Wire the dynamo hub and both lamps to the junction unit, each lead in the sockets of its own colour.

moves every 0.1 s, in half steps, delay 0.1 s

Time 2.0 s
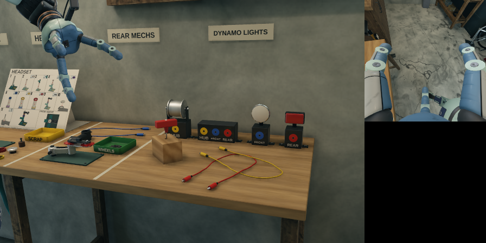C515 R446520446556558440418527449142t500418647i571541647m429541647e353441434

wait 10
R500504500
R500516500e500514500
R498530499e500532498
R497540497e498544499
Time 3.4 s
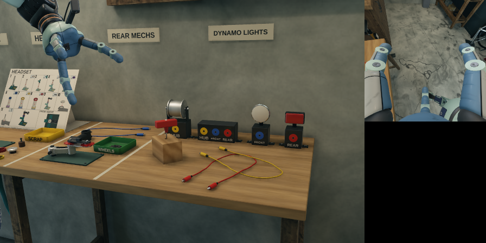C515 R446524446556558440418526449142t500418647i571541647m429541647e353444434

R498544499500500500500e502544501
R500548502e505542503
R503544503e502540501
R502538500e500540500
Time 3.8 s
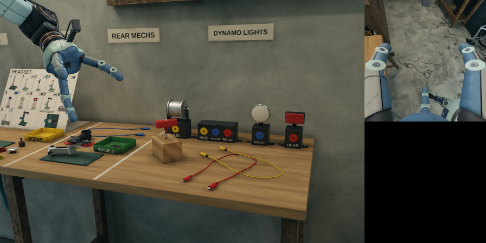C515 R446535446555558440418526449142t500418647i571541647m429541647e354453435

R500536498e500538498
R500538500e500538500
R502536501e500538500
R502540501e502538500
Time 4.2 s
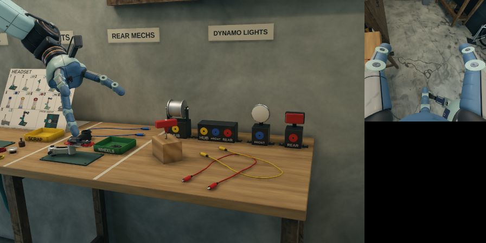C515 R446542446555558440418526449142t500418647i571541647m429541647e353459435

R500540500e502538500
R500538500e502538500
R500540502e502538500
R500540502e502540500
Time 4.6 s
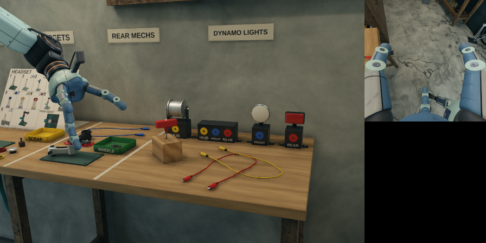C515 R446551446555558440418526449142t500418647i571541647m429541647e354468435

R500534500e497542497
R500524498e492540492
R500512498e494524493
hold
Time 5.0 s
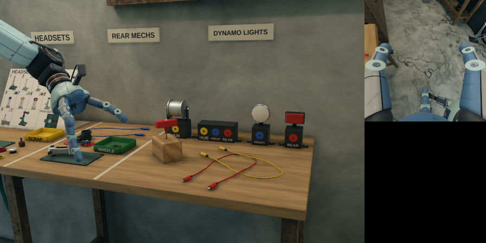C515 R446557446556558440418527449142t500418647i571541647m429541647e353478434

hold
hold
hold
R500498500t500502500i498499500m502499500
R500496500t500512500i490494500m510494500
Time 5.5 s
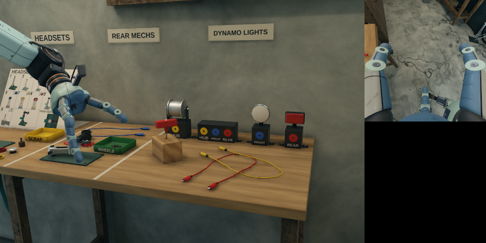C515 R446557446556558440418526449142t500418647i571541647m429541647e353477434

Ri490494500m510494500
Rt500510499i491495499m509495499
Rt500507499i491495499m509495499
Rt500506500i490495500m510495500
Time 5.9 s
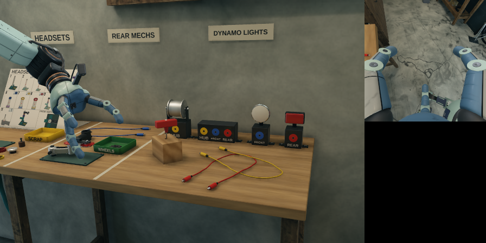C515 R446556446556558440418526449123t500430647i560535647m440535647e353478434

R500500500t500506500i489494500m511494500
Rt500506500i489494500m511494500 B501499501
Rt500507500i490494500m510494500 B503496506
Rt500508500i490494500m510494500 B508492514
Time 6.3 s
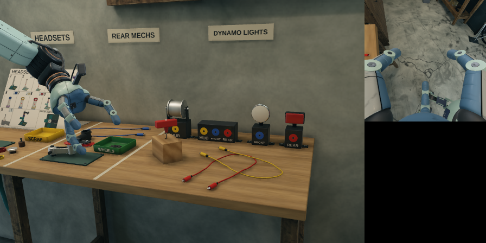C515 R446556446556558440418526449100t500438646i548528647m452528647e353478433

Rt500508500i490494495m510494495 B513487523
Rt500509500i490494492m510494492 B518481531
Rt500509500i489493487m511493487 B522477538
Rt500510498i489494490m511494490 B526474544
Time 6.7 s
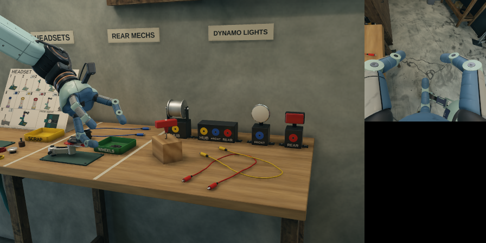C515 R453556450559558444421527444073t500448646i535521642m465521642e361478431

Rt500512493i490494494m510494494 B529471549
Rt500512490i491495498m509495498 B532469553
Rt500512488i489493499m511493499 B534467557
Rt500511493i489494500m511494500 B535466559
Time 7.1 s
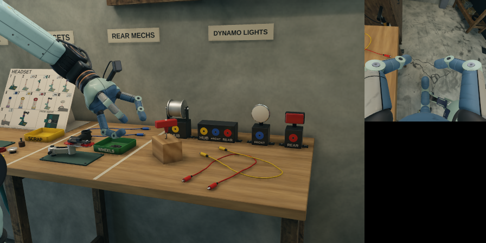C515 R471556461568558455432527432042t500464638i522513633m478513633e386478427

Rt500508496i494496500m506496500 B535466560
Rt500506499i495497500m505497500 B535466559
Rt500505500 B534467557
Rt500505500 B532469554
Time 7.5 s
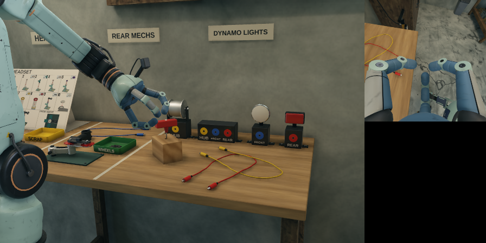C515 R485556474574558466444526422023t500474633i514508633m486508633e405478427

Rt500507500 B530471550
Rt500506500 B526474545
Rt500506500 B522477539
Rt500505500 B519481533
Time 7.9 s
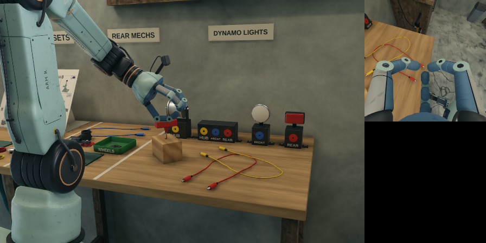C515 R498557489579558478457526414015t500481633i512507633m488507633e425478430

Rt500503498i496498497m504498497 B514485525
Rt500502500i499500500m501500500 B509490516
Rt500502500 B505495508
Ri502501501m498501501
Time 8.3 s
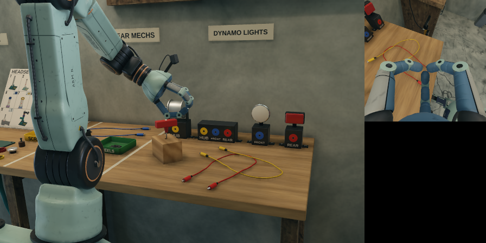C515 R503557498580558484464526411009t500486632i510506631m490506631e435478433

Rt500501500
Ri501500500m499500500
R500500500
hold
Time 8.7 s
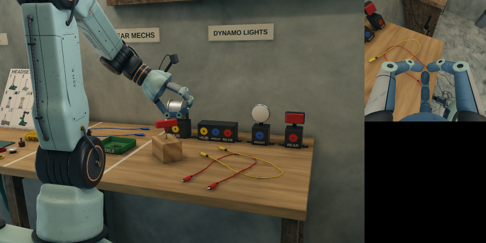C515 R503556498580558485464526411010t500487633i511507632m489507632e436478433

hold
R500500498500502498500
R500502492502508491500
R499504488504516484500
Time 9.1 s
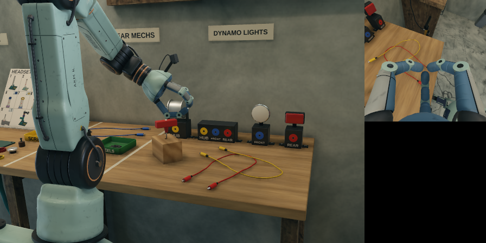C515 R503556498580557484464527411010t500487633i512506632m488506632e436477433

R502514491513530486500
R508522498522544490500
R514526505528554495500
R515526511531556499500
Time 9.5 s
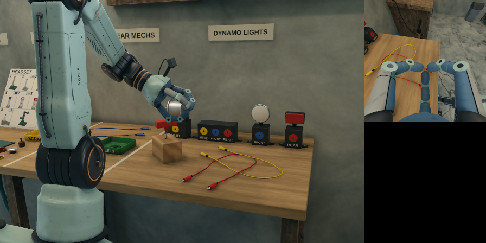C515 R504559496581552472448539424010t500487633i512506632m488506632e438477442

R516524516533556498500
R519520518534556496500
R519520520534556496500
R520520522534556496500
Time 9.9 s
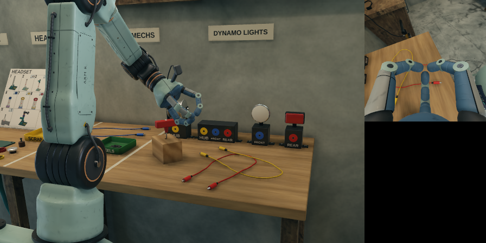C515 R507565498565559453425554463010t500487633i512506632m488506632e442479458

R520518522534554496500
R522516521534554496500
R522516523534554496500
R522518523532556496500
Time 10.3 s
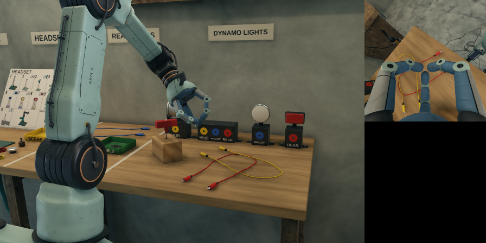C515 R511570503543572446422560519010t500487633i512506632m488506632e449483470

R523518525532556496500
R523516525532556494500
R525516525530556495500
R525518527530558497500
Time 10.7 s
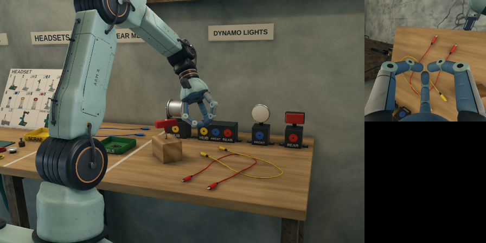C515 R515573509525582449439554558010t500487633i512506632m488506632e453486474

R525518527529558499500
R526516529529558501500
R526518529527558501500
R526518529525560502500
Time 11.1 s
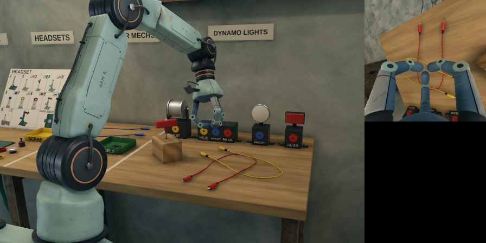C515 R520578515506592461474539588010t500487633i512506632m488506632e461490478

R526520531526560504500
R526520531524560506500
R527520533522562507500
R527520533521560509500
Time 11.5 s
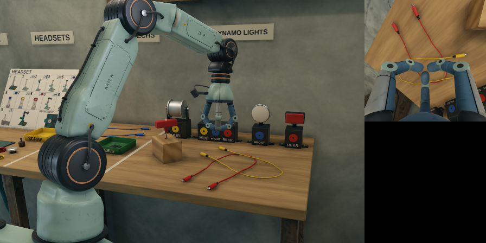C515 R525582522489597480517522596010t500487633i512506632m488506632e469494480

R527522533521560511500
R527524534520560514500
R526524537518560516500
R528524536517560518500
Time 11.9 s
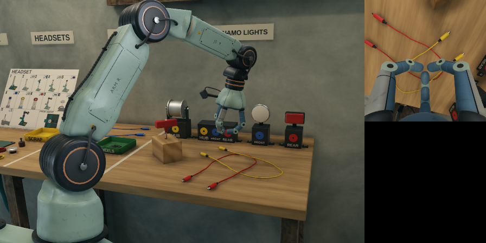C515 R531587530477597502558512581010t500487633i512506632m488506632e477498481

R528526536516560521500
R526530539516560521500
R526532539514556521500
R524532537509552520500
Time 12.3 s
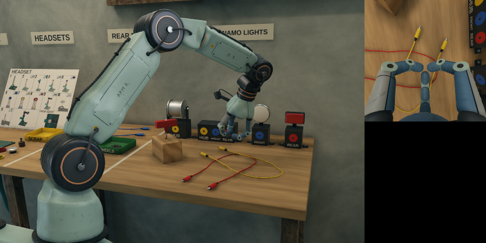C515 R537593540469591526586516548010t500487633i512506632m488506632e485504482

R520534530505542513500
R512534522502530508500
R505520511499516504500
R503506503500504500500
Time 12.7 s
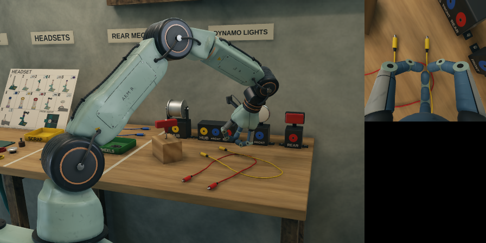C515 R541600547469586539595525520010t500487633i512506632m488506632e490509483

hold
R500500498
hold
hold
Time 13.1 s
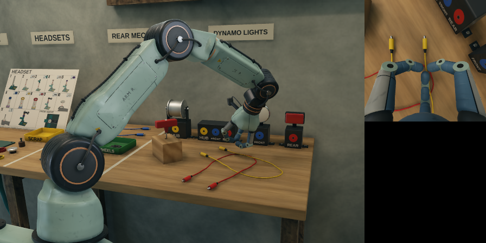C515 R541601547470586540595525518010t500487633i512506632m488506632e491509483

Rm510494501
Rm516491485
Rm516491485
Rm515492483
Rm512493482
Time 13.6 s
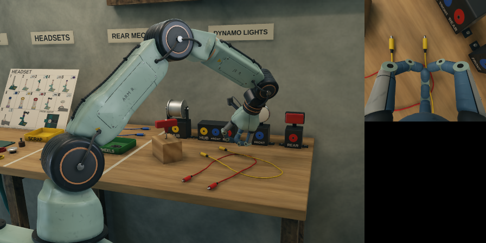C515 R541600547470586540595525518003t500487633i512507633m501499624e490509483

Rm510494482
Rm509495481
Rm506497487
hold
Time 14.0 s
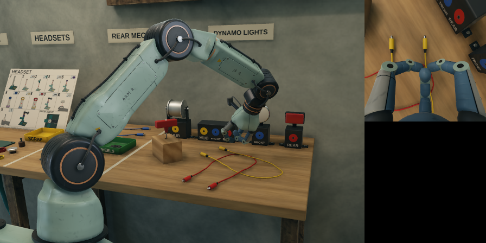C515 R541600547470586540595525518013t500487633i512507633m514492603e490509483

hold
R487510516
R477522531500498500500
R474538535
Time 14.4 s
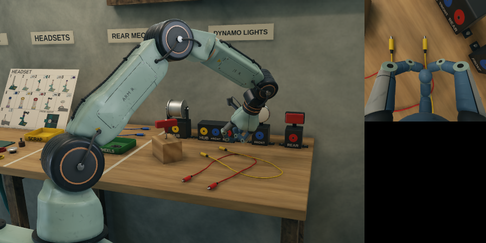C515 R540601548470586540595525518015t500487633i512507633m518490596e490509484

R478546528500498500500
R488540517500498500500
R495530505
R498520500
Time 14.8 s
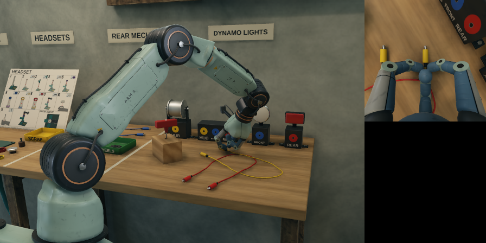C515 R536610554469587539595525520015t500487633i512507633m518490596e491513488

R500510500
hold
hold
R500500500
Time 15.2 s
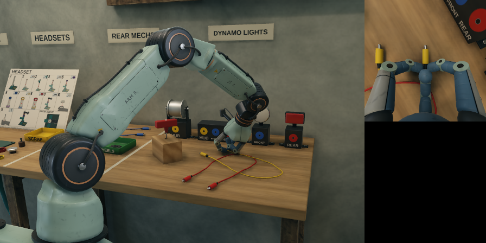C515 R535612554469587539595525520015t500487632i512506632m518490596e491514489

R500498500
R500498500
hold
R500498500
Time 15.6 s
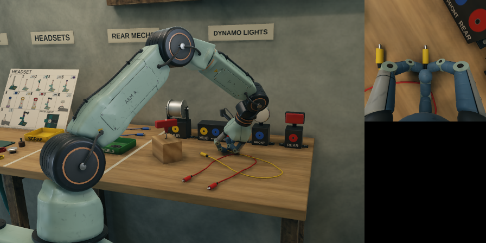C515 R535612554469587539595525520015t500487632i512506632m518490596e491514488

hold
hold
Rt500503502i497499500
Ri495498497
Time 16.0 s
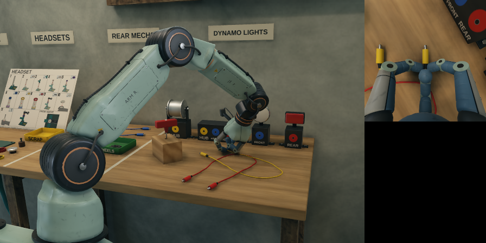C515 R535612554469587539595525520015t500487633i512506632m518490596e491514488

Rt500507497
Rt500507497i496497497
Ri497496497
hold
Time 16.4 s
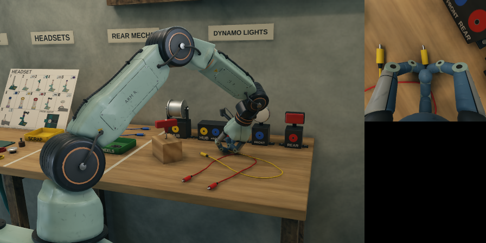C515 R535612554469587539595525520011t500492632i509507632m518490596e491514488

Rt500503499
hold
hold
R498492500502500501500t500502499
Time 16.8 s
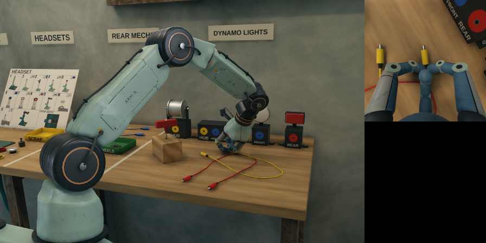C515 R535612554469587539595525520010t500492633i509507632m518490596e491514488

R499482502505502503500
R497470505505504505500
R498464507505506505500
R499476504503506503500
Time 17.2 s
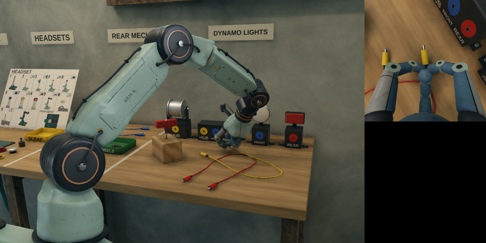C515 R535606555468584543595527518010t500492633i509507632m518490596e490511487

hold
hold
hold
R494478508500508502500
R488456517499518502500
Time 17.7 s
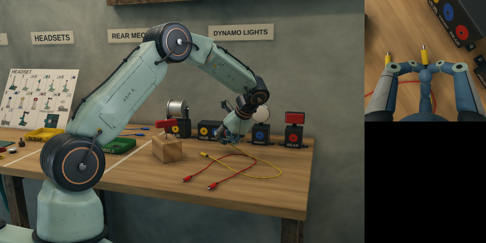C515 R535604556468584544595528516010t500492633i509507632m518490596e489510486

R483448521496526501500
R479454522494532500500
R477460522493534498500
R477468522493534496500
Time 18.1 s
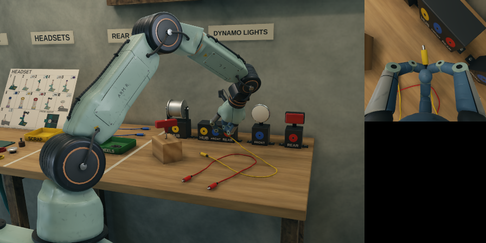C515 R531594561477585547596529495010t500492633i509507632m518490596e479502485

R474474521493536496500
R474480519493536498500
R474486519495536497500
R472492519497536497500
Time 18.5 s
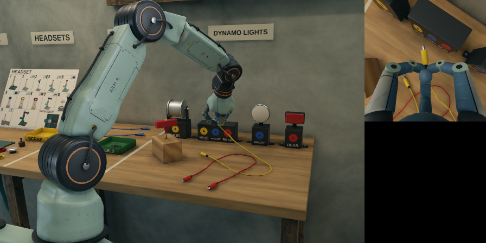C515 R526589564490588547592526471010t500492633i509507632m518490596e472497483

R471498517499534496500
R469504516501536496500
R468510514503536495500
R467516515505534497500
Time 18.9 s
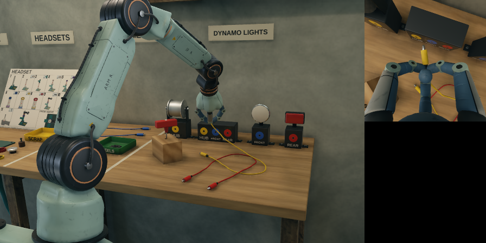C515 R521589568506589546582522447010t500492633i509507632m518490596e464493482

R467524515510534498500
R467532515512532497500
R470542514512526499500
R478546510510520500500
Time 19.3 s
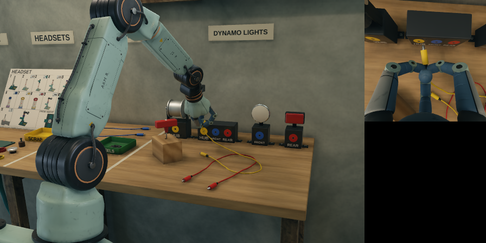C515 R513595572521585548564525428010t500492633i509507632m518490596e459491483

R487540505506512500500
R495528503502506500500
R499514502
R500504500
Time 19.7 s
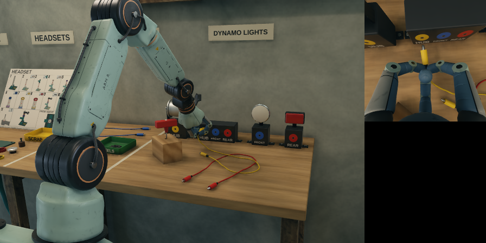C515 R511602573525583549558528424010t500492633i509507632m518490596e459493486

R500500500
hold
hold
hold
R499500504499502502500
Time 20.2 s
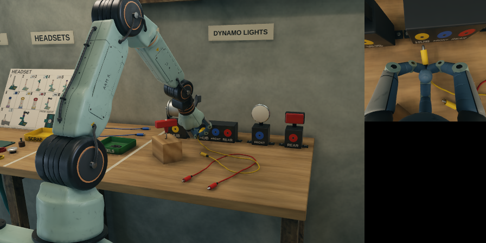C515 R511603573526583549558527423010t500492633i509507632m518490596e459493486

R500502506493504506500
R500506510489504507500
R503506514489504507500
R506504515491504504500
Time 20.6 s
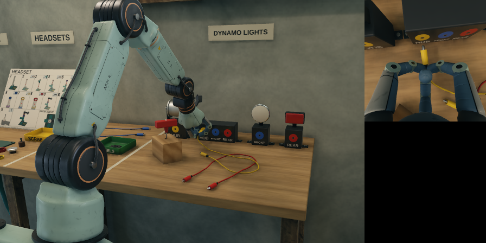C515 R511604575523587544555525421010t500492633i509507632m518490596e460495489

R506502515492504502500
R504502509
R501500504
hold
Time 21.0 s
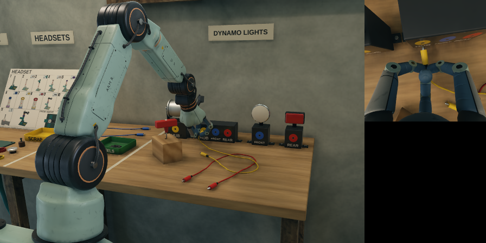C515 R511604577523589539553523418010t500492633i509507632m518490596e461497491

R500500500
hold
hold
R500500500500500502500
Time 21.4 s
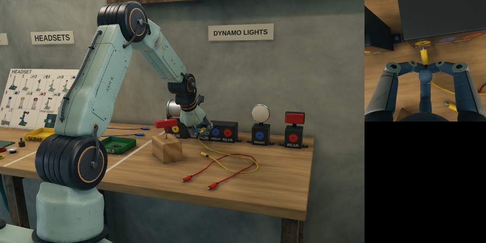C515 R512604577523589540553523418010t500492633i509507632m518490596e461497491

hold
R503500503
R503500505
R502500508
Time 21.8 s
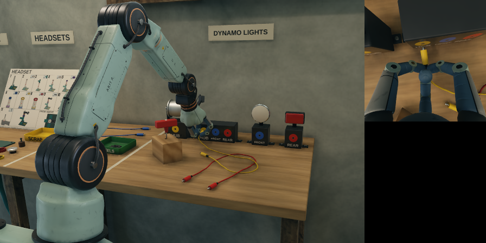C515 R512604578522589540553523418010t500492633i509507632m518490596e462497491

R502500508
R502500508
R504500507
hold
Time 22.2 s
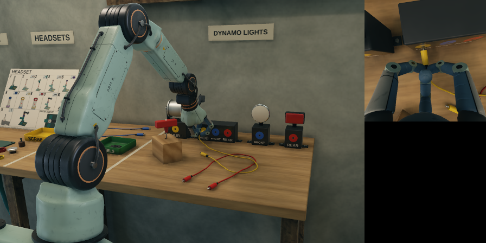C515 R512604579522589540553523418010t500492633i508508631m518490596e462498492

hold
hold
R501498506503500497500
R504496507507500496500
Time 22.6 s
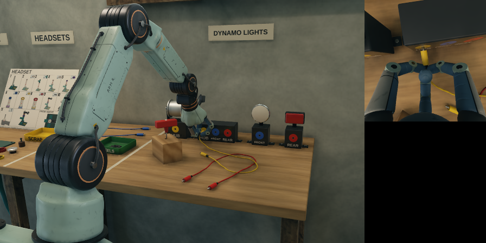C515 R512604579522589540553523418010t500493632i508508631m518490596e462498492

R504494509509500496500
R505496511507500496500t500501500
R503498514505500497500
R506498515
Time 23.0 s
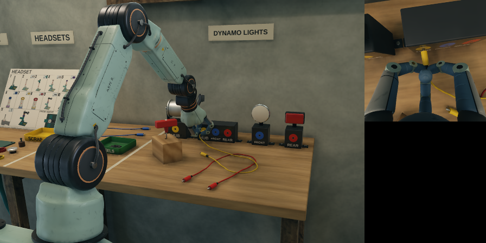C515 R512604580524586544554526420010t500493632i508509631m518490596e462497491

R506498515
R508500516i498495499
R509500520
R509498520
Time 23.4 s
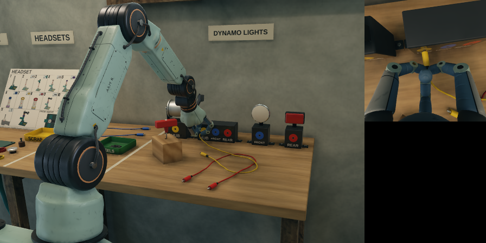C515 R512604581525586545554526420010t500495631i508510630m518490596e462498492

R506500517
R505496513
R505496505
R503498497
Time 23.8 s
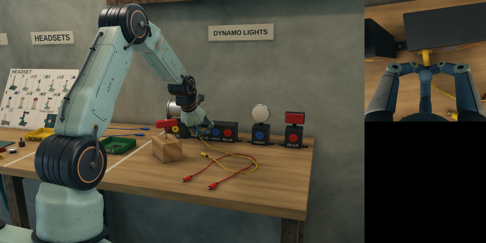C515 R513604582525586545554526420010t500495631i508510630m518490596e462498492

R500498494
R498498492
R499500494t500502499
R499500496t500503498
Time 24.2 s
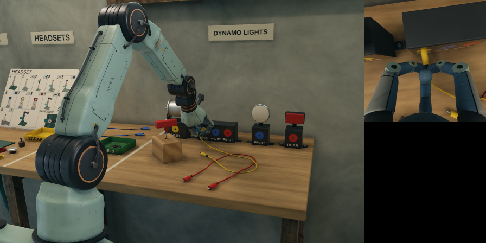C515 R513603580525586545554526420011t500492633i509508632m518490596e461497491

hold
Rt500502499
Ri497496498
hold
R500498498t500494499i502499500m491505518
R499490496t500493499m473515535
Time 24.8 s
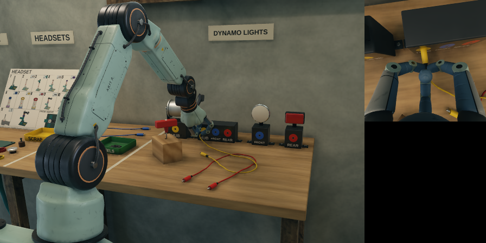C515 R513603580525586545554526420011t500492634i510507633m518490596e461497491

R499480496498498500500t500493499i502499500
R500470492494492500500t500498500i501500500m479512519
R502464485492486500500t500501500m489507509
R505464478488480501500
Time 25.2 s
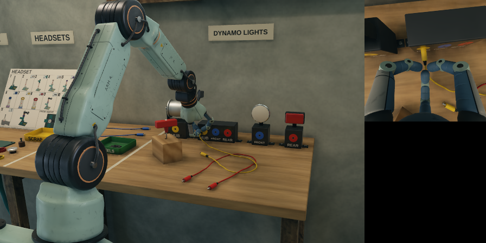C515 R513598578523587543558523422009t500486633i512506633m491505630e460495488

R506468474486476501500
R505476472486472503500
R507482469489470505500m499500500
R506486468491468504500
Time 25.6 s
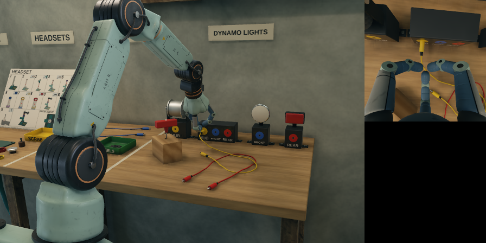C515 R513592572514591539571518432010t500487633i512506633m489507633e461493485

R506488468493466506500
R509492469496466507500
R510494467498466507500
R508496465500468506500
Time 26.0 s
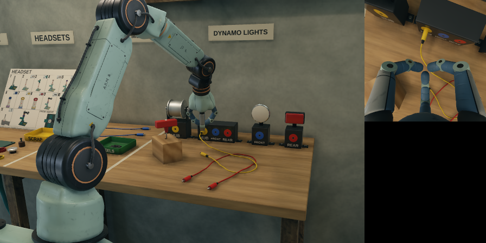C515 R515590565500593537585520451011t500487633i512506633m489507633e463492483

R508498465504468507500
R509502463506466507500
R511504460508466506500
R508504459510468508500
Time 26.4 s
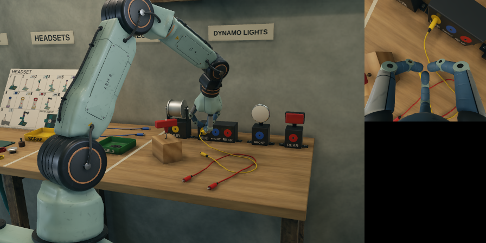C515 R516590557486591539594525475011t500487633i512506633m489507633e466493480

R508506457512470507500
R511512452513470503500
R512516450515472500500
R511526446512476499500
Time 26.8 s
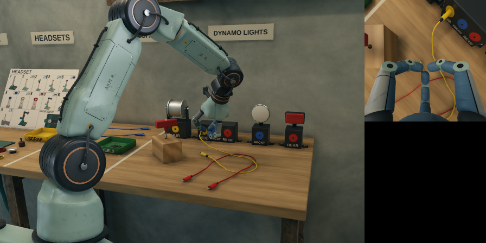C515 R518591547473586543595530500011t500487633i512506633m489507633e471493478

R511534446507480496500
R510540458499486494500
R506540476494492493500
R502526491495496495500
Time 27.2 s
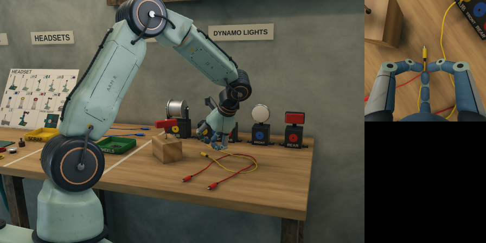C515 R520599537470585543595527513011t500487633i512506633m489507633e475494476

hold
hold
hold
R500500500m511494500
Rm516491485
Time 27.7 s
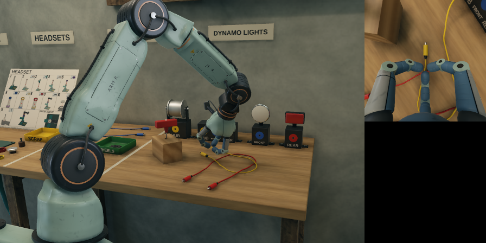C515 R520601536471586541596526514011t500487633i512506633m489507633e476495477

Rm516491485
Rm515492483
Rm512493482
Rm510494482
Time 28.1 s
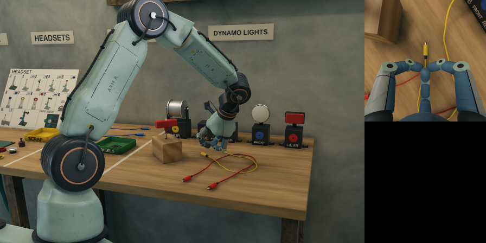C515 R520601536471586541596526514006t500487633i512507633m505497619e476495477

Rm509495481
Rm506497487
Rm503498492
hold
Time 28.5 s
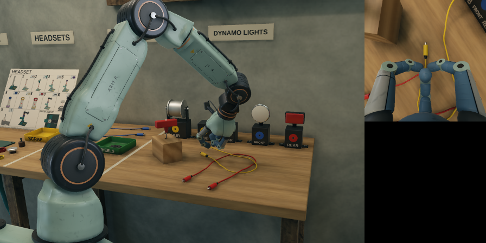C515 R520601536471586541596526514015t500487633i512507633m517490597e476495477

hold
R492512510500502498500
R486528520
R486540520
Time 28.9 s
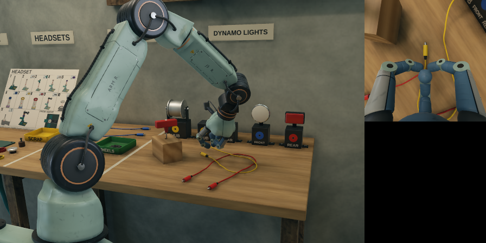C515 R520602537472587541596525513016t500487633i512507633m518490595e475495477

R491544515
R498536507
R500524500
R500514500
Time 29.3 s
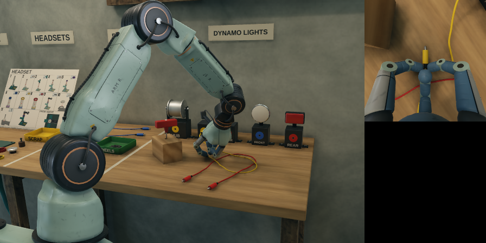C515 R518610540472587541596525513016t500487633i512507633m518490595e478498481

R500508500
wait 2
R500500498
R498496499
hold
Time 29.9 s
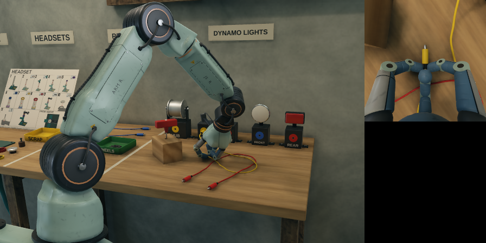C515 R518612540472587541596525513015t500487632i512506632m518490595e479499481

hold
hold
Rt500503503i497499501
Rt500503502i497499500
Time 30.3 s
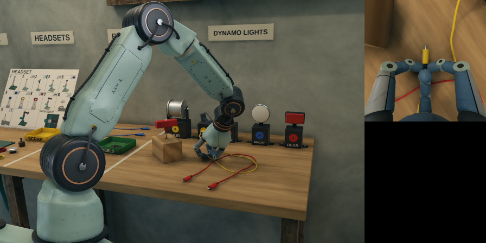C515 R517612540472587541596525513016t500487633i512507633m518490595e478499481

Rt500506498i496498497
Rt500507497i496497497
Rt500507497i496497497
Rt500507496
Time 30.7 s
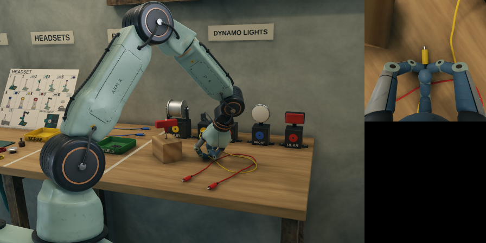C515 R517611540472587541596525513011t500491633i509507632m518490595e478499481

Rt500507496
Rt500507496
hold
hold
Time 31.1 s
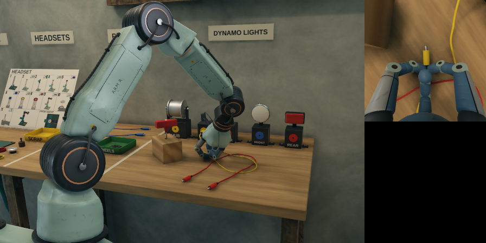C515 R517611540472587541596525513010t500494633i508508632m518490595e478499481

R500490500502502501500i497494497
R500478500503502503500
R499466502503502503500
R499464502505502505500
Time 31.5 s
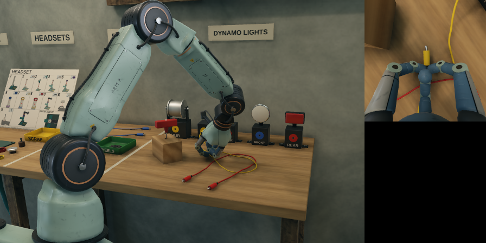C515 R517608540471586542596526512009t500494633i508509632m518490595e477497480

R499476502
hold
hold
hold
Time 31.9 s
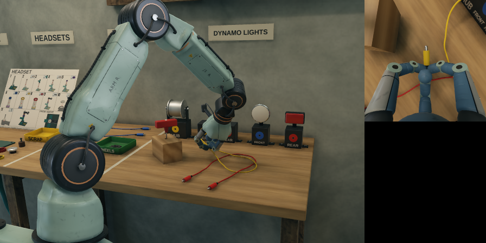C515 R517604541470584545595527512009t500494633i508509632m518490595e476496479

R495472505499506502500
R488444511497510505500
R480430519493514506500
R476428527489520505500
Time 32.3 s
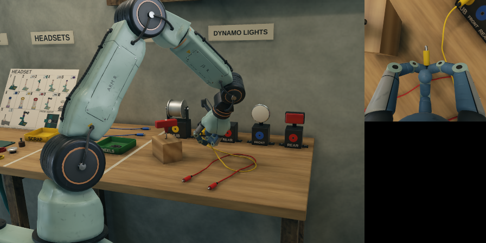C515 R516598542470584545595529508009t500494633i508509632m518490595e473494477

R473436532486524501500
R469448534483524498500
R469462534484524496500
R470470536486526495500
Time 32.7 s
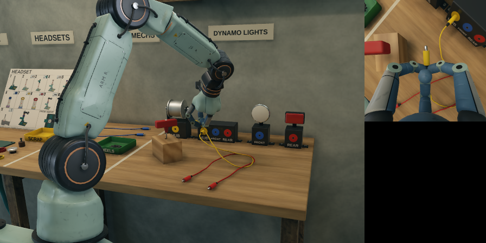C515 R509583549478589539595529486009t500494633i508509632m518490595e461488475

R470476536486528495500
R468480537488528493500
R468486539492528492500
R468490539496528491500
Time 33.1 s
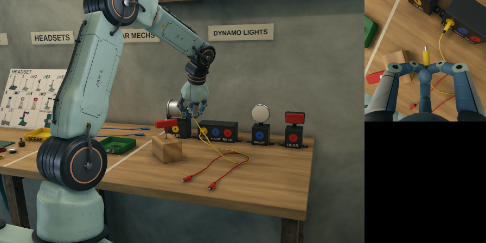C515 R503579557490594533591522465009t500494633i508509633m518490595e456486475

R468496539498528490500
R468502539500528492500
R468506539504528493500
R469510541506526492500
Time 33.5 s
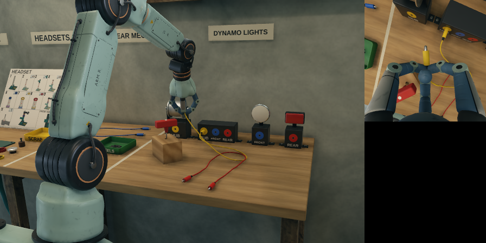C515 R497578565502595532584516448009t500494633i508509633m518490595e453486475

R469516541508524492500
R467524541511524493500
R467530541512524497500
R469538541514522497500
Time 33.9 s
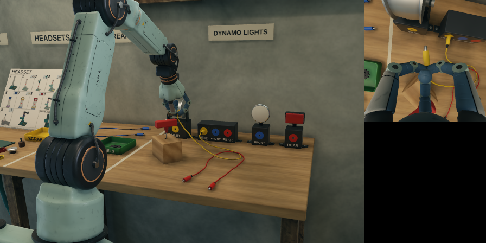C515 R490582574514592536573514433009t500494633i508509633m518490595e451487478

R471552540514520499500
R472564538515516500500
R481568530513510503500
R488566519509506504500
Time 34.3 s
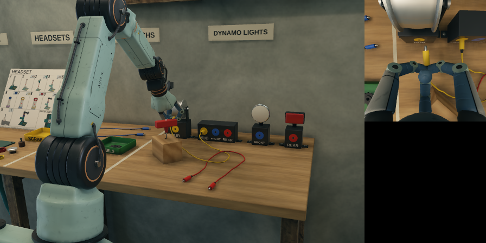C515 R483595584521588542562521425009t500494633i509509633m518490595e451492487

R494550510
R497534505
R500516500502500500500
hold
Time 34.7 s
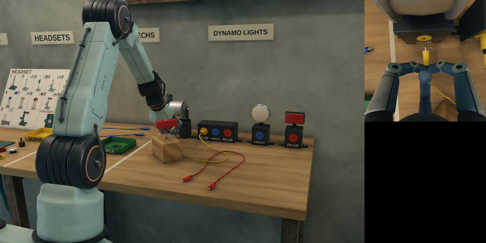C515 R482604586521587544560524424009t500494633i509509633m518490595e451495492

hold
hold
hold
R500498502496502501500
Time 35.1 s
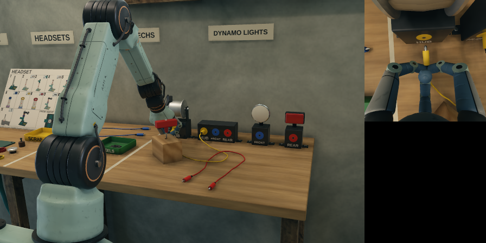C515 R482605586521587545560525424009t500494633i509509633m518490595e452495492

R501498506491502504500
R502498508487500505500
R502498508487500505500
R502498510489502507500
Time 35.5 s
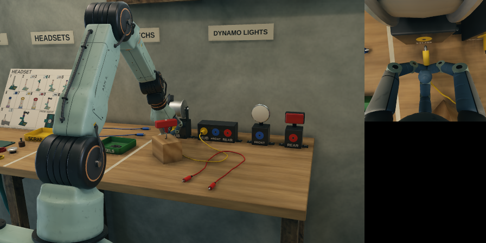C515 R483604587518591538559520422009t500494633i509509633m518490595e452496494

R503498512493502504500
R502500508
R501500504
hold
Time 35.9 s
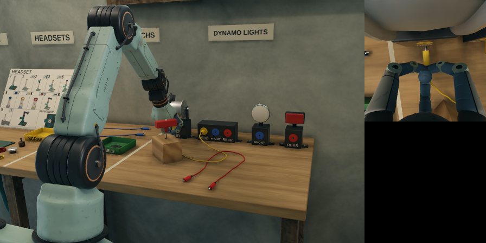C515 R483604589517592534558519421009t500494633i509509633m518490595e453498496

hold
hold
R500500500500498502500
R500502502
R501500504
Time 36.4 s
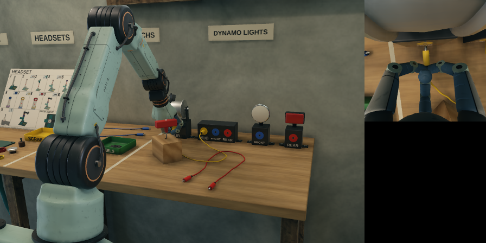C515 R483604589516592535558519421009t500494633i509509633m518490595e453498496

R501500506
R502500508
R504500507
R504500507
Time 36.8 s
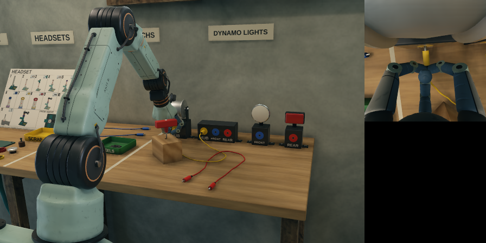C515 R483604590516592535558519421009t500495633i508509632m518490595e453499497

R502500508
R502500508
hold
hold
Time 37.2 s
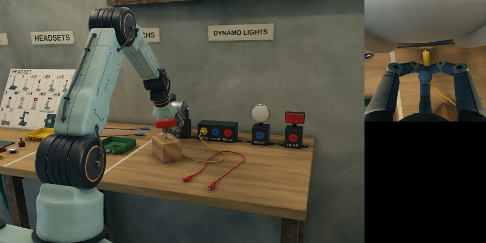C515 R484604590516592535558519421009t500495632i508509632m518490595e453499497

R501498506507500496500
R501496506515500492500
R504494507516500492500t500503498i498494498
R502496510513500495500
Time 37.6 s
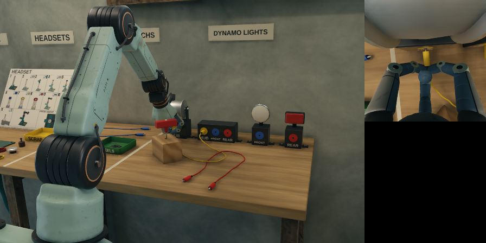C515 R484604591519589540559522422009t500495632i508510632m518490595e453498496

R503498512
R503498514
R506498515502500500500t500502498
R506500517t500501499
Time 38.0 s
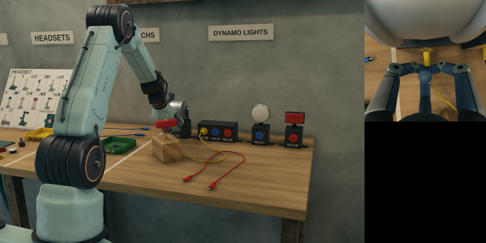C515 R484603592521588544559524423009t500496632i508511632m518490595e453497495

R507500519
R507500519
R506498515
R505498513
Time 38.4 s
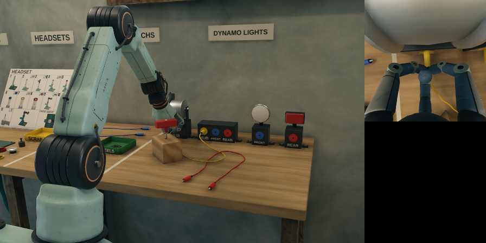C515 R484604593521587544559524423009t500496631i508511631m518490595e453498496

R503498505
R501498498
R500498494
R498500492
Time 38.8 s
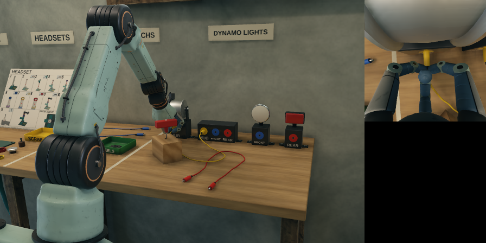C515 R484603592521587545559525423010t500495633i509510632m518490595e453498496

R498500492
hold
Rt500502498
Rt500502499
Ri496496497
hold
R500498498t500493499i501498499m491505519
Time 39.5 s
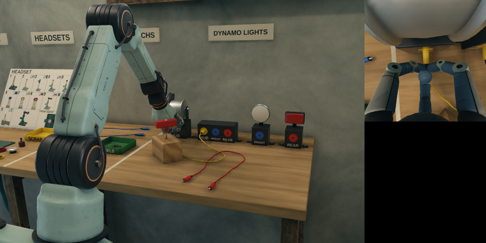C515 R484603591521587544559525423011t500494633i510508633m518490595e452497495

R499488494498500499500t500492499m473515536
R497474488498498499500t500492499
R495454481495496497500t500496500i501499499m479512519
R497440472491492496500t500501500m489507508
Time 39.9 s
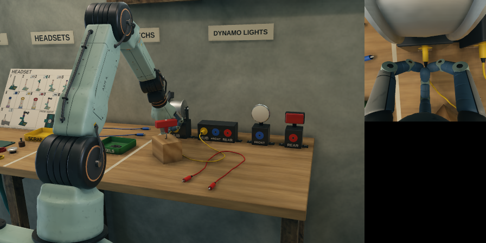C515 R484601590521588544560524424002t500486633i511506633m500500624e452496493

R500426461484484494500
R505418447481474488500i500501500
R511416437478462485500
R517422430473452482500
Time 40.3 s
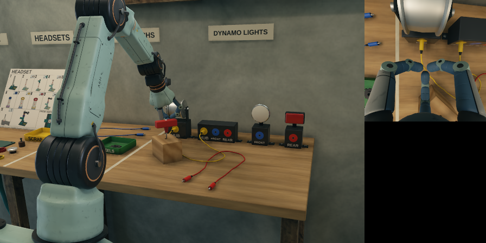C515 R484585581521590537570513430010t500487633i512506632m489506632e449489482

R524434430471448483500
R526444430471444483500
R526454432471442484500
R527462434469440485500
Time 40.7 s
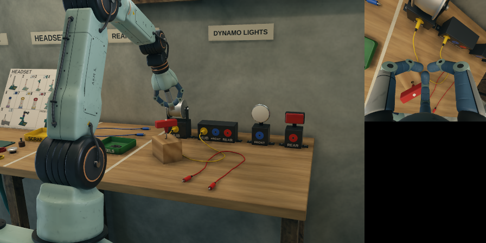C515 R488570566520594527592491462010t500487633i511507632m489506632e447483470

R529470435470440487500
R530476437471440491500
R530482439471440493500
R530488439472440495500
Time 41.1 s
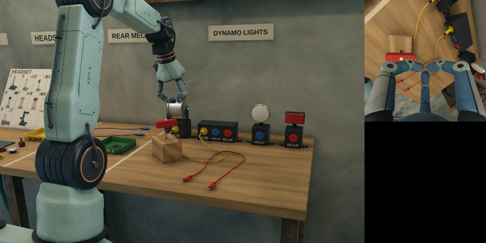C515 R494563551519597516597479510010t500487633i511507632m489506632e445481464

R528494439470440497500
R529498441471440499500
R529504443471440501500
R529508443472440505500
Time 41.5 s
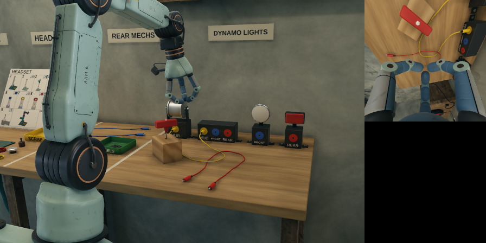C515 R500561537516599504581484556010t500487633i511507632m489506632e444480462

R529514441473438509500
R529518443474440511500
R529522443472440513500
R529526443473440517500
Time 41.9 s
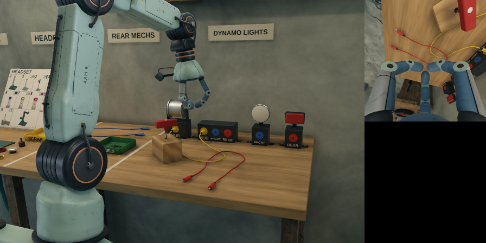C515 R507564524511599492548502588010t500487633i511507632m489506632e446481463

R527532444477440522500
R527538444478442526500
R528546446478444528500
R528552446481444530500
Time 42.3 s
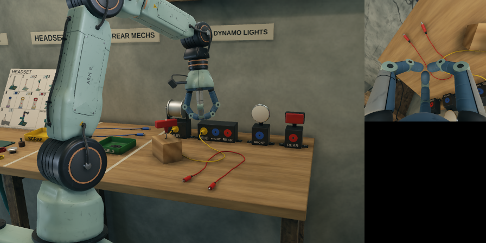C515 R513571511501597478503522597010t500487633i511507632m489506632e451483467

R525562444482446533500
R526570446483448537500
R523580453486454536500
R517584463489464532500
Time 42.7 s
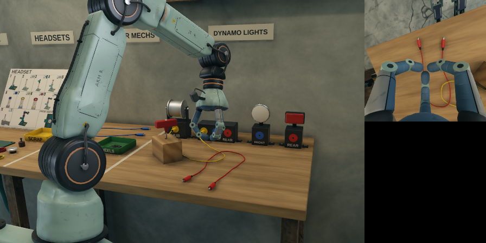C515 R518584498489592463458529586010t500487633i511507632m489506632e462488473

R511572477491478521500
R505556488494488510500
R501530496497496503500
hold
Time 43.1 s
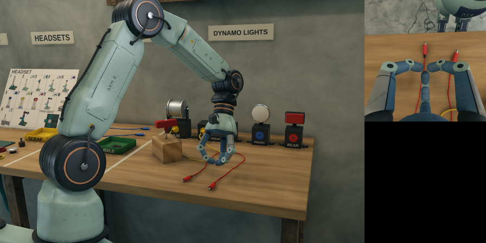C515 R521600492481587454437525574010t500487633i511507632m489506632e473495480

hold
R500500500m510494501
Rm514492492
Rm516491485
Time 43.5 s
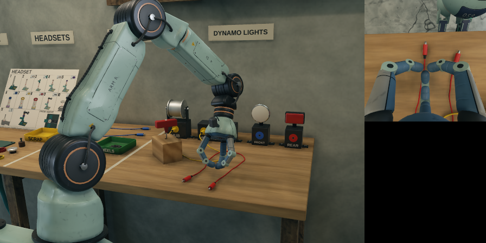C515 R520601492481587454437525574007t500487633i511507632m493504633e473496480

Rm515491484
Rm513492482
Rm511493482
Rm510495481
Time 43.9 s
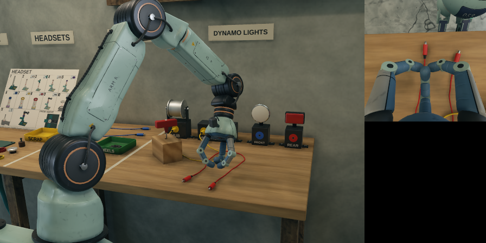C515 R520601492481587454437525574010t500487633i512507632m511494614e473496480

Rm506497484
hold
hold
R497512488500504500500
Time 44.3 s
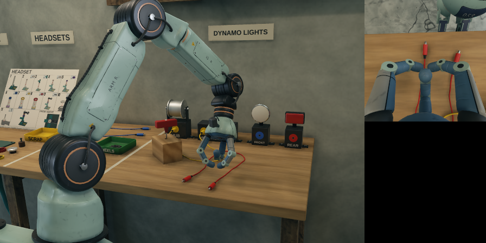C515 R520601492481587454437525574016t500487633i512507632m518490596e473496480

R492526475500508502500
R492538475500508502500
R496544484
R498538492
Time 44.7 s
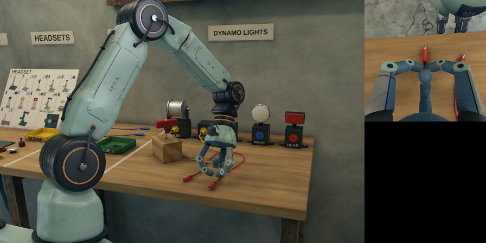C515 R519607488478587455441525577016t500487633i512507632m518490596e475496480

R500524498
R500514500
R500508500
hold
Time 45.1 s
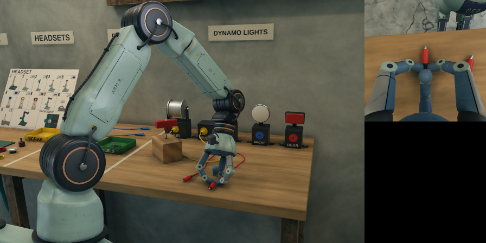C515 R519612487478586455441525577016t500487632i512507632m518490596e477499482

hold
R502500500
R502496500
hold
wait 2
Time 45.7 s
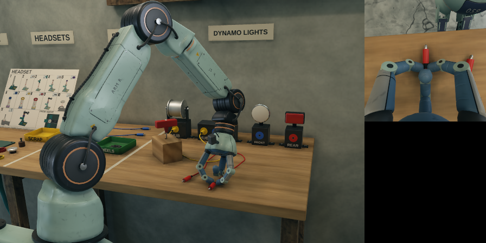C515 R519612487478587455441525577016t500487633i512507632m518490596e477498481

Rt500503502i498499500
Rt500504501i496497497
Rt500507497i496497497
Rt500507497i496497497
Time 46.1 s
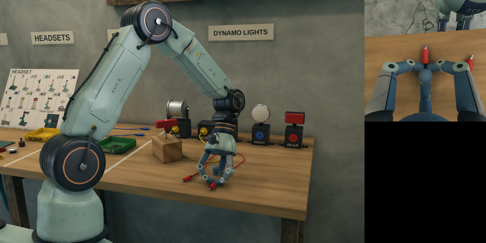C515 R519611487478587455441525577013t500489634i510506632m518490596e477498481

Ri496497497
Rt500507496
hold
hold
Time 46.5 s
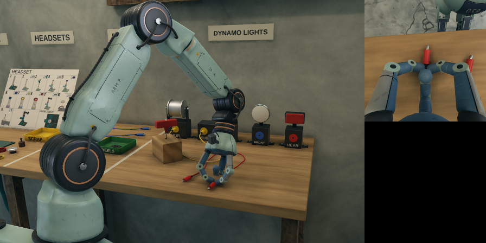C515 R519611487478587455441525577012t500491634i509508631m518490596e477498481

Ri497494497
hold
hold
hold
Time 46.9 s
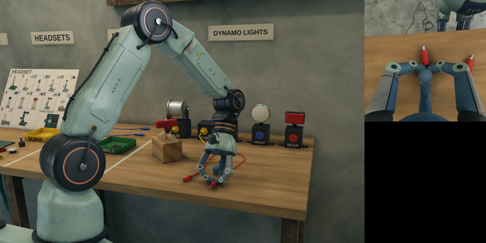C515 R519612487478587455441525577011t500493632i509508632m518490596e477498481

R500490500498502500500
R500482502498506500500
R501476506500512498500
R502474508500518498500
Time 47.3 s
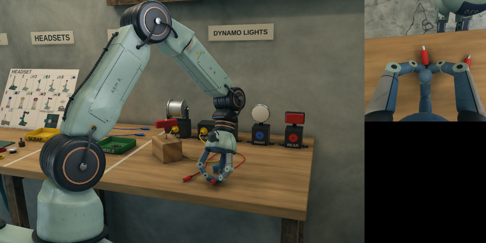C515 R519610487477586455442525578011t500493632i509508632m518490596e477498481

R502478510501520498500
R502482508503518497500
R501490504503510497500
hold
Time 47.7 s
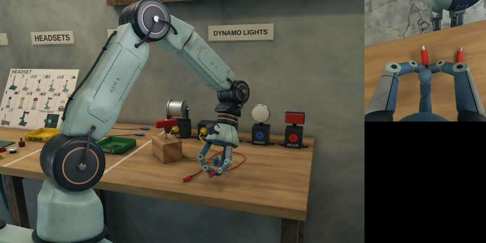C515 R519605489473587459454526585011t500493632i509508632m518490596e476497479

hold
R503492505503514497500
R505482513507528494500
R506476517510538491500
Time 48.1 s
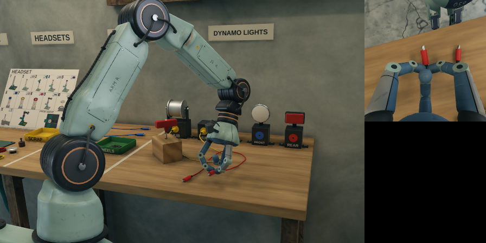C515 R520603491472589464462524589011t500493632i509508632m518490596e476496478

R509474520514544490500
R512474522514548490500
R514478521512550491500
R514480523515552492500
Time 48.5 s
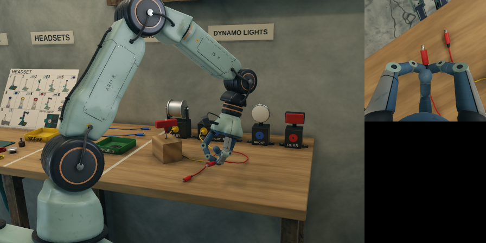C515 R522598495469593480491518598011t500493632i509508632m518490596e474493475

R516482523515550494500
R517484520513550495500
R520484522511552495500
R520486524512552497500
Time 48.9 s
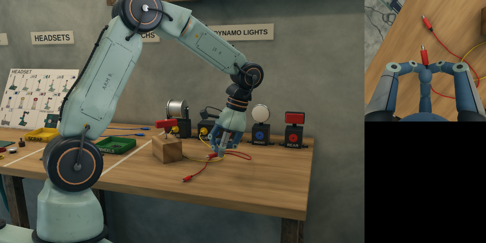C515 R525594501470595501530508595011t500493632i509508632m518490596e473491471

R520488524512552499500
R522488523511552501500
R524490523511550501500
R529492524511552501500
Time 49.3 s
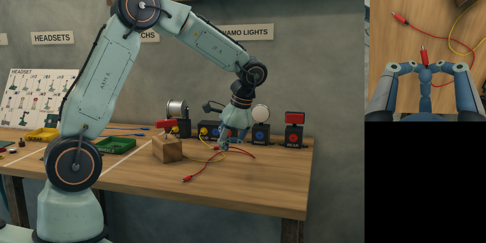C515 R530591506475595519565502576011t500493632i509508632m518490596e472490469

R529494524511552503500
R531496525510550506500
R533496527510550508500
R537496526510552508500
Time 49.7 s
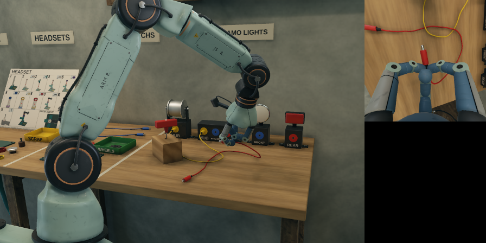C515 R537590512483592534589500546010t500493632i509508632m518490596e473490468

R540498527510552508500
R542500529509550510500
R544504528509550510500
R548506529509550510500
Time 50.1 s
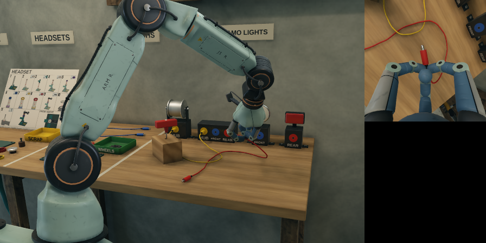C515 R546589519492589545600505508010t500493632i509508632m518490596e477492469

R553506530509550512500
R560510533509550512500
R566514535509550512500
R575518537507552513500
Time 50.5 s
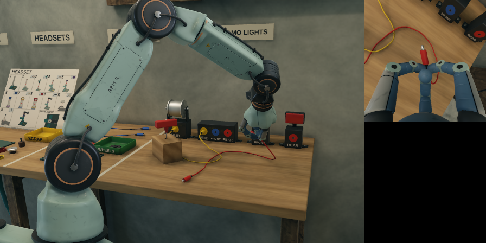C515 R560591527504585552593516467010t500493632i509508632m518490596e484498471

R580522540507550511500
R585528543504546509500
R587534542502542508500
R576536539499532504500
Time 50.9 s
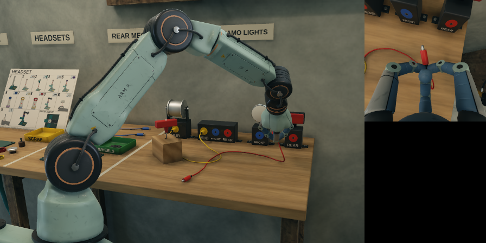C515 R575596534513584552576525440010t500493632i509508632m518490596e492506475

R556532535499522502500
R536524528496514501500
R519518520496506499500
R507510511
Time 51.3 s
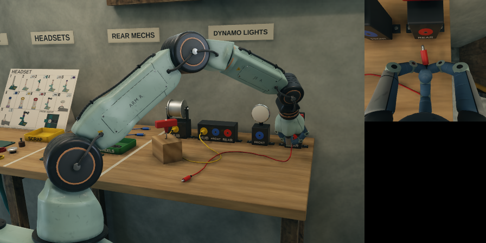C515 R589603542520586547562526426010t500493632i509508632m518490596e502519481

R502502501498500499500
hold
R500500500
hold
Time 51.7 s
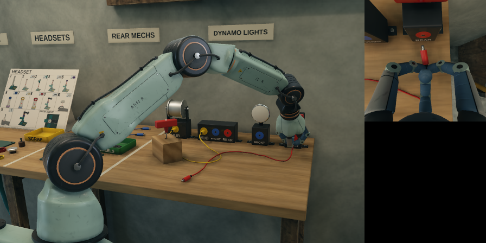C515 R590604543520587545562525425010t500493632i509508632m518490596e502520481

hold
R499500502498504500500
R500500506495510503500
R500500510489514505500
R501500512487516505500
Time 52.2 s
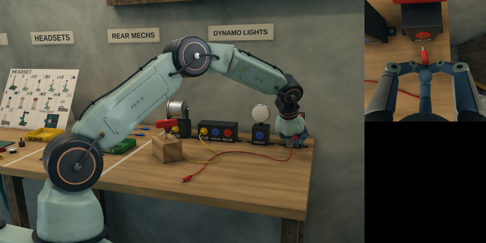C515 R589604543521588542557523422010t500493632i509508632m518490596e501521483

R502500516491514504500
R504500516495510503500
R503500512
hold
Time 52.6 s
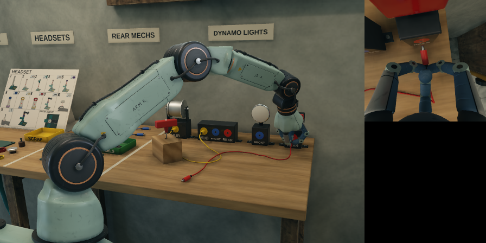C515 R590604546521591534550520416010t500493632i509508632m518490596e502524485

R500500502500500500500
hold
R500500500
hold
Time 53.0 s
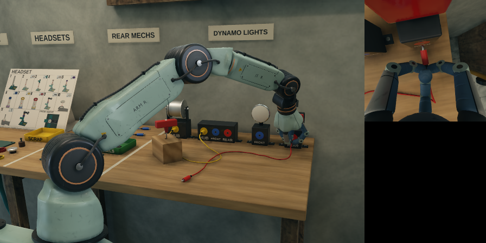C515 R590605547521592534549520415010t500493632i509508632m518490596e502524486

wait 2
R502498500498500500500
R502498500497500503500
R500500502
R501500506
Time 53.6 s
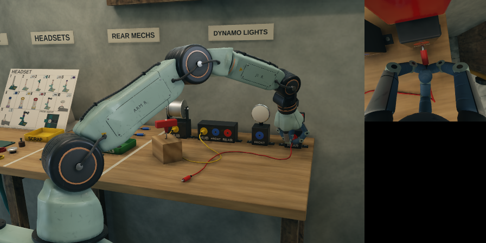C515 R590604547520592533549519415010t500493632i509508632m518490596e503525486

R502502508
R504502507
R504500507
hold
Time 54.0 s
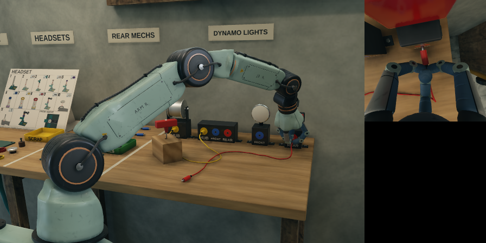C515 R591605548520593532549519415010t500493632i509508632m518490596e504527486

hold
R501498506507498494500
R501496506514498490500
R501494506515500492500
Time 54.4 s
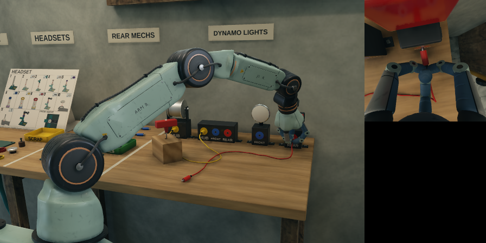C515 R591605549521592534550520416010t500494632i509508632m518490596e503526486

R502496508511500493500
R502498510507500494500i498495498
R503500512
R503498514
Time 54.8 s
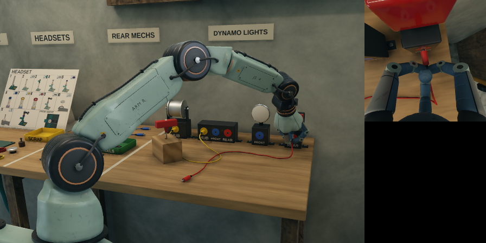C515 R591604549526587542551524417010t500494631i509509631m518490596e501522485

R504498516
R503500514
R503500514
hold
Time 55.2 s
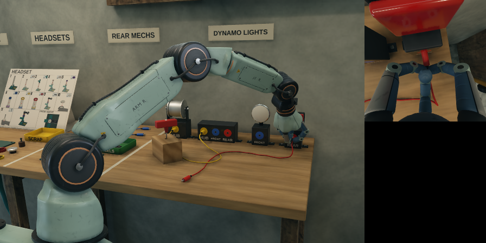C515 R591604551526587542551524417010t500495631i509510631m518490596e502523485

R504498509t500501500
R502498501
R500498494
R498500490t500501499
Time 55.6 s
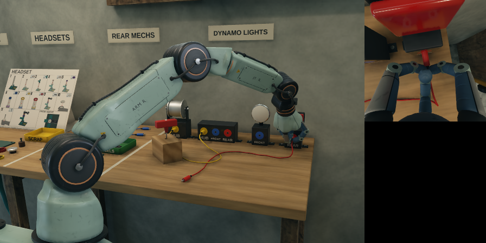C515 R591604551526587542551524418010t500495632i509510631m518490596e501523485

R498500490t500502498
R498500492
hold
hold
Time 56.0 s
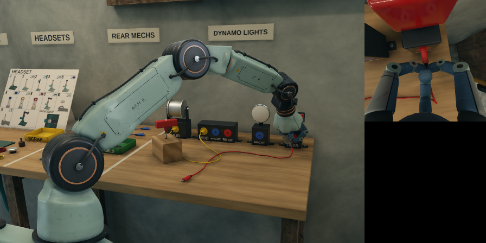C515 R591604549526587542551524418011t500494632i511507632m518490596e501522485

Rt500502499i497496498
Rt500501499
hold
Rt500493501i500500499m491505519
R497496495502498501500t500491500m473515535
R491492488506496500500t500491501i500501500m474515532
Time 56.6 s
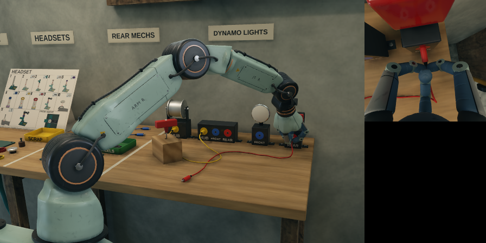C515 R591604549526587542551524418011t500493632i511506633m517490599e501521484

R480488478510492500500t500497500m478512519
R467482473510486498500t500501500m488507509
R446478466510476498500
R429476462507466496500
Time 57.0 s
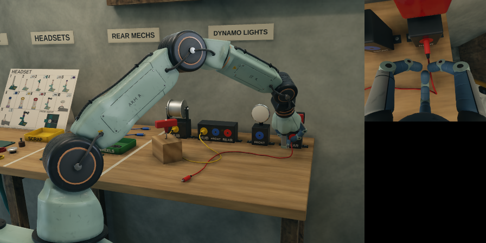C515 R587601545524584549556529423010t500485633i511507633m491505631e498515481

R416474459505456495500
R403476460504448493500
R400478461504442491500
R401480465503436489500
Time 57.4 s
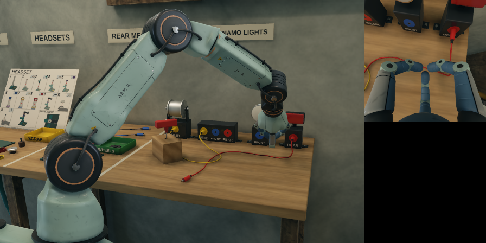C515 R569595537511580559579529445011t500486633i511507633m489506633e489503474

R407482466503434487500
R409486467503434487500
R414488470501434487500
R422490470501432487500
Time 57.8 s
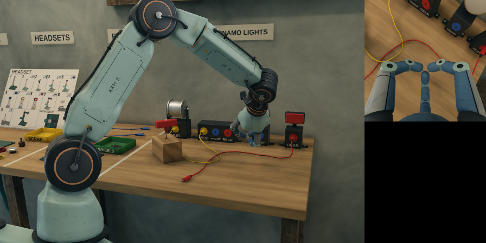C515 R547591529491578562597520489011t500487633i511507633m488506633e481495470

R429494470499432488500
R435496473500434490500
R440496474498432490500
R446498474498432490500
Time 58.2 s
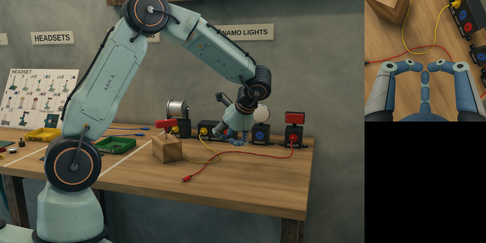C515 R531589523471579553592509537011t500487633i511507633m488506633e477493469

R449500476496432493500
R453502477494432493500
R459504477492432494500
R462506479490434494500
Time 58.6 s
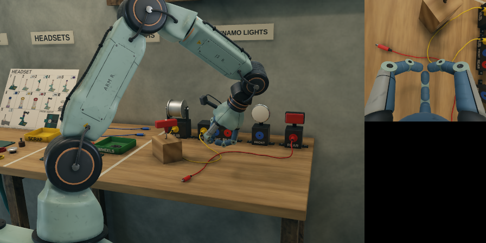C515 R519589517454583532563505577011t500487633i511507633m488506633e476493471

R466510480487434497500
R470510479487434497500
R474514480485434498500
R476518479483438496500
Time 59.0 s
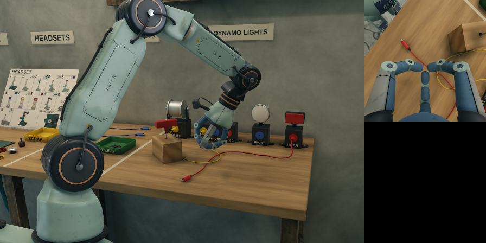C515 R511591511449586501518510598011t500487633i511507633m488506633e475494475

R481522480483440496500
R485526483484444494500
R490532486490456492500
R494534491496470491500
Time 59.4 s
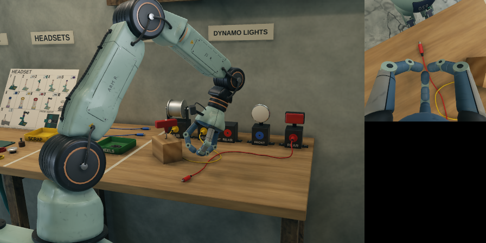C515 R507596506459586468473522594011t500487633i511507633m488506633e472496481

R499522494500484494500
hold
R500500500
hold
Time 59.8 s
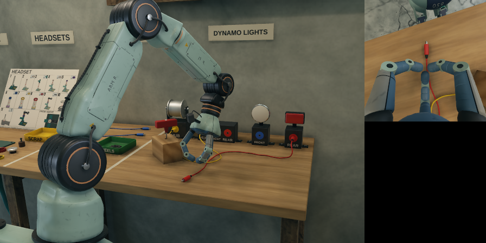C515 R506600504468587462461524589011t500487633i511507633m488506633e471495482

Rm510494501
Rm514492492
Rm516491485
Rm515491484
Rm514492483
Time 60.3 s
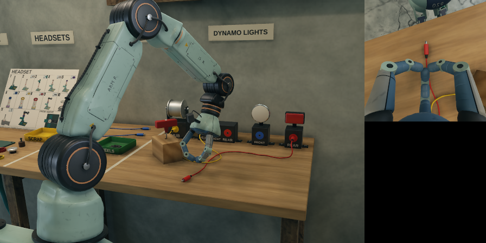C515 R506600504468587462461524589004t500486633i512507633m502499625e471495482

Rm511493482
Rm510494481
Rm506497484
Rm503499489
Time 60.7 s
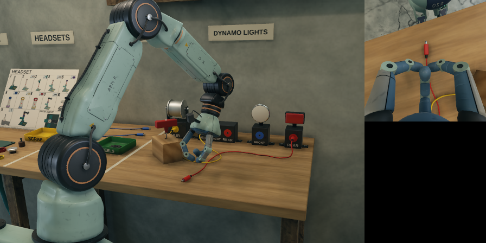C515 R506600504468587462461524589013t500486633i511507633m515491606e471495482

hold
hold
R489514490498498499500
R479528483498496499500
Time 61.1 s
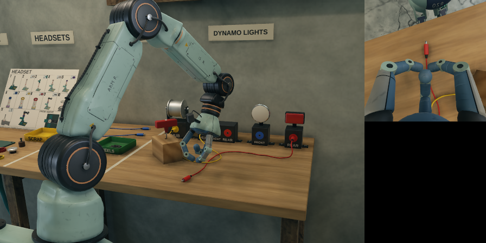C515 R506601504468587462461525589015t500487633i511507633m517490596e471495482

R479538483500496500500
R487544489
R493538496
R498526499
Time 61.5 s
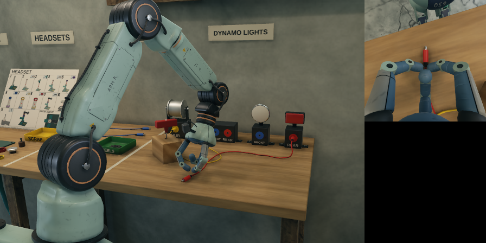C515 R502608501469587461459525588015t500487633i511507633m517490596e471496483

R500516500
R500508500
R500506500
hold
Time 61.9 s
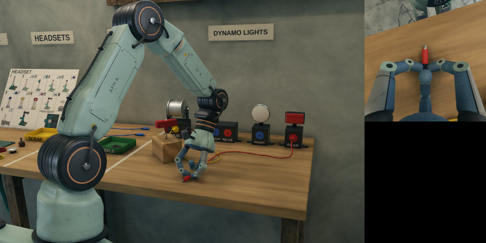C515 R502612501469587461459525588016t500486632i512507632m517490596e472497484

hold
R502502500
R502498500
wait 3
Rt500503502i498498500
Rt500503501
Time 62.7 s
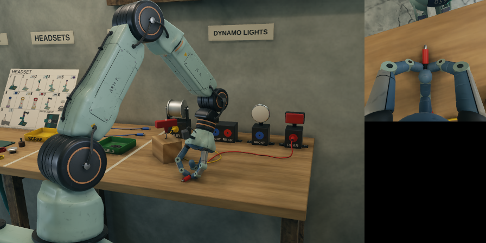C515 R502612500469587461459525588015t500487633i511507633m517490596e472497484

Rt500507497i498498501
R500500500t500497502i497499500
Rt500503502i495498496
Ri496498496
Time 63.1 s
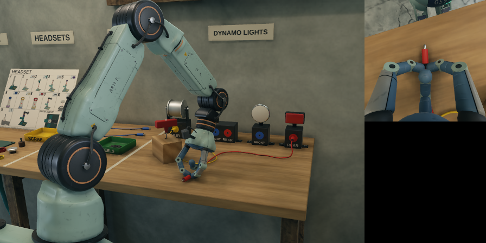C515 R502611500469587461459525588012t500489634i510505633m517490596e472497484

Rt500504501i497498497
Ri499497498
R498504500i499496499
Ri500496499
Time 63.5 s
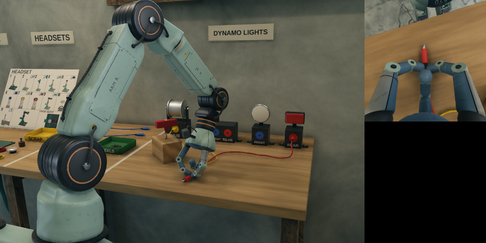C515 R502611500469587461459525588011t500490635i508507632m517490596e472497484

Rt500503499
hold
hold
hold
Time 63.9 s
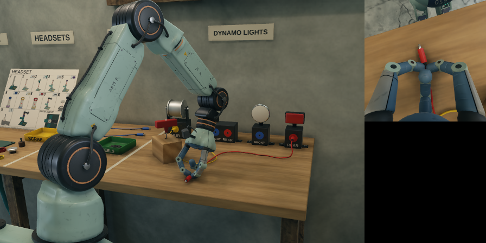C515 R502611500469587461459525588011t500490635i509506633m517490596e472497484

Rt500503499
hold
hold
hold
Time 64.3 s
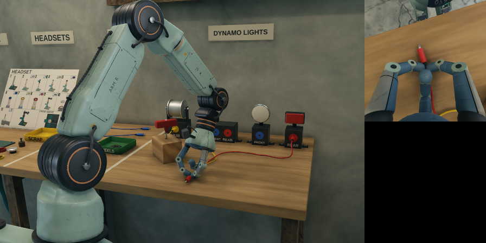C515 R502611500469587461459525588011t500491635i510506633m517490596e472497484

hold
hold
hold
R498496500499500502500
R499488502497502503500
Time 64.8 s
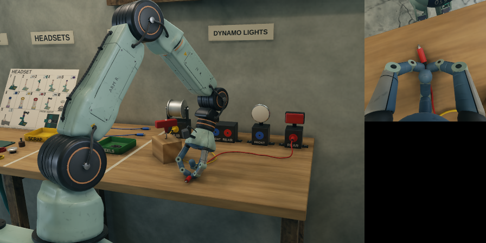C515 R502611500469586460459526588011t500491635i510506633m517490596e472497484

R500480506499506502500
R500474506501512504500
R502476508503514503500t500502500
R502480508503514503500
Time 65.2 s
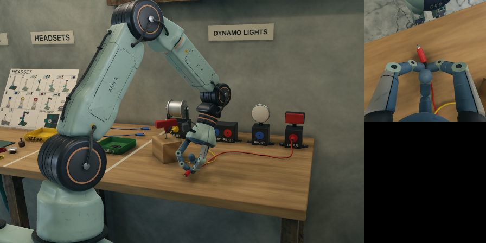C515 R502606502464586462464525590011t500491635i510506633m517490596e472496483

R501488506
hold
hold
hold
R500490508504514499500
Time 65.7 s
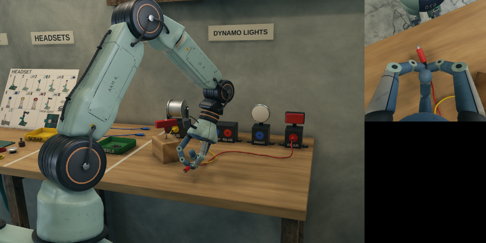C515 R502604503462585465468524592011t500492635i510506634m517490596e472496482

R502476516510528500500
R503470522514536499500
R505470528516542498500
R506472532516548498500
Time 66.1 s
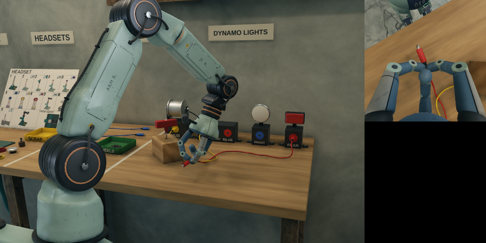C515 R502600506457588477485518597011t500492635i510506634m517490596e471494479

R508474531514550497500
R510478531512550497500
R510480531512550499500
R510484531512550499500
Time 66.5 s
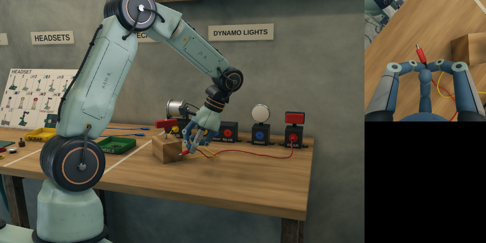C515 R504594514456590503522508597011t500492635i510506634m517490596e468491474

R510486533510550500500
R510488533508552500500
R512490532506552500500
R514492532505550503500
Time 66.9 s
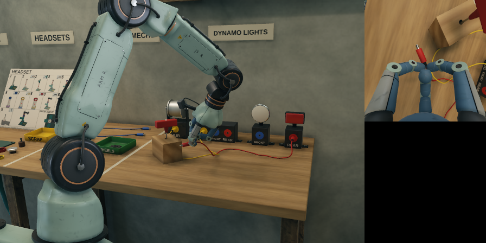C515 R507591522462589525558501582011t500492635i510506634m517490596e465488471

R515494533505550505500
R515496533503552505500
R515498533503552505500
R517500535503552505500
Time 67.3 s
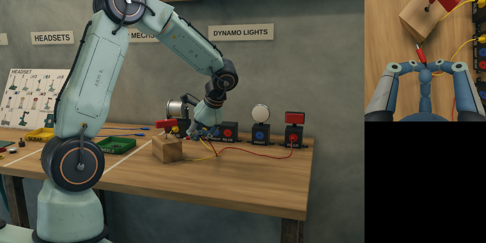C515 R510590530472587540584502554011t500492635i510506634m517490596e463487470

R517500535502550508500
R519502534500550508500
R519504534500550508500
R519506536502550510500
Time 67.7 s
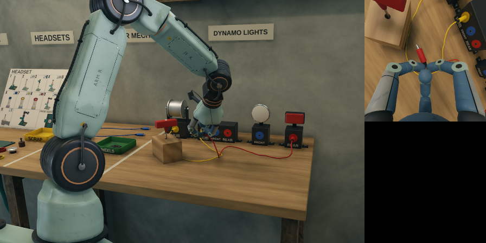C515 R515590538486586550599508513011t500492635i510506634m517490596e461486470

R521508536502552510500
R523512535500552510500
R524512537500550510500
R524514539502550510500
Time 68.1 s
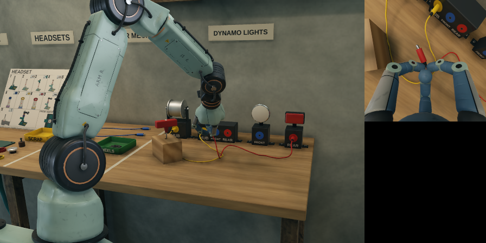C515 R519592546498585553597515479011t500492635i510506634m517490596e462487472

R526518539502550510500
R527520541502550510500
R530524544504550509500
R530526544504546507500
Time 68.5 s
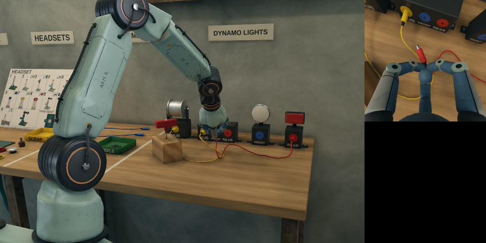C515 R525596554511585551580523445011t500492635i510506634m517490596e464490477

R527528541501538506500
R521526536499528504500
R517522529499520502500
R511516520498512500500
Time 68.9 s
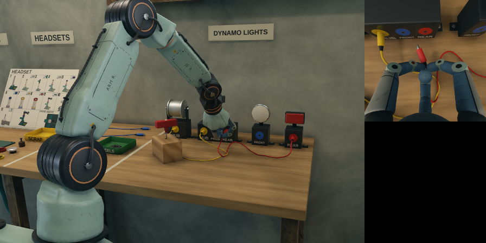C515 R532602563521586547560526425011t500492635i510506634m517490596e468495484

R507510511498504500500
hold
R500500502
hold
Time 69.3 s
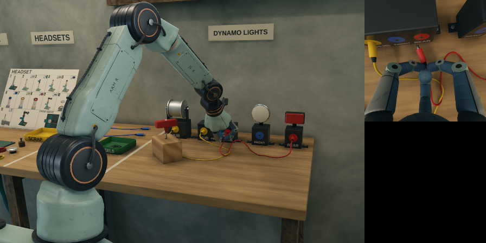C515 R533605566523587545556526421011t500492635i510506634m517490596e470498487

hold
hold
R500500500500506500500
R499498502498512500500
R497496505498520500500
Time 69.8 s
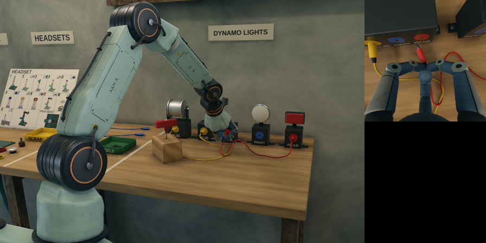C515 R533605566524587544553526419011t500492635i510506634m517490596e469498488

R499494504498524500500
R500494506498526500500
R500494506498524500500
R500496506500520500500
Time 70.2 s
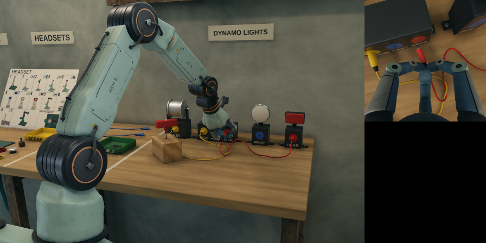C515 R533604567531587537538524411011t500492635i510506634m517490596e467498489

R501496506500514500500
R501498504
hold
hold
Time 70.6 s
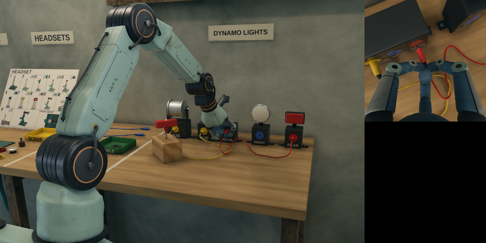C515 R533603568534588534531524408011t500492635i510506634m517490596e467498490

R502500501500502500500
hold
R503500503
R503500505
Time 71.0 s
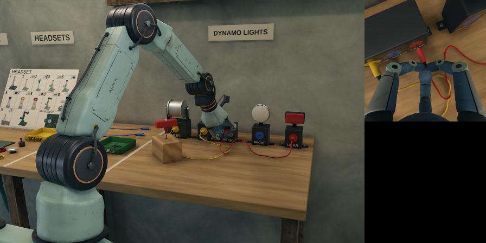C515 R534603568534588534530524408011t500492635i510506634m517490596e467499490

R504500507
R502500510
R502500510
R504500509
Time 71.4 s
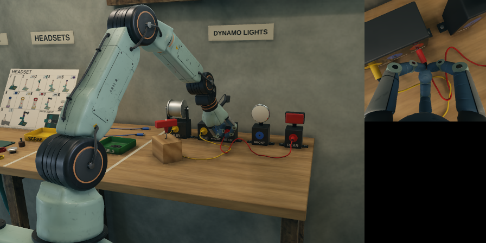C515 R534603569534588534530524408011t500493635i510507634m517490596e468499491

hold
R501500506
Rt500499501
hold
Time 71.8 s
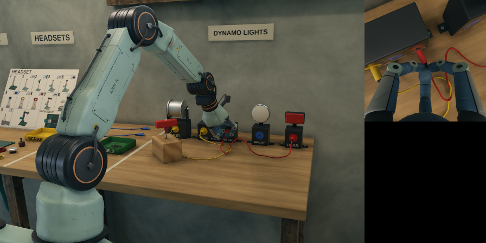C515 R534603570534588534530524408010t500494635i510508633m517490596e468500491

hold
R500500506502500500500
R498500507503500497500
R498502509505500497500
R500502510505500497500
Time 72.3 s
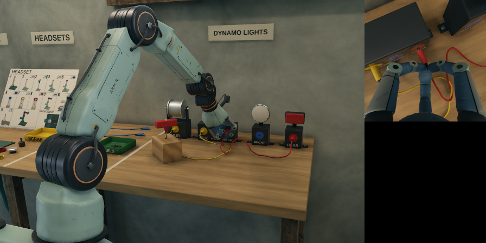C515 R534603570535587534530524408011t500493635i510508633m517490596e468500491

R503500512
R503500514
R505498513
R506498515
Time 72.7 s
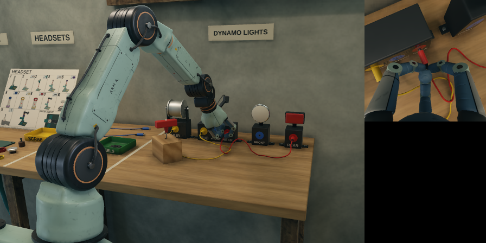C515 R534604571536586536530526408011t500494635i510509633m517490596e468500491

R506498517i499494498
R507498519
hold
R505498513
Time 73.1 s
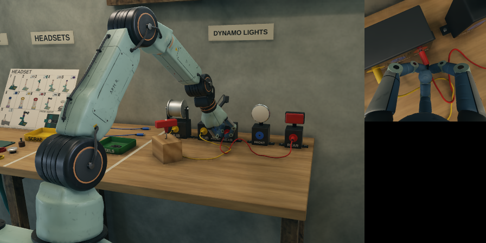C515 R534604572536586536530526408010t500496633i510512633m517490596e468500492

R503498505t500498501
R501498496
R500500492
R498500492t500501499i498495498
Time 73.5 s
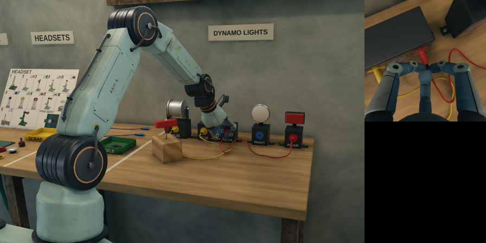C515 R534604572536586536530526408011t500493635i510509633m517490596e467500491

R499500494
R499500496i497498498
Rt500501499
Rt501500500
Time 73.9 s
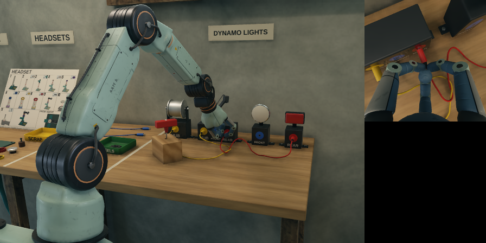C515 R534603571536586537530526408011t500493635i511507633m517490596e467499491

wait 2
R501500504
R504500507
R504500509
R505500513
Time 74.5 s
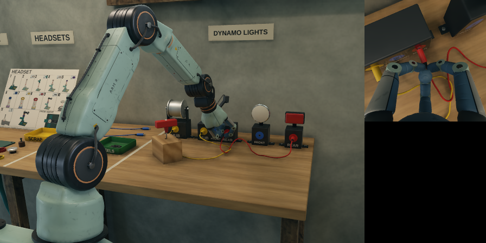C515 R534604571536586536530526408011t500493635i510508633m517490596e467499491

R506498515i499496499
R506498517t500499501
R507498519
R507498519
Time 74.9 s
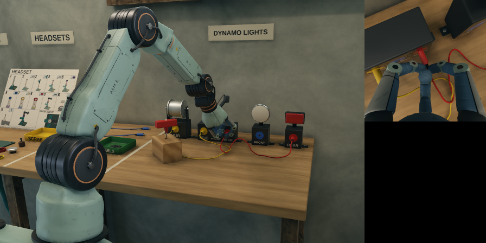C515 R535604572536586536530526408011t500494634i509511633m517490596e468501492

R506498517i500494500
Ri499494500
hold
hold
R503500503
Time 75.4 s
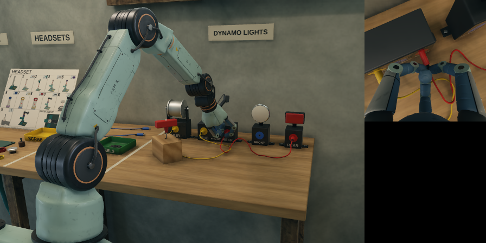C515 R534604573536586536530526408010t500496633i509512632m517490596e468501492

R500500494
R500500490
R497500488
R496500493t500501500i497498499
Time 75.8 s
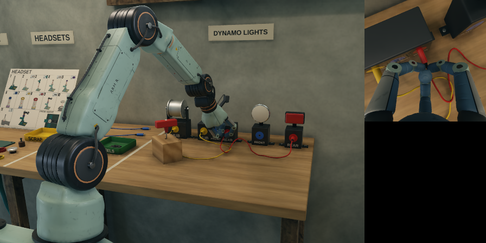C515 R534604571536586536530526408011t500492635i510507634m517490596e468500491

R499500496i496500498
Rt500499501i498498499
hold
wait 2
R496494493t500497496i500500499m491505519
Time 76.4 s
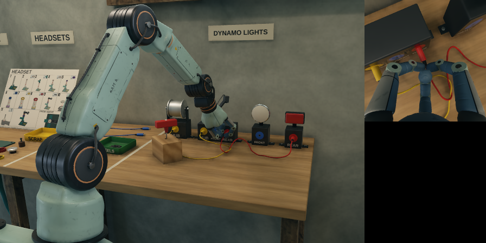C515 R534603570536586536530526408011t500491636i510506634m517490596e467499491

R492488485500500502500t500495495i502501498m474515535
R490478478505502503500t500496497i502501499
R489470474511504503500m479512519
R485464475519508501500m488507509
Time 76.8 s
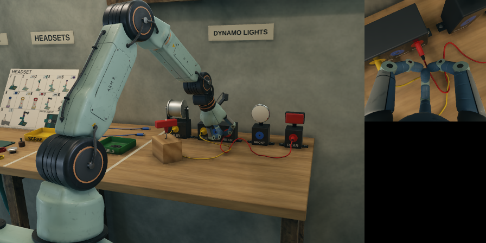C515 R532599566535585540529531409006t500487632i512507633m495503628e464495486

R483460480525510500500
R480458486528512495500
R479458491529514491500
R478460495526514487500
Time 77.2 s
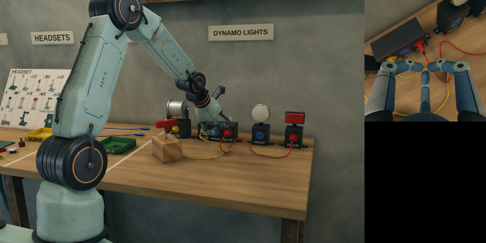C515 R529591563541576551523545414011t500487632i512507633m489506632e460490479

R479462497521516484500
R476464502518520481500
R472464503514522480500
R470460505512522481500
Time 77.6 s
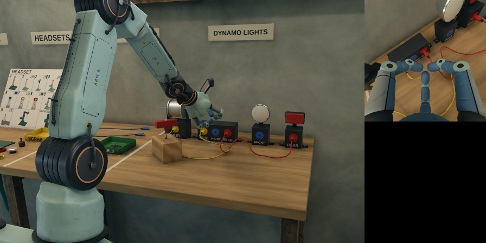C515 R524582563557561555518556419011t500487632i512507633m489507632e453486474

R469460508508524484500
R465462509504526484500
R460462512500528485500
R456462513498530490500
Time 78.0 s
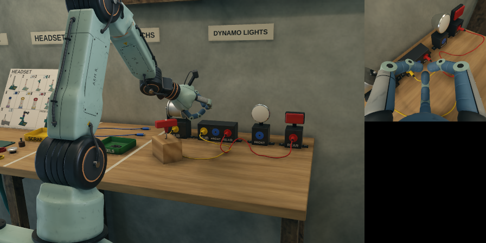C515 R517573565574550546511558419011t500487632i512507633m489507632e448484473

R454462516497532495500
R451462516494534500500
R449466517493534504500
R447468517492534510500
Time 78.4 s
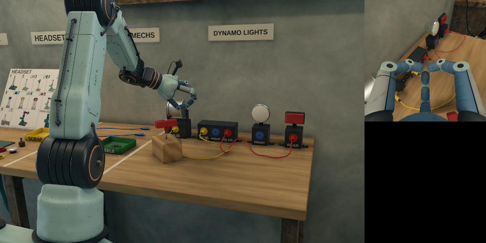C515 R506564568584549525492555417011t500487632i512507633m489507633e445486478

R447470519491532515500
R445474520492530518500
R443478520493528522500
R443486518492524527500
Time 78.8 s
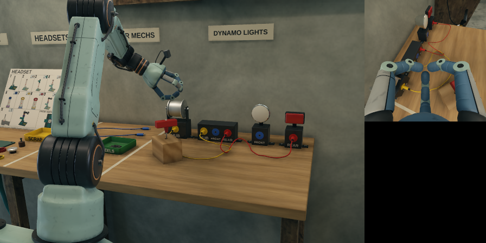C515 R494558571580560502467547418011t500487632i512507633m489507633e443490486

R443494518492520527500
R452510516495514522500
R462526514496510516500
R479522507
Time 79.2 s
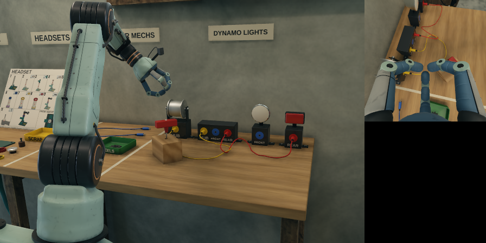C515 R482559574567573489449535422011t500487632i512506633m489507633e441495495

R495508503499502502500
R501500498500500502500
R502500500
hold
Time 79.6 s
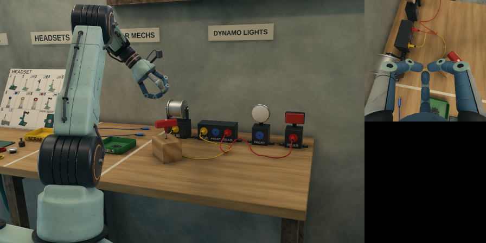C515 R480561575565575487447533422011t500487632i512506633m489507633e441497497

hold
B501503500
B502507500
R498500500 B503513500
B505518500
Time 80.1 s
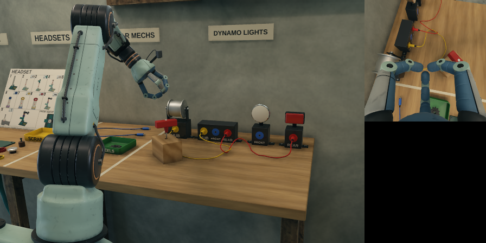C515 R479561576565575487447533422011t500487632i512506633m489507633e440497498

B507523499
B508527499
B508530500
B509533500
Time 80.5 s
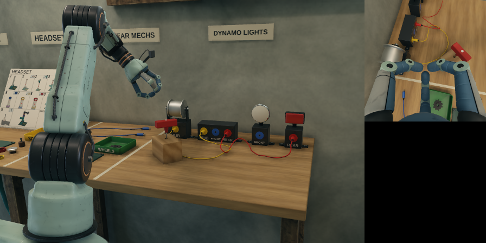C515 R471561582565575487446533422011t500487632i512506633m489507633e432497504

B510534500
B510536499
B510536499
B510535500
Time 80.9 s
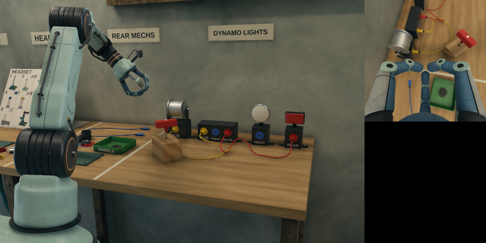C515 R459561591565575487446533422011t500487632i512506633m489507633e419497513

B510533500
B509530499
B508527499
B507523500
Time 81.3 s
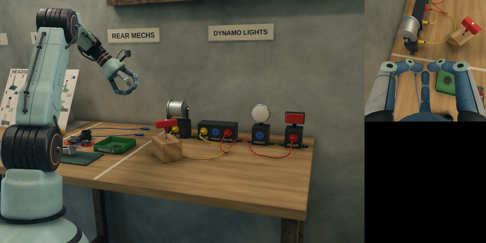C515 R446561602565575487446533422011t500487632i512506633m489507633e405497525

B505519500
B504514500
B502509500
hold
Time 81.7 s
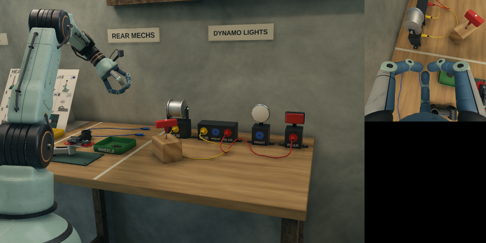C515 R440561606565574487446533422011t500487632i512506633m489507633e400497528

hold
hold
hold
hold
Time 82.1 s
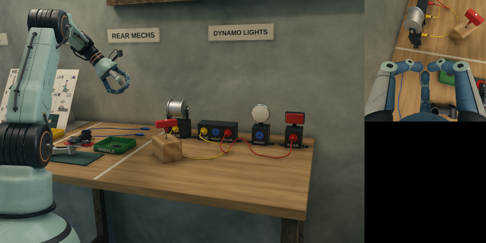C515 R439561606565575487446533423011t500487632i512506633m489507633e400497529

R500498502498500492500
R501500504497500486500
R502522510498500482500
R504548516498500482500
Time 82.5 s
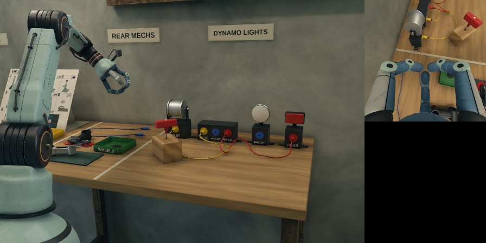C515 R440561607570570486449536422011t500487632i512506633m489507633e398499531

R503572522499498494500
R504588524502498508500
R505592519503498522500
R504590516505498530500
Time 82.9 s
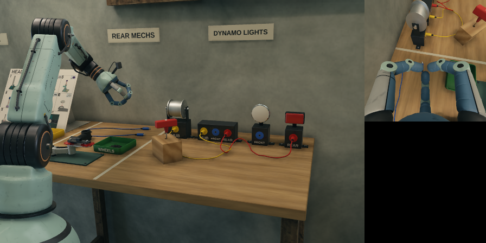C515 R440578612571569486449536421011t500487632i512506633m489507633e399505538

R504582509506500532500
R502572508505500530500
R501562504506500523500
R500546502506500517500
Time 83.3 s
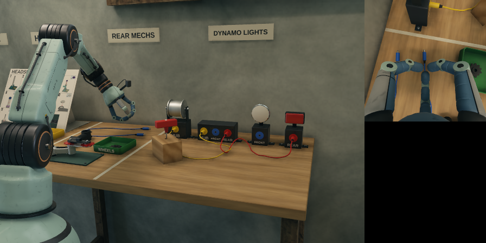C515 R441594614556582488443528423011t500487632i512506633m489507633e403508540

R500524500
R500508500
hold
hold
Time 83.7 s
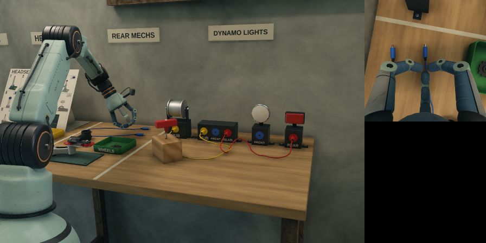C515 R441601614549586491441525423011t500487632i512506633m489507633e404509541

Rm510494501
Rm514492492
Rm516491485
Rm515491483
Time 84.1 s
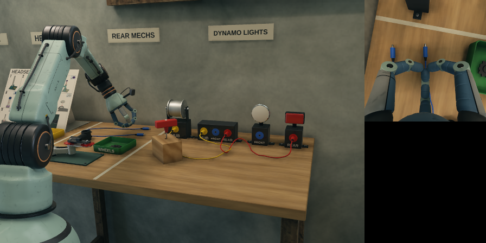C515 R440601614549586491441526423003t500487632i512507633m498501630e404509541

Ri499500500m513492482
Rm511493482
Rm510494481
Rm506497484
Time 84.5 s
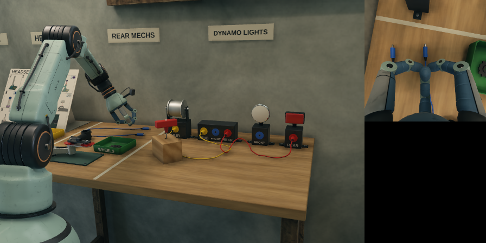C515 R440601614550586491441526423012t500487632i512507633m513492608e404508541

hold
hold
R510514498498498500500
R519530495499496502500
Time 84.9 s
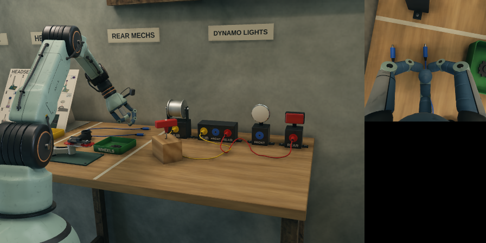C515 R441602614549586491442525423015t500487632i511507633m518490596e405509541

R519540495
R512544499500498500500
R504536501
R502524500
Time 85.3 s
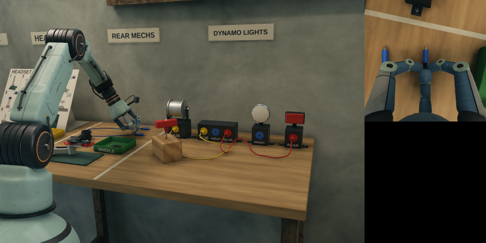C515 R444610613549587491443524422015t500487632i511507633m518490595e406511543

R500514498
R500506500
R500502500
hold
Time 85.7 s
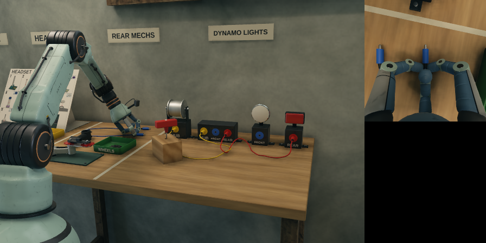C515 R444612613549587491443524422015t500487632i511507633m518490595e406513544

hold
R500498502
R502496501
hold
hold
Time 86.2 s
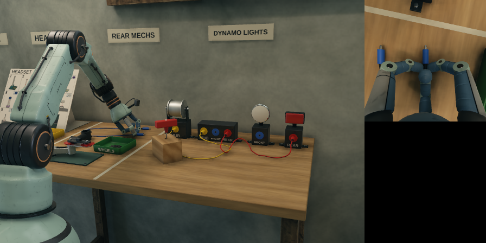C515 R444612613549587491443524422015t500487632i511507633m518490595e406512544

hold
Rt500503503i498499501
hold
Rt500505499i496497497
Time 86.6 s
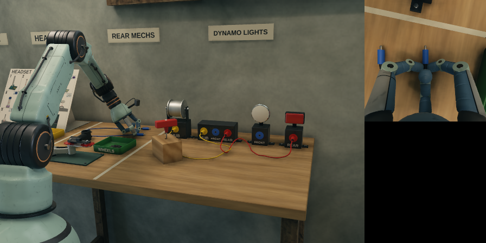C515 R445612613549587491443525422013t500489634i510506634m518490595e406512544

Rt500507497i496497497
hold
hold
hold
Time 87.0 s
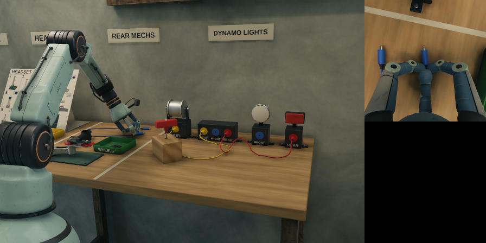C515 R445612613549587491443524422011t500492633i509507633m518490595e406512544

Rt500503499
hold
hold
R500490500500500498500
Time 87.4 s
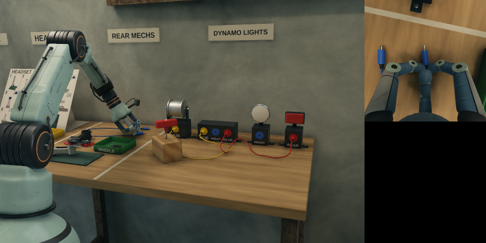C515 R444612613549587491443524422011t500492634i509507633m518490595e406512544

R500478500499498496500
R500466500499498494500
R500464498499498494500
R500476498
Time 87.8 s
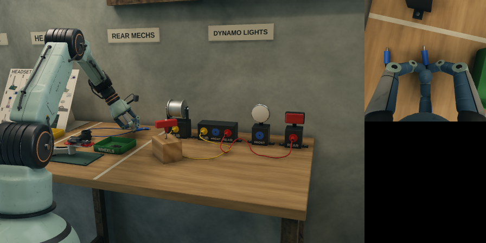C515 R445606613552585491444526421011t500493634i509507633m518490595e406511543

hold
R502500500
hold
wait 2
R501472498497498495500
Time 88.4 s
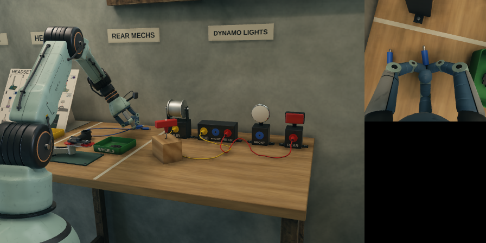C515 R445604613553585491445526421011t500493634i509507633m518490595e405509542

R504444493496494491500
R509424485498490484500
R517412475499484480500
R525414469499478478500
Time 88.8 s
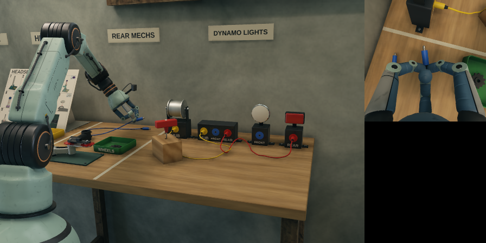C515 R446594611559581492450528418011t500493634i509507633m518490595e404505537

R534428463498474476500
R541442459500470477500
R545456456501470481500
R550466454502468485500
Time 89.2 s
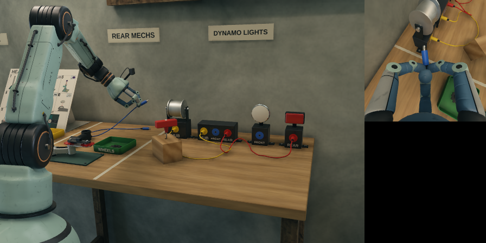C515 R454577604572569505473535410011t500493634i509507633m518490595e403493523

R554474453503466487500
R560482452501464489500
R568486450502464491500
R574492449501466496500
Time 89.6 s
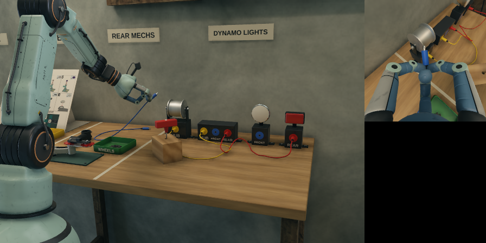C515 R468570593574561528504538408011t500493634i509507633m518490595e404483502

R576500448498468499500
R577506452494470501500
R573510455495472503500
R555512466495478505500
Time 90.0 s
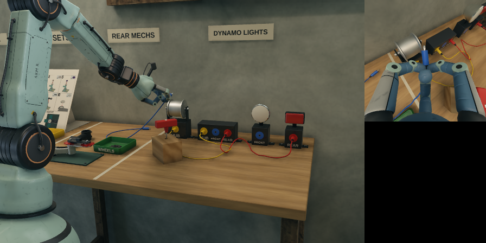C515 R483570584567561543524537410011t500493634i509507633m518490595e404481496

R540510478495486505500
R533508485495490503500
R532508486495490503500
R533510485495488503500
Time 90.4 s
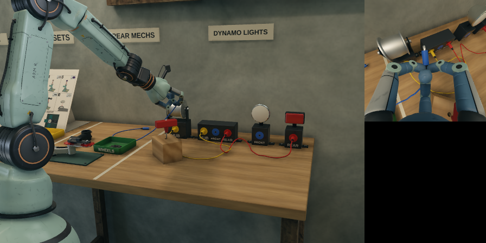C515 R493573578558565549534535413011t500493634i509507633m518490595e406481496

R550520479492484508500
R571534470485478514500
R579546468482474519500
R578554474482474519500
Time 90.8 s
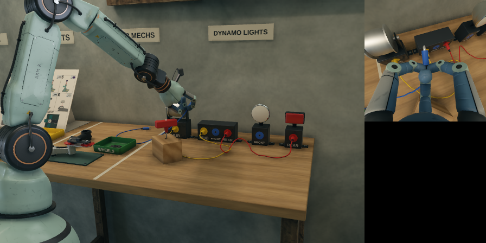C515 R503578573548572551543531416011t500493634i509507633m518490595e414484499

R568566483484476516500
R560578491483478515500
R544574501486484510500
R527564508491492506500
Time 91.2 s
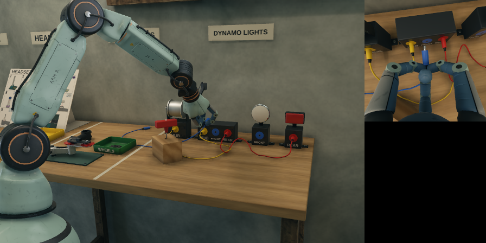C515 R518593569527584548555527421011t500493634i509507633m518490595e434494506

R513546509494496501500
R506530507
R503516503
hold
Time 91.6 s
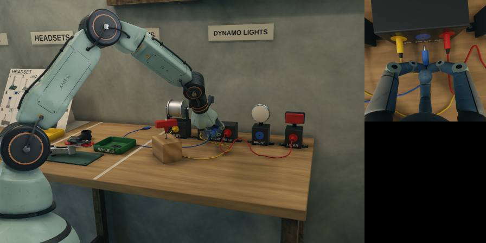C515 R522604570523587544558524422011t500493634i509508633m518490595e442501511

hold
hold
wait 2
R499498502495500503500
R499498504491500506500
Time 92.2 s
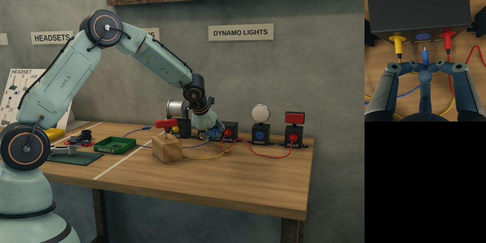C515 R522604570523587544558524422011t500493634i509508633m518490595e442501511

R502498508487500507500
R502498510486500510500
R505498511487500507500
R505498511491500504500
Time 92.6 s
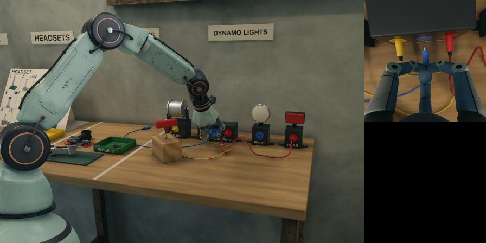C515 R522604572518591537557521420011t500493634i509508633m518490595e444503513

R502498510
R501500504498500500500
hold
R500500500
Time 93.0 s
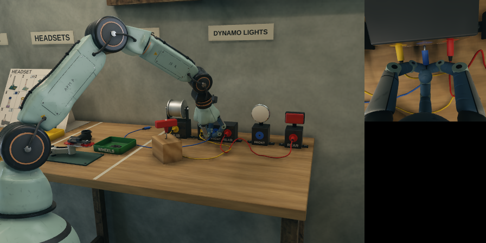C515 R523604573516593532556518419011t500493634i509508633m518490595e445505514

hold
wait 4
R500500502502498500500
R502500501505498497500
R503500503
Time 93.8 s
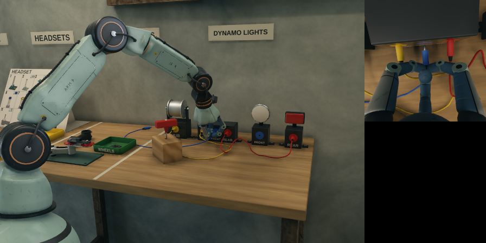C515 R523604573516593533557518420011t500493634i509508633m518490595e445505514

R501498506
R502500508
R502500508
R502500508
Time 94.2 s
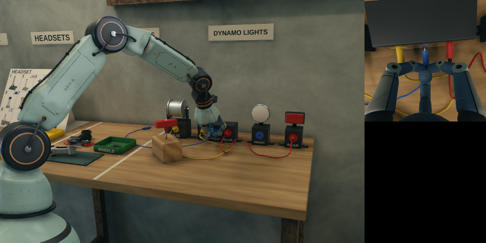C515 R523604574517592534557519420011t500493634i509508633m518490595e445505514

R504500507
hold
hold
hold
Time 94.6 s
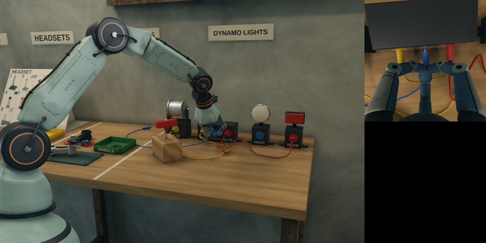C515 R524604575517592534557519420010t500493633i509508633m518490595e445506515

R501498506507500496500
R501496506515500494500
R501496506515500492500
R502496508513500493500
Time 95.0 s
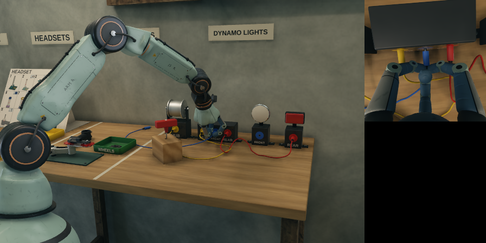C515 R523604576519590539558522421010t500494633i508509633m518490595e445505514

R505498511
R507498513
R508500515
R507500519
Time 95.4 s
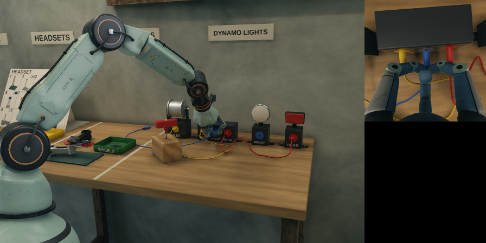C515 R524603576521587544558525423010t500494633i509509632m518490595e444504513

R507500521
R506500517
R509498518
R510498522
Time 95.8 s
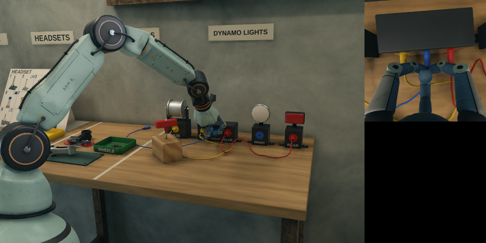C515 R524603578521587544558525423010t500495632i509510632m518490595e444504514

Ri498495500
R511496518i498494499
R508496508
R504496499
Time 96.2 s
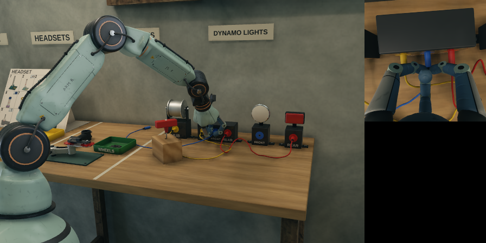C515 R524604578521587544558525423010t500497631i509512632m518490595e444504514

R502498493
R499498488
Rt500502499i498497499
hold
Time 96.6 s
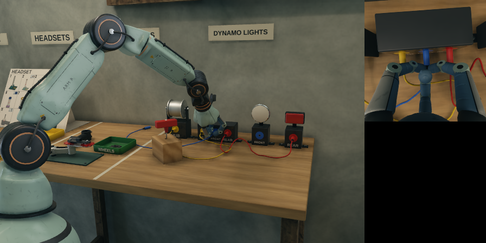C515 R524603577522587544558525423011t500493633i510509633m518490595e444503513

R500500498t500502499i498497499
hold
R500500498t500501499
hold
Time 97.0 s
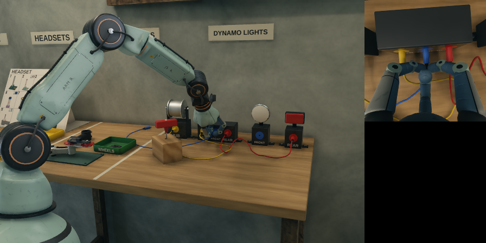C515 R524603576522587544558525423011t500493634i510508634m518490595e444503513

R500498498t500494499i500498499m491505520
R497488495502500500500t500492498i501498498m473515535
R494476491504500499500t500492498m474515532
R489458488508502498500t500497500i501499499m478512520
R485442489512502497500m488507509
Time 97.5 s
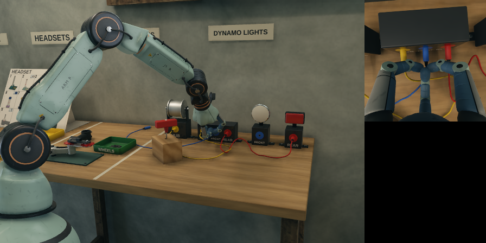C515 R523601575522586545558526423002t500486632i511507633m500500624e442501512

R473428492515502494500t500502501
R463416499518504489500
R449414511521506486500t500501500
R440420523521506484500
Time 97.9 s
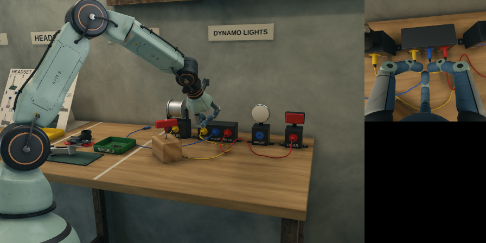C515 R516582574529578556558532425010t500487633i511506632m489506633e427490504

R433430537521508484500
R429440547519510485500
R427452553516510488500
R422462559512510491500
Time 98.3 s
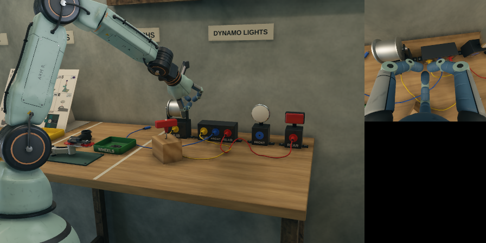C515 R502567583542565564557536426010t500487633i511506632m488506633e412483498

R421472563509510494500
R424478566507512496500
R433488562504512499500
R437496555500510502500
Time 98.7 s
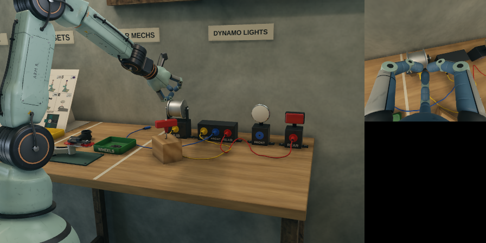C515 R485561597550558564552538424010t500487633i511506632m488507633e406482497

R439502554498508507500
R433510562494510510500
R429520569491514513500
R427530572489514513500
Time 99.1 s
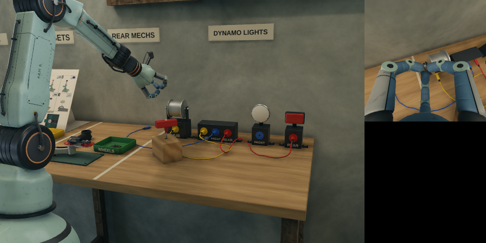C515 R473562608552562559545538419010t500487633i511506632m488507633e406483501

R430542567487514516500
R435554562486514518500
R442566556484514518500
R452576547484512518500
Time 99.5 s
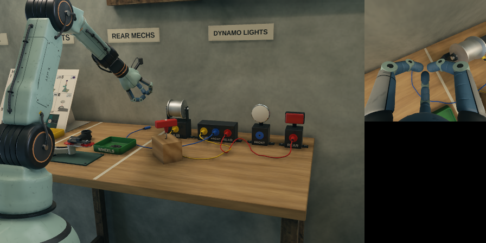C515 R457572622551573546531534411010t500487633i511506632m488507633e407489516

R462586538486508518500
R476588527489506515500
R485582516493504512500
R492566508494502510500
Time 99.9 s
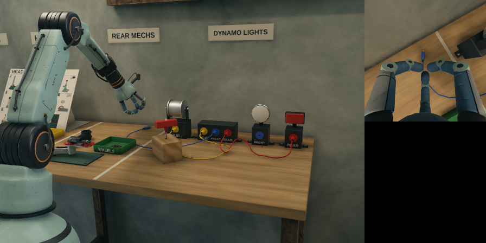C515 R448590630544584533520527406010t500487633i511506632m488507633e408500531

R497546503496502507500
R500522500
hold
R500500500
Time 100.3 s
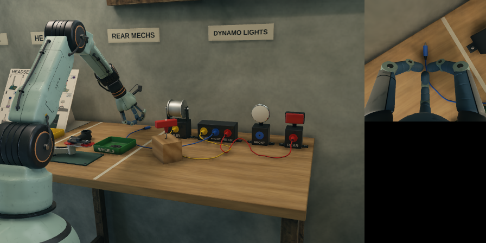C515 R447601631540587530517525405010t500487633i511506632m488507633e409505536

hold
Rm510494501
Rm515491488
Rm516491485
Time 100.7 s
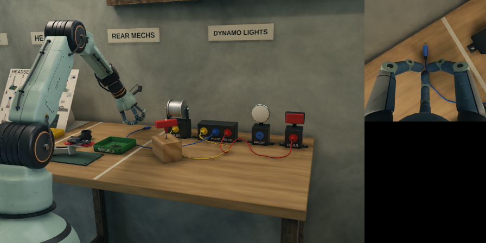C515 R447601631540587530517525405005t500487633i511506632m495502632e409505536

Rm515492484
Rm513493483
Rm511494482
Rm510494481
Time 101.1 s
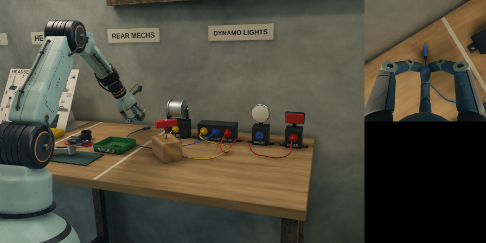C515 R447601631540587530517525405010t500487633i512506632m510494614e409505536

Rm506496484
hold
hold
R510514506
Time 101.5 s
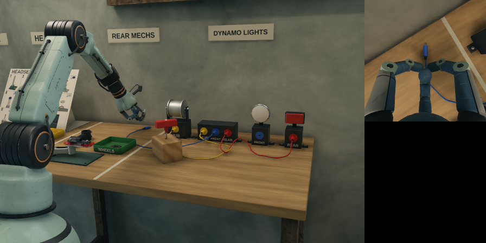C515 R447601631540587530517525405015t500487633i512506632m517490596e409505536

R518530514500498498500
R518542514
R513544509
R505536503
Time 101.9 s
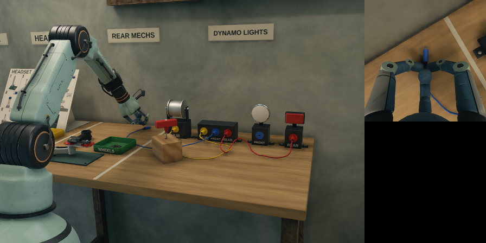C515 R450608634540587530518524405015t500487633i512506632m518490595e410509540

R502526501
R500514500
R500508500
hold
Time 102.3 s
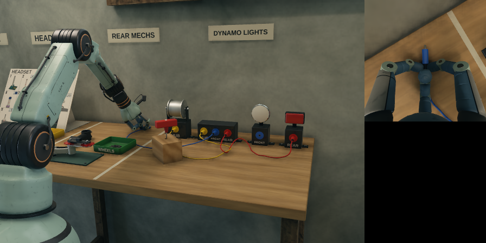C515 R450612634540586530518525405015t500487632i512506632m518490595e411511542

hold
R500500500
R498496500500500500500
hold
hold
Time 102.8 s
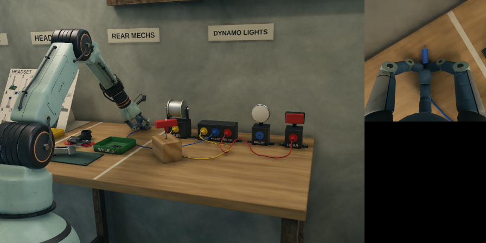C515 R450612634540586530518525405015t500487633i512506632m518490595e411511542

hold
Rt500503503i497499501
Rt500504501i495498497
Rt500507497
Rt500507497i496497497
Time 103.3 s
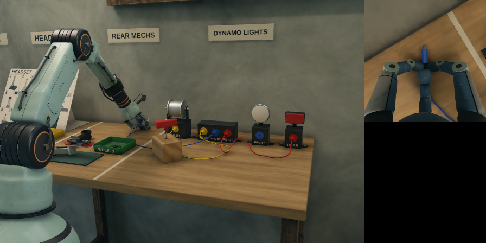C515 R450612634540586531518525405013t500489635i509506632m518490595e411511542

Ri497496497
Ri497495496
Ri497494496
hold
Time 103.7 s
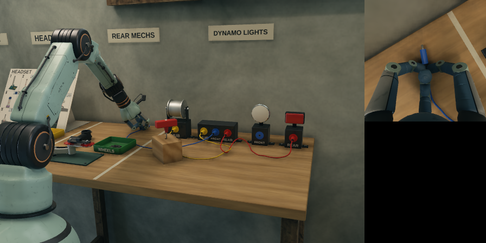C515 R450612634540586530518525405010t500492633i509507632m518490595e411511542

hold
R500490498
R500476498501500498500
R500466498
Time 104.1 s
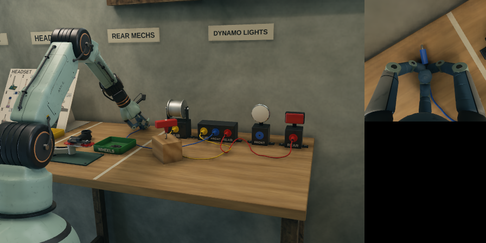C515 R450610634540586531518525405010t500492633i509507632m518490595e411511541

R499464496501498496500
R500476498
R500490500
hold
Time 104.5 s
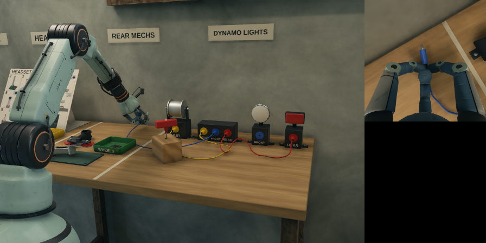C515 R450604634542585532520525405010t500492633i509507632m518490595e410507539

hold
R499474494503500497500
R499446486504498493500
R500424473505496488500
R503414462507494486500
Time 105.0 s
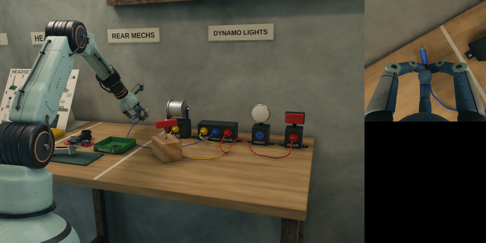C515 R450596632545583534522527406010t500492633i509507632m518490595e408501532

R508414449511492485500
R517422436513492484500
R529434427513490484500
R538442422513488486500
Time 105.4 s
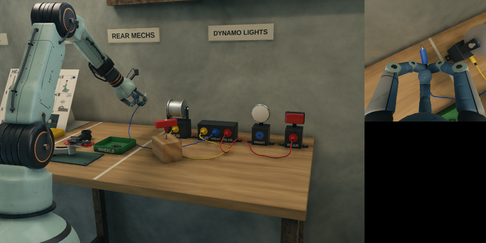C515 R452580622551575542530531410010t500492633i509507632m518490595e406491519

R550454421514490488500
R560464419512492489500
R565476422508492492500
R570484427507492496500
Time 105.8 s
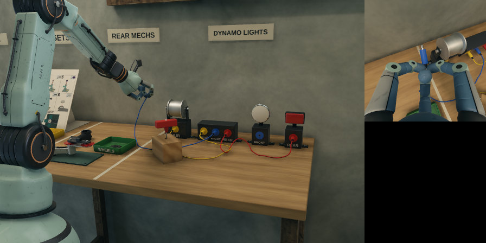C515 R463569605554565554540537416010t500492633i509507632m518490595e404482500

R574488432
R577492436501498498500
R581500436498498500500
R584504440497498503500
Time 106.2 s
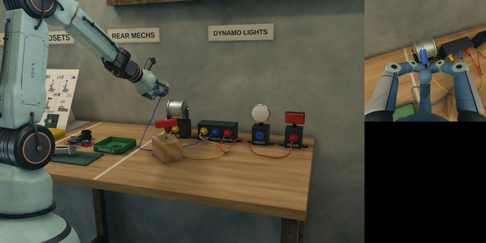C515 R479565589552562559545539419010t500492633i509507632m518490595e403480492

R589506443497498505500
R591510444493496506500
R592514446491496506500
R591516451492496508500
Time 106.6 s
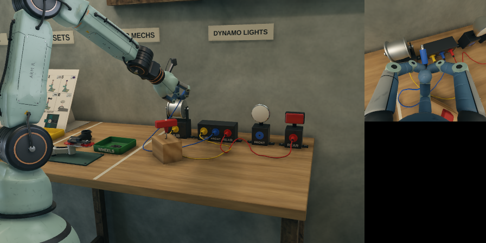C515 R498567576548565559546538420010t500492633i509507632m518490595e407481495

R592520454492496508500
R594524456492494508500
R595528458490494511500
R596530462490492511500
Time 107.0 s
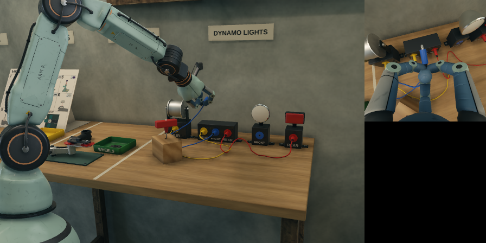C515 R519572566541572556547537419010t500492633i509507632m518490595e421486499

R593534467490490509500
R593540469487490507500
R592548473487490505500
R589554478489490505500
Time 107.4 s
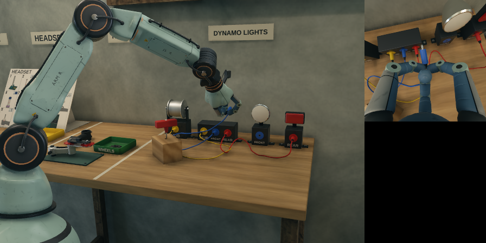C515 R541581557530580551550533420010t500492633i509507632m518490595e447500502

R583562485490492502500
R570566493490492500500
R553566499492494500500
R534560506494496500500
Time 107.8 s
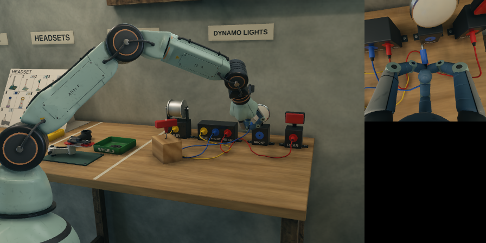C515 R558595554524585546555528421010t500492633i509507632m518490595e463517503

R518544508496498499500
R508530506498500499500
R503514503
hold
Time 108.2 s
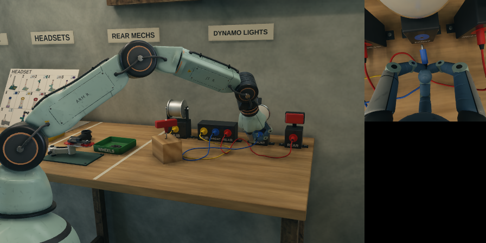C515 R562604555523586544556525421010t500492633i509507632m518490595e467522504

R500500500
hold
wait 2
R501498504496504501500
R502496508495508503500
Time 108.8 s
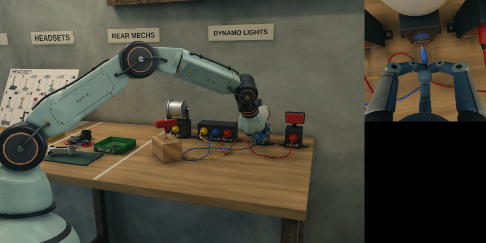C515 R562605555524586544556525421010t500492633i509507632m518490595e467522504

R503498512495508503500
R503498514495508503500
R503500514
R503500512
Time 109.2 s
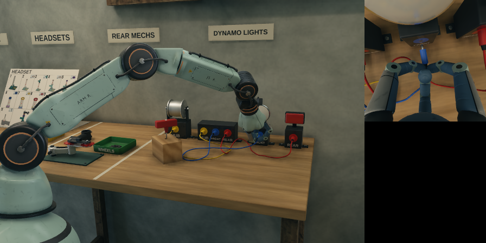C515 R562604557524589539551523417010t500492633i509507632m518490595e467524506

R504500509
R504500509
R502500508
R502498508
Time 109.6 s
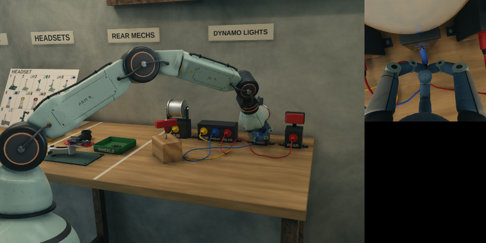C515 R563604559524589539550523416010t500493633i509508632m518490595e468526507

hold
hold
hold
R502500508503500497500
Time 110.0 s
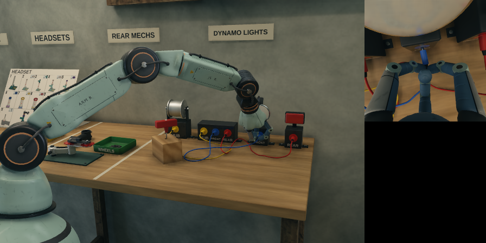C515 R563604559524589539550523416010t500494633i508508632m518490595e468527507

R500498508507500494500
R500498508509500494500
R502496510507500496500t500501500
R503498512
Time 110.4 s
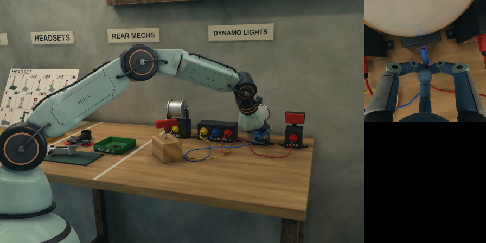C515 R563604560527586543551525418010t500494632i508509631m518490595e467524507

R504500516
R506500517
R506500517
R506500517
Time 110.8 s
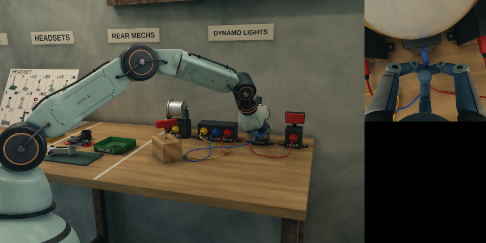C515 R563604561527586543551526418010t500494632i508509631m518490595e467525507

R504498517i499494498
R507498521
R508498523
hold
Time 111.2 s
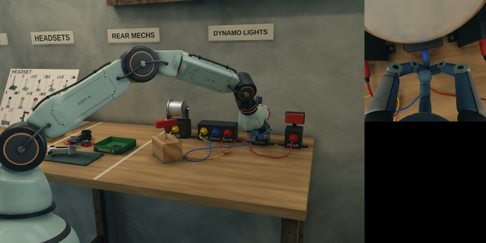C515 R563604562527586543551526418010t500496631i508511630m518490595e467526508

Rt500499501i498492499
R506496509
R502496500
R500498492
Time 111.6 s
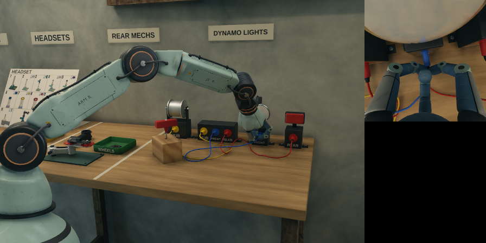C515 R563604562527586544551526418010t500496632i508511630m518490595e467526508

R497498488
Rt500502499
R499500494i496495497
Rt500502499i496496497
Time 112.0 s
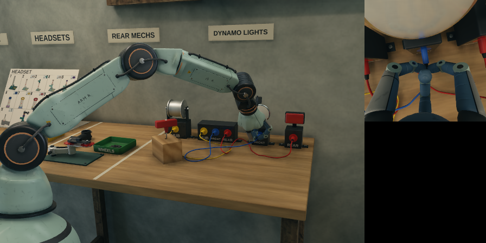C515 R563604561527586544551526418011t500494633i510508632m518490595e467524507

Rt500501499
Ri496496497
hold
R500498498t500494499i502499500m491505519
R496494493t500480498i513505500m464521535
R492488484502498500500t500473499i519509500m459524533
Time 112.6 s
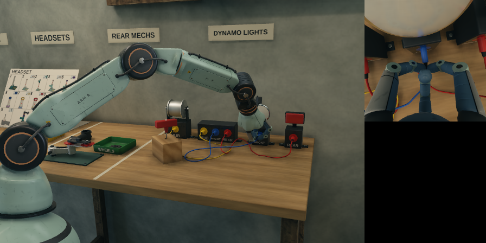C515 R563604560527586544551526418011t500492633i510507632m517490599e467524507

R489478474504498499500t500483501i515508500m466520521
R484466463506498499500t500495500i506504500
R480450451512496497500t500503500
R478436444517496494500
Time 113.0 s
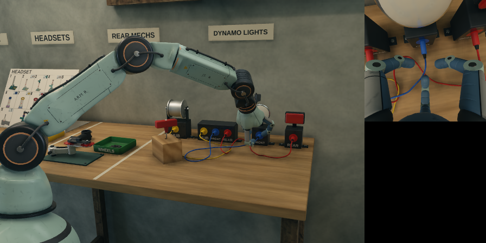C515 R561599555527584546552527419042t500469633i526515632m478513632e464517504

R477428440522496490500
R475426440524498488500
R475432442521500486500
R476442444519502485500
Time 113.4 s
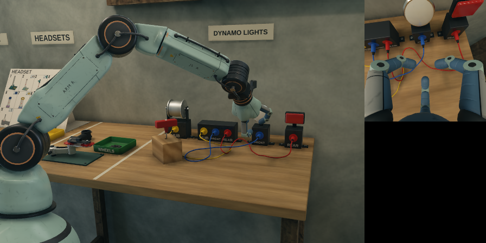C515 R556583542532574559556536425041t500472633i525515632m476514633e455504495

R479462450514504488500
R484482461509506494500
R493494479503504497500
hold
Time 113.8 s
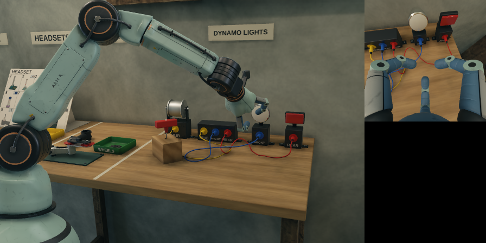C515 R552574532541563566557539428041t500472633i525515632m476514633e447496490

R500502500
hold
hold
hold
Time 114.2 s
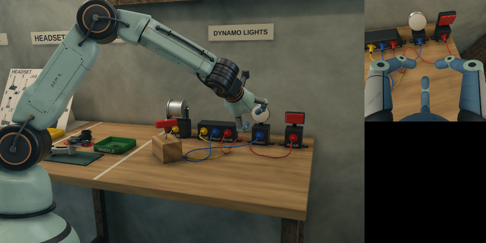C515 R552574531541563566557539427041t500472633i525515632m476514633e446496490

hold
hold
hold
hold
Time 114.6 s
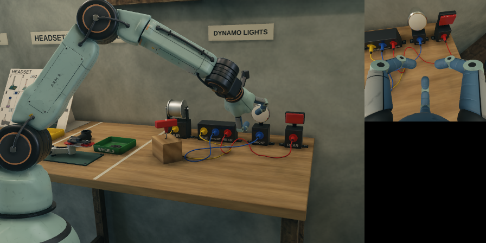C515 R552574531541563566557539427041t500472633i525515632m476514633e446496490

done
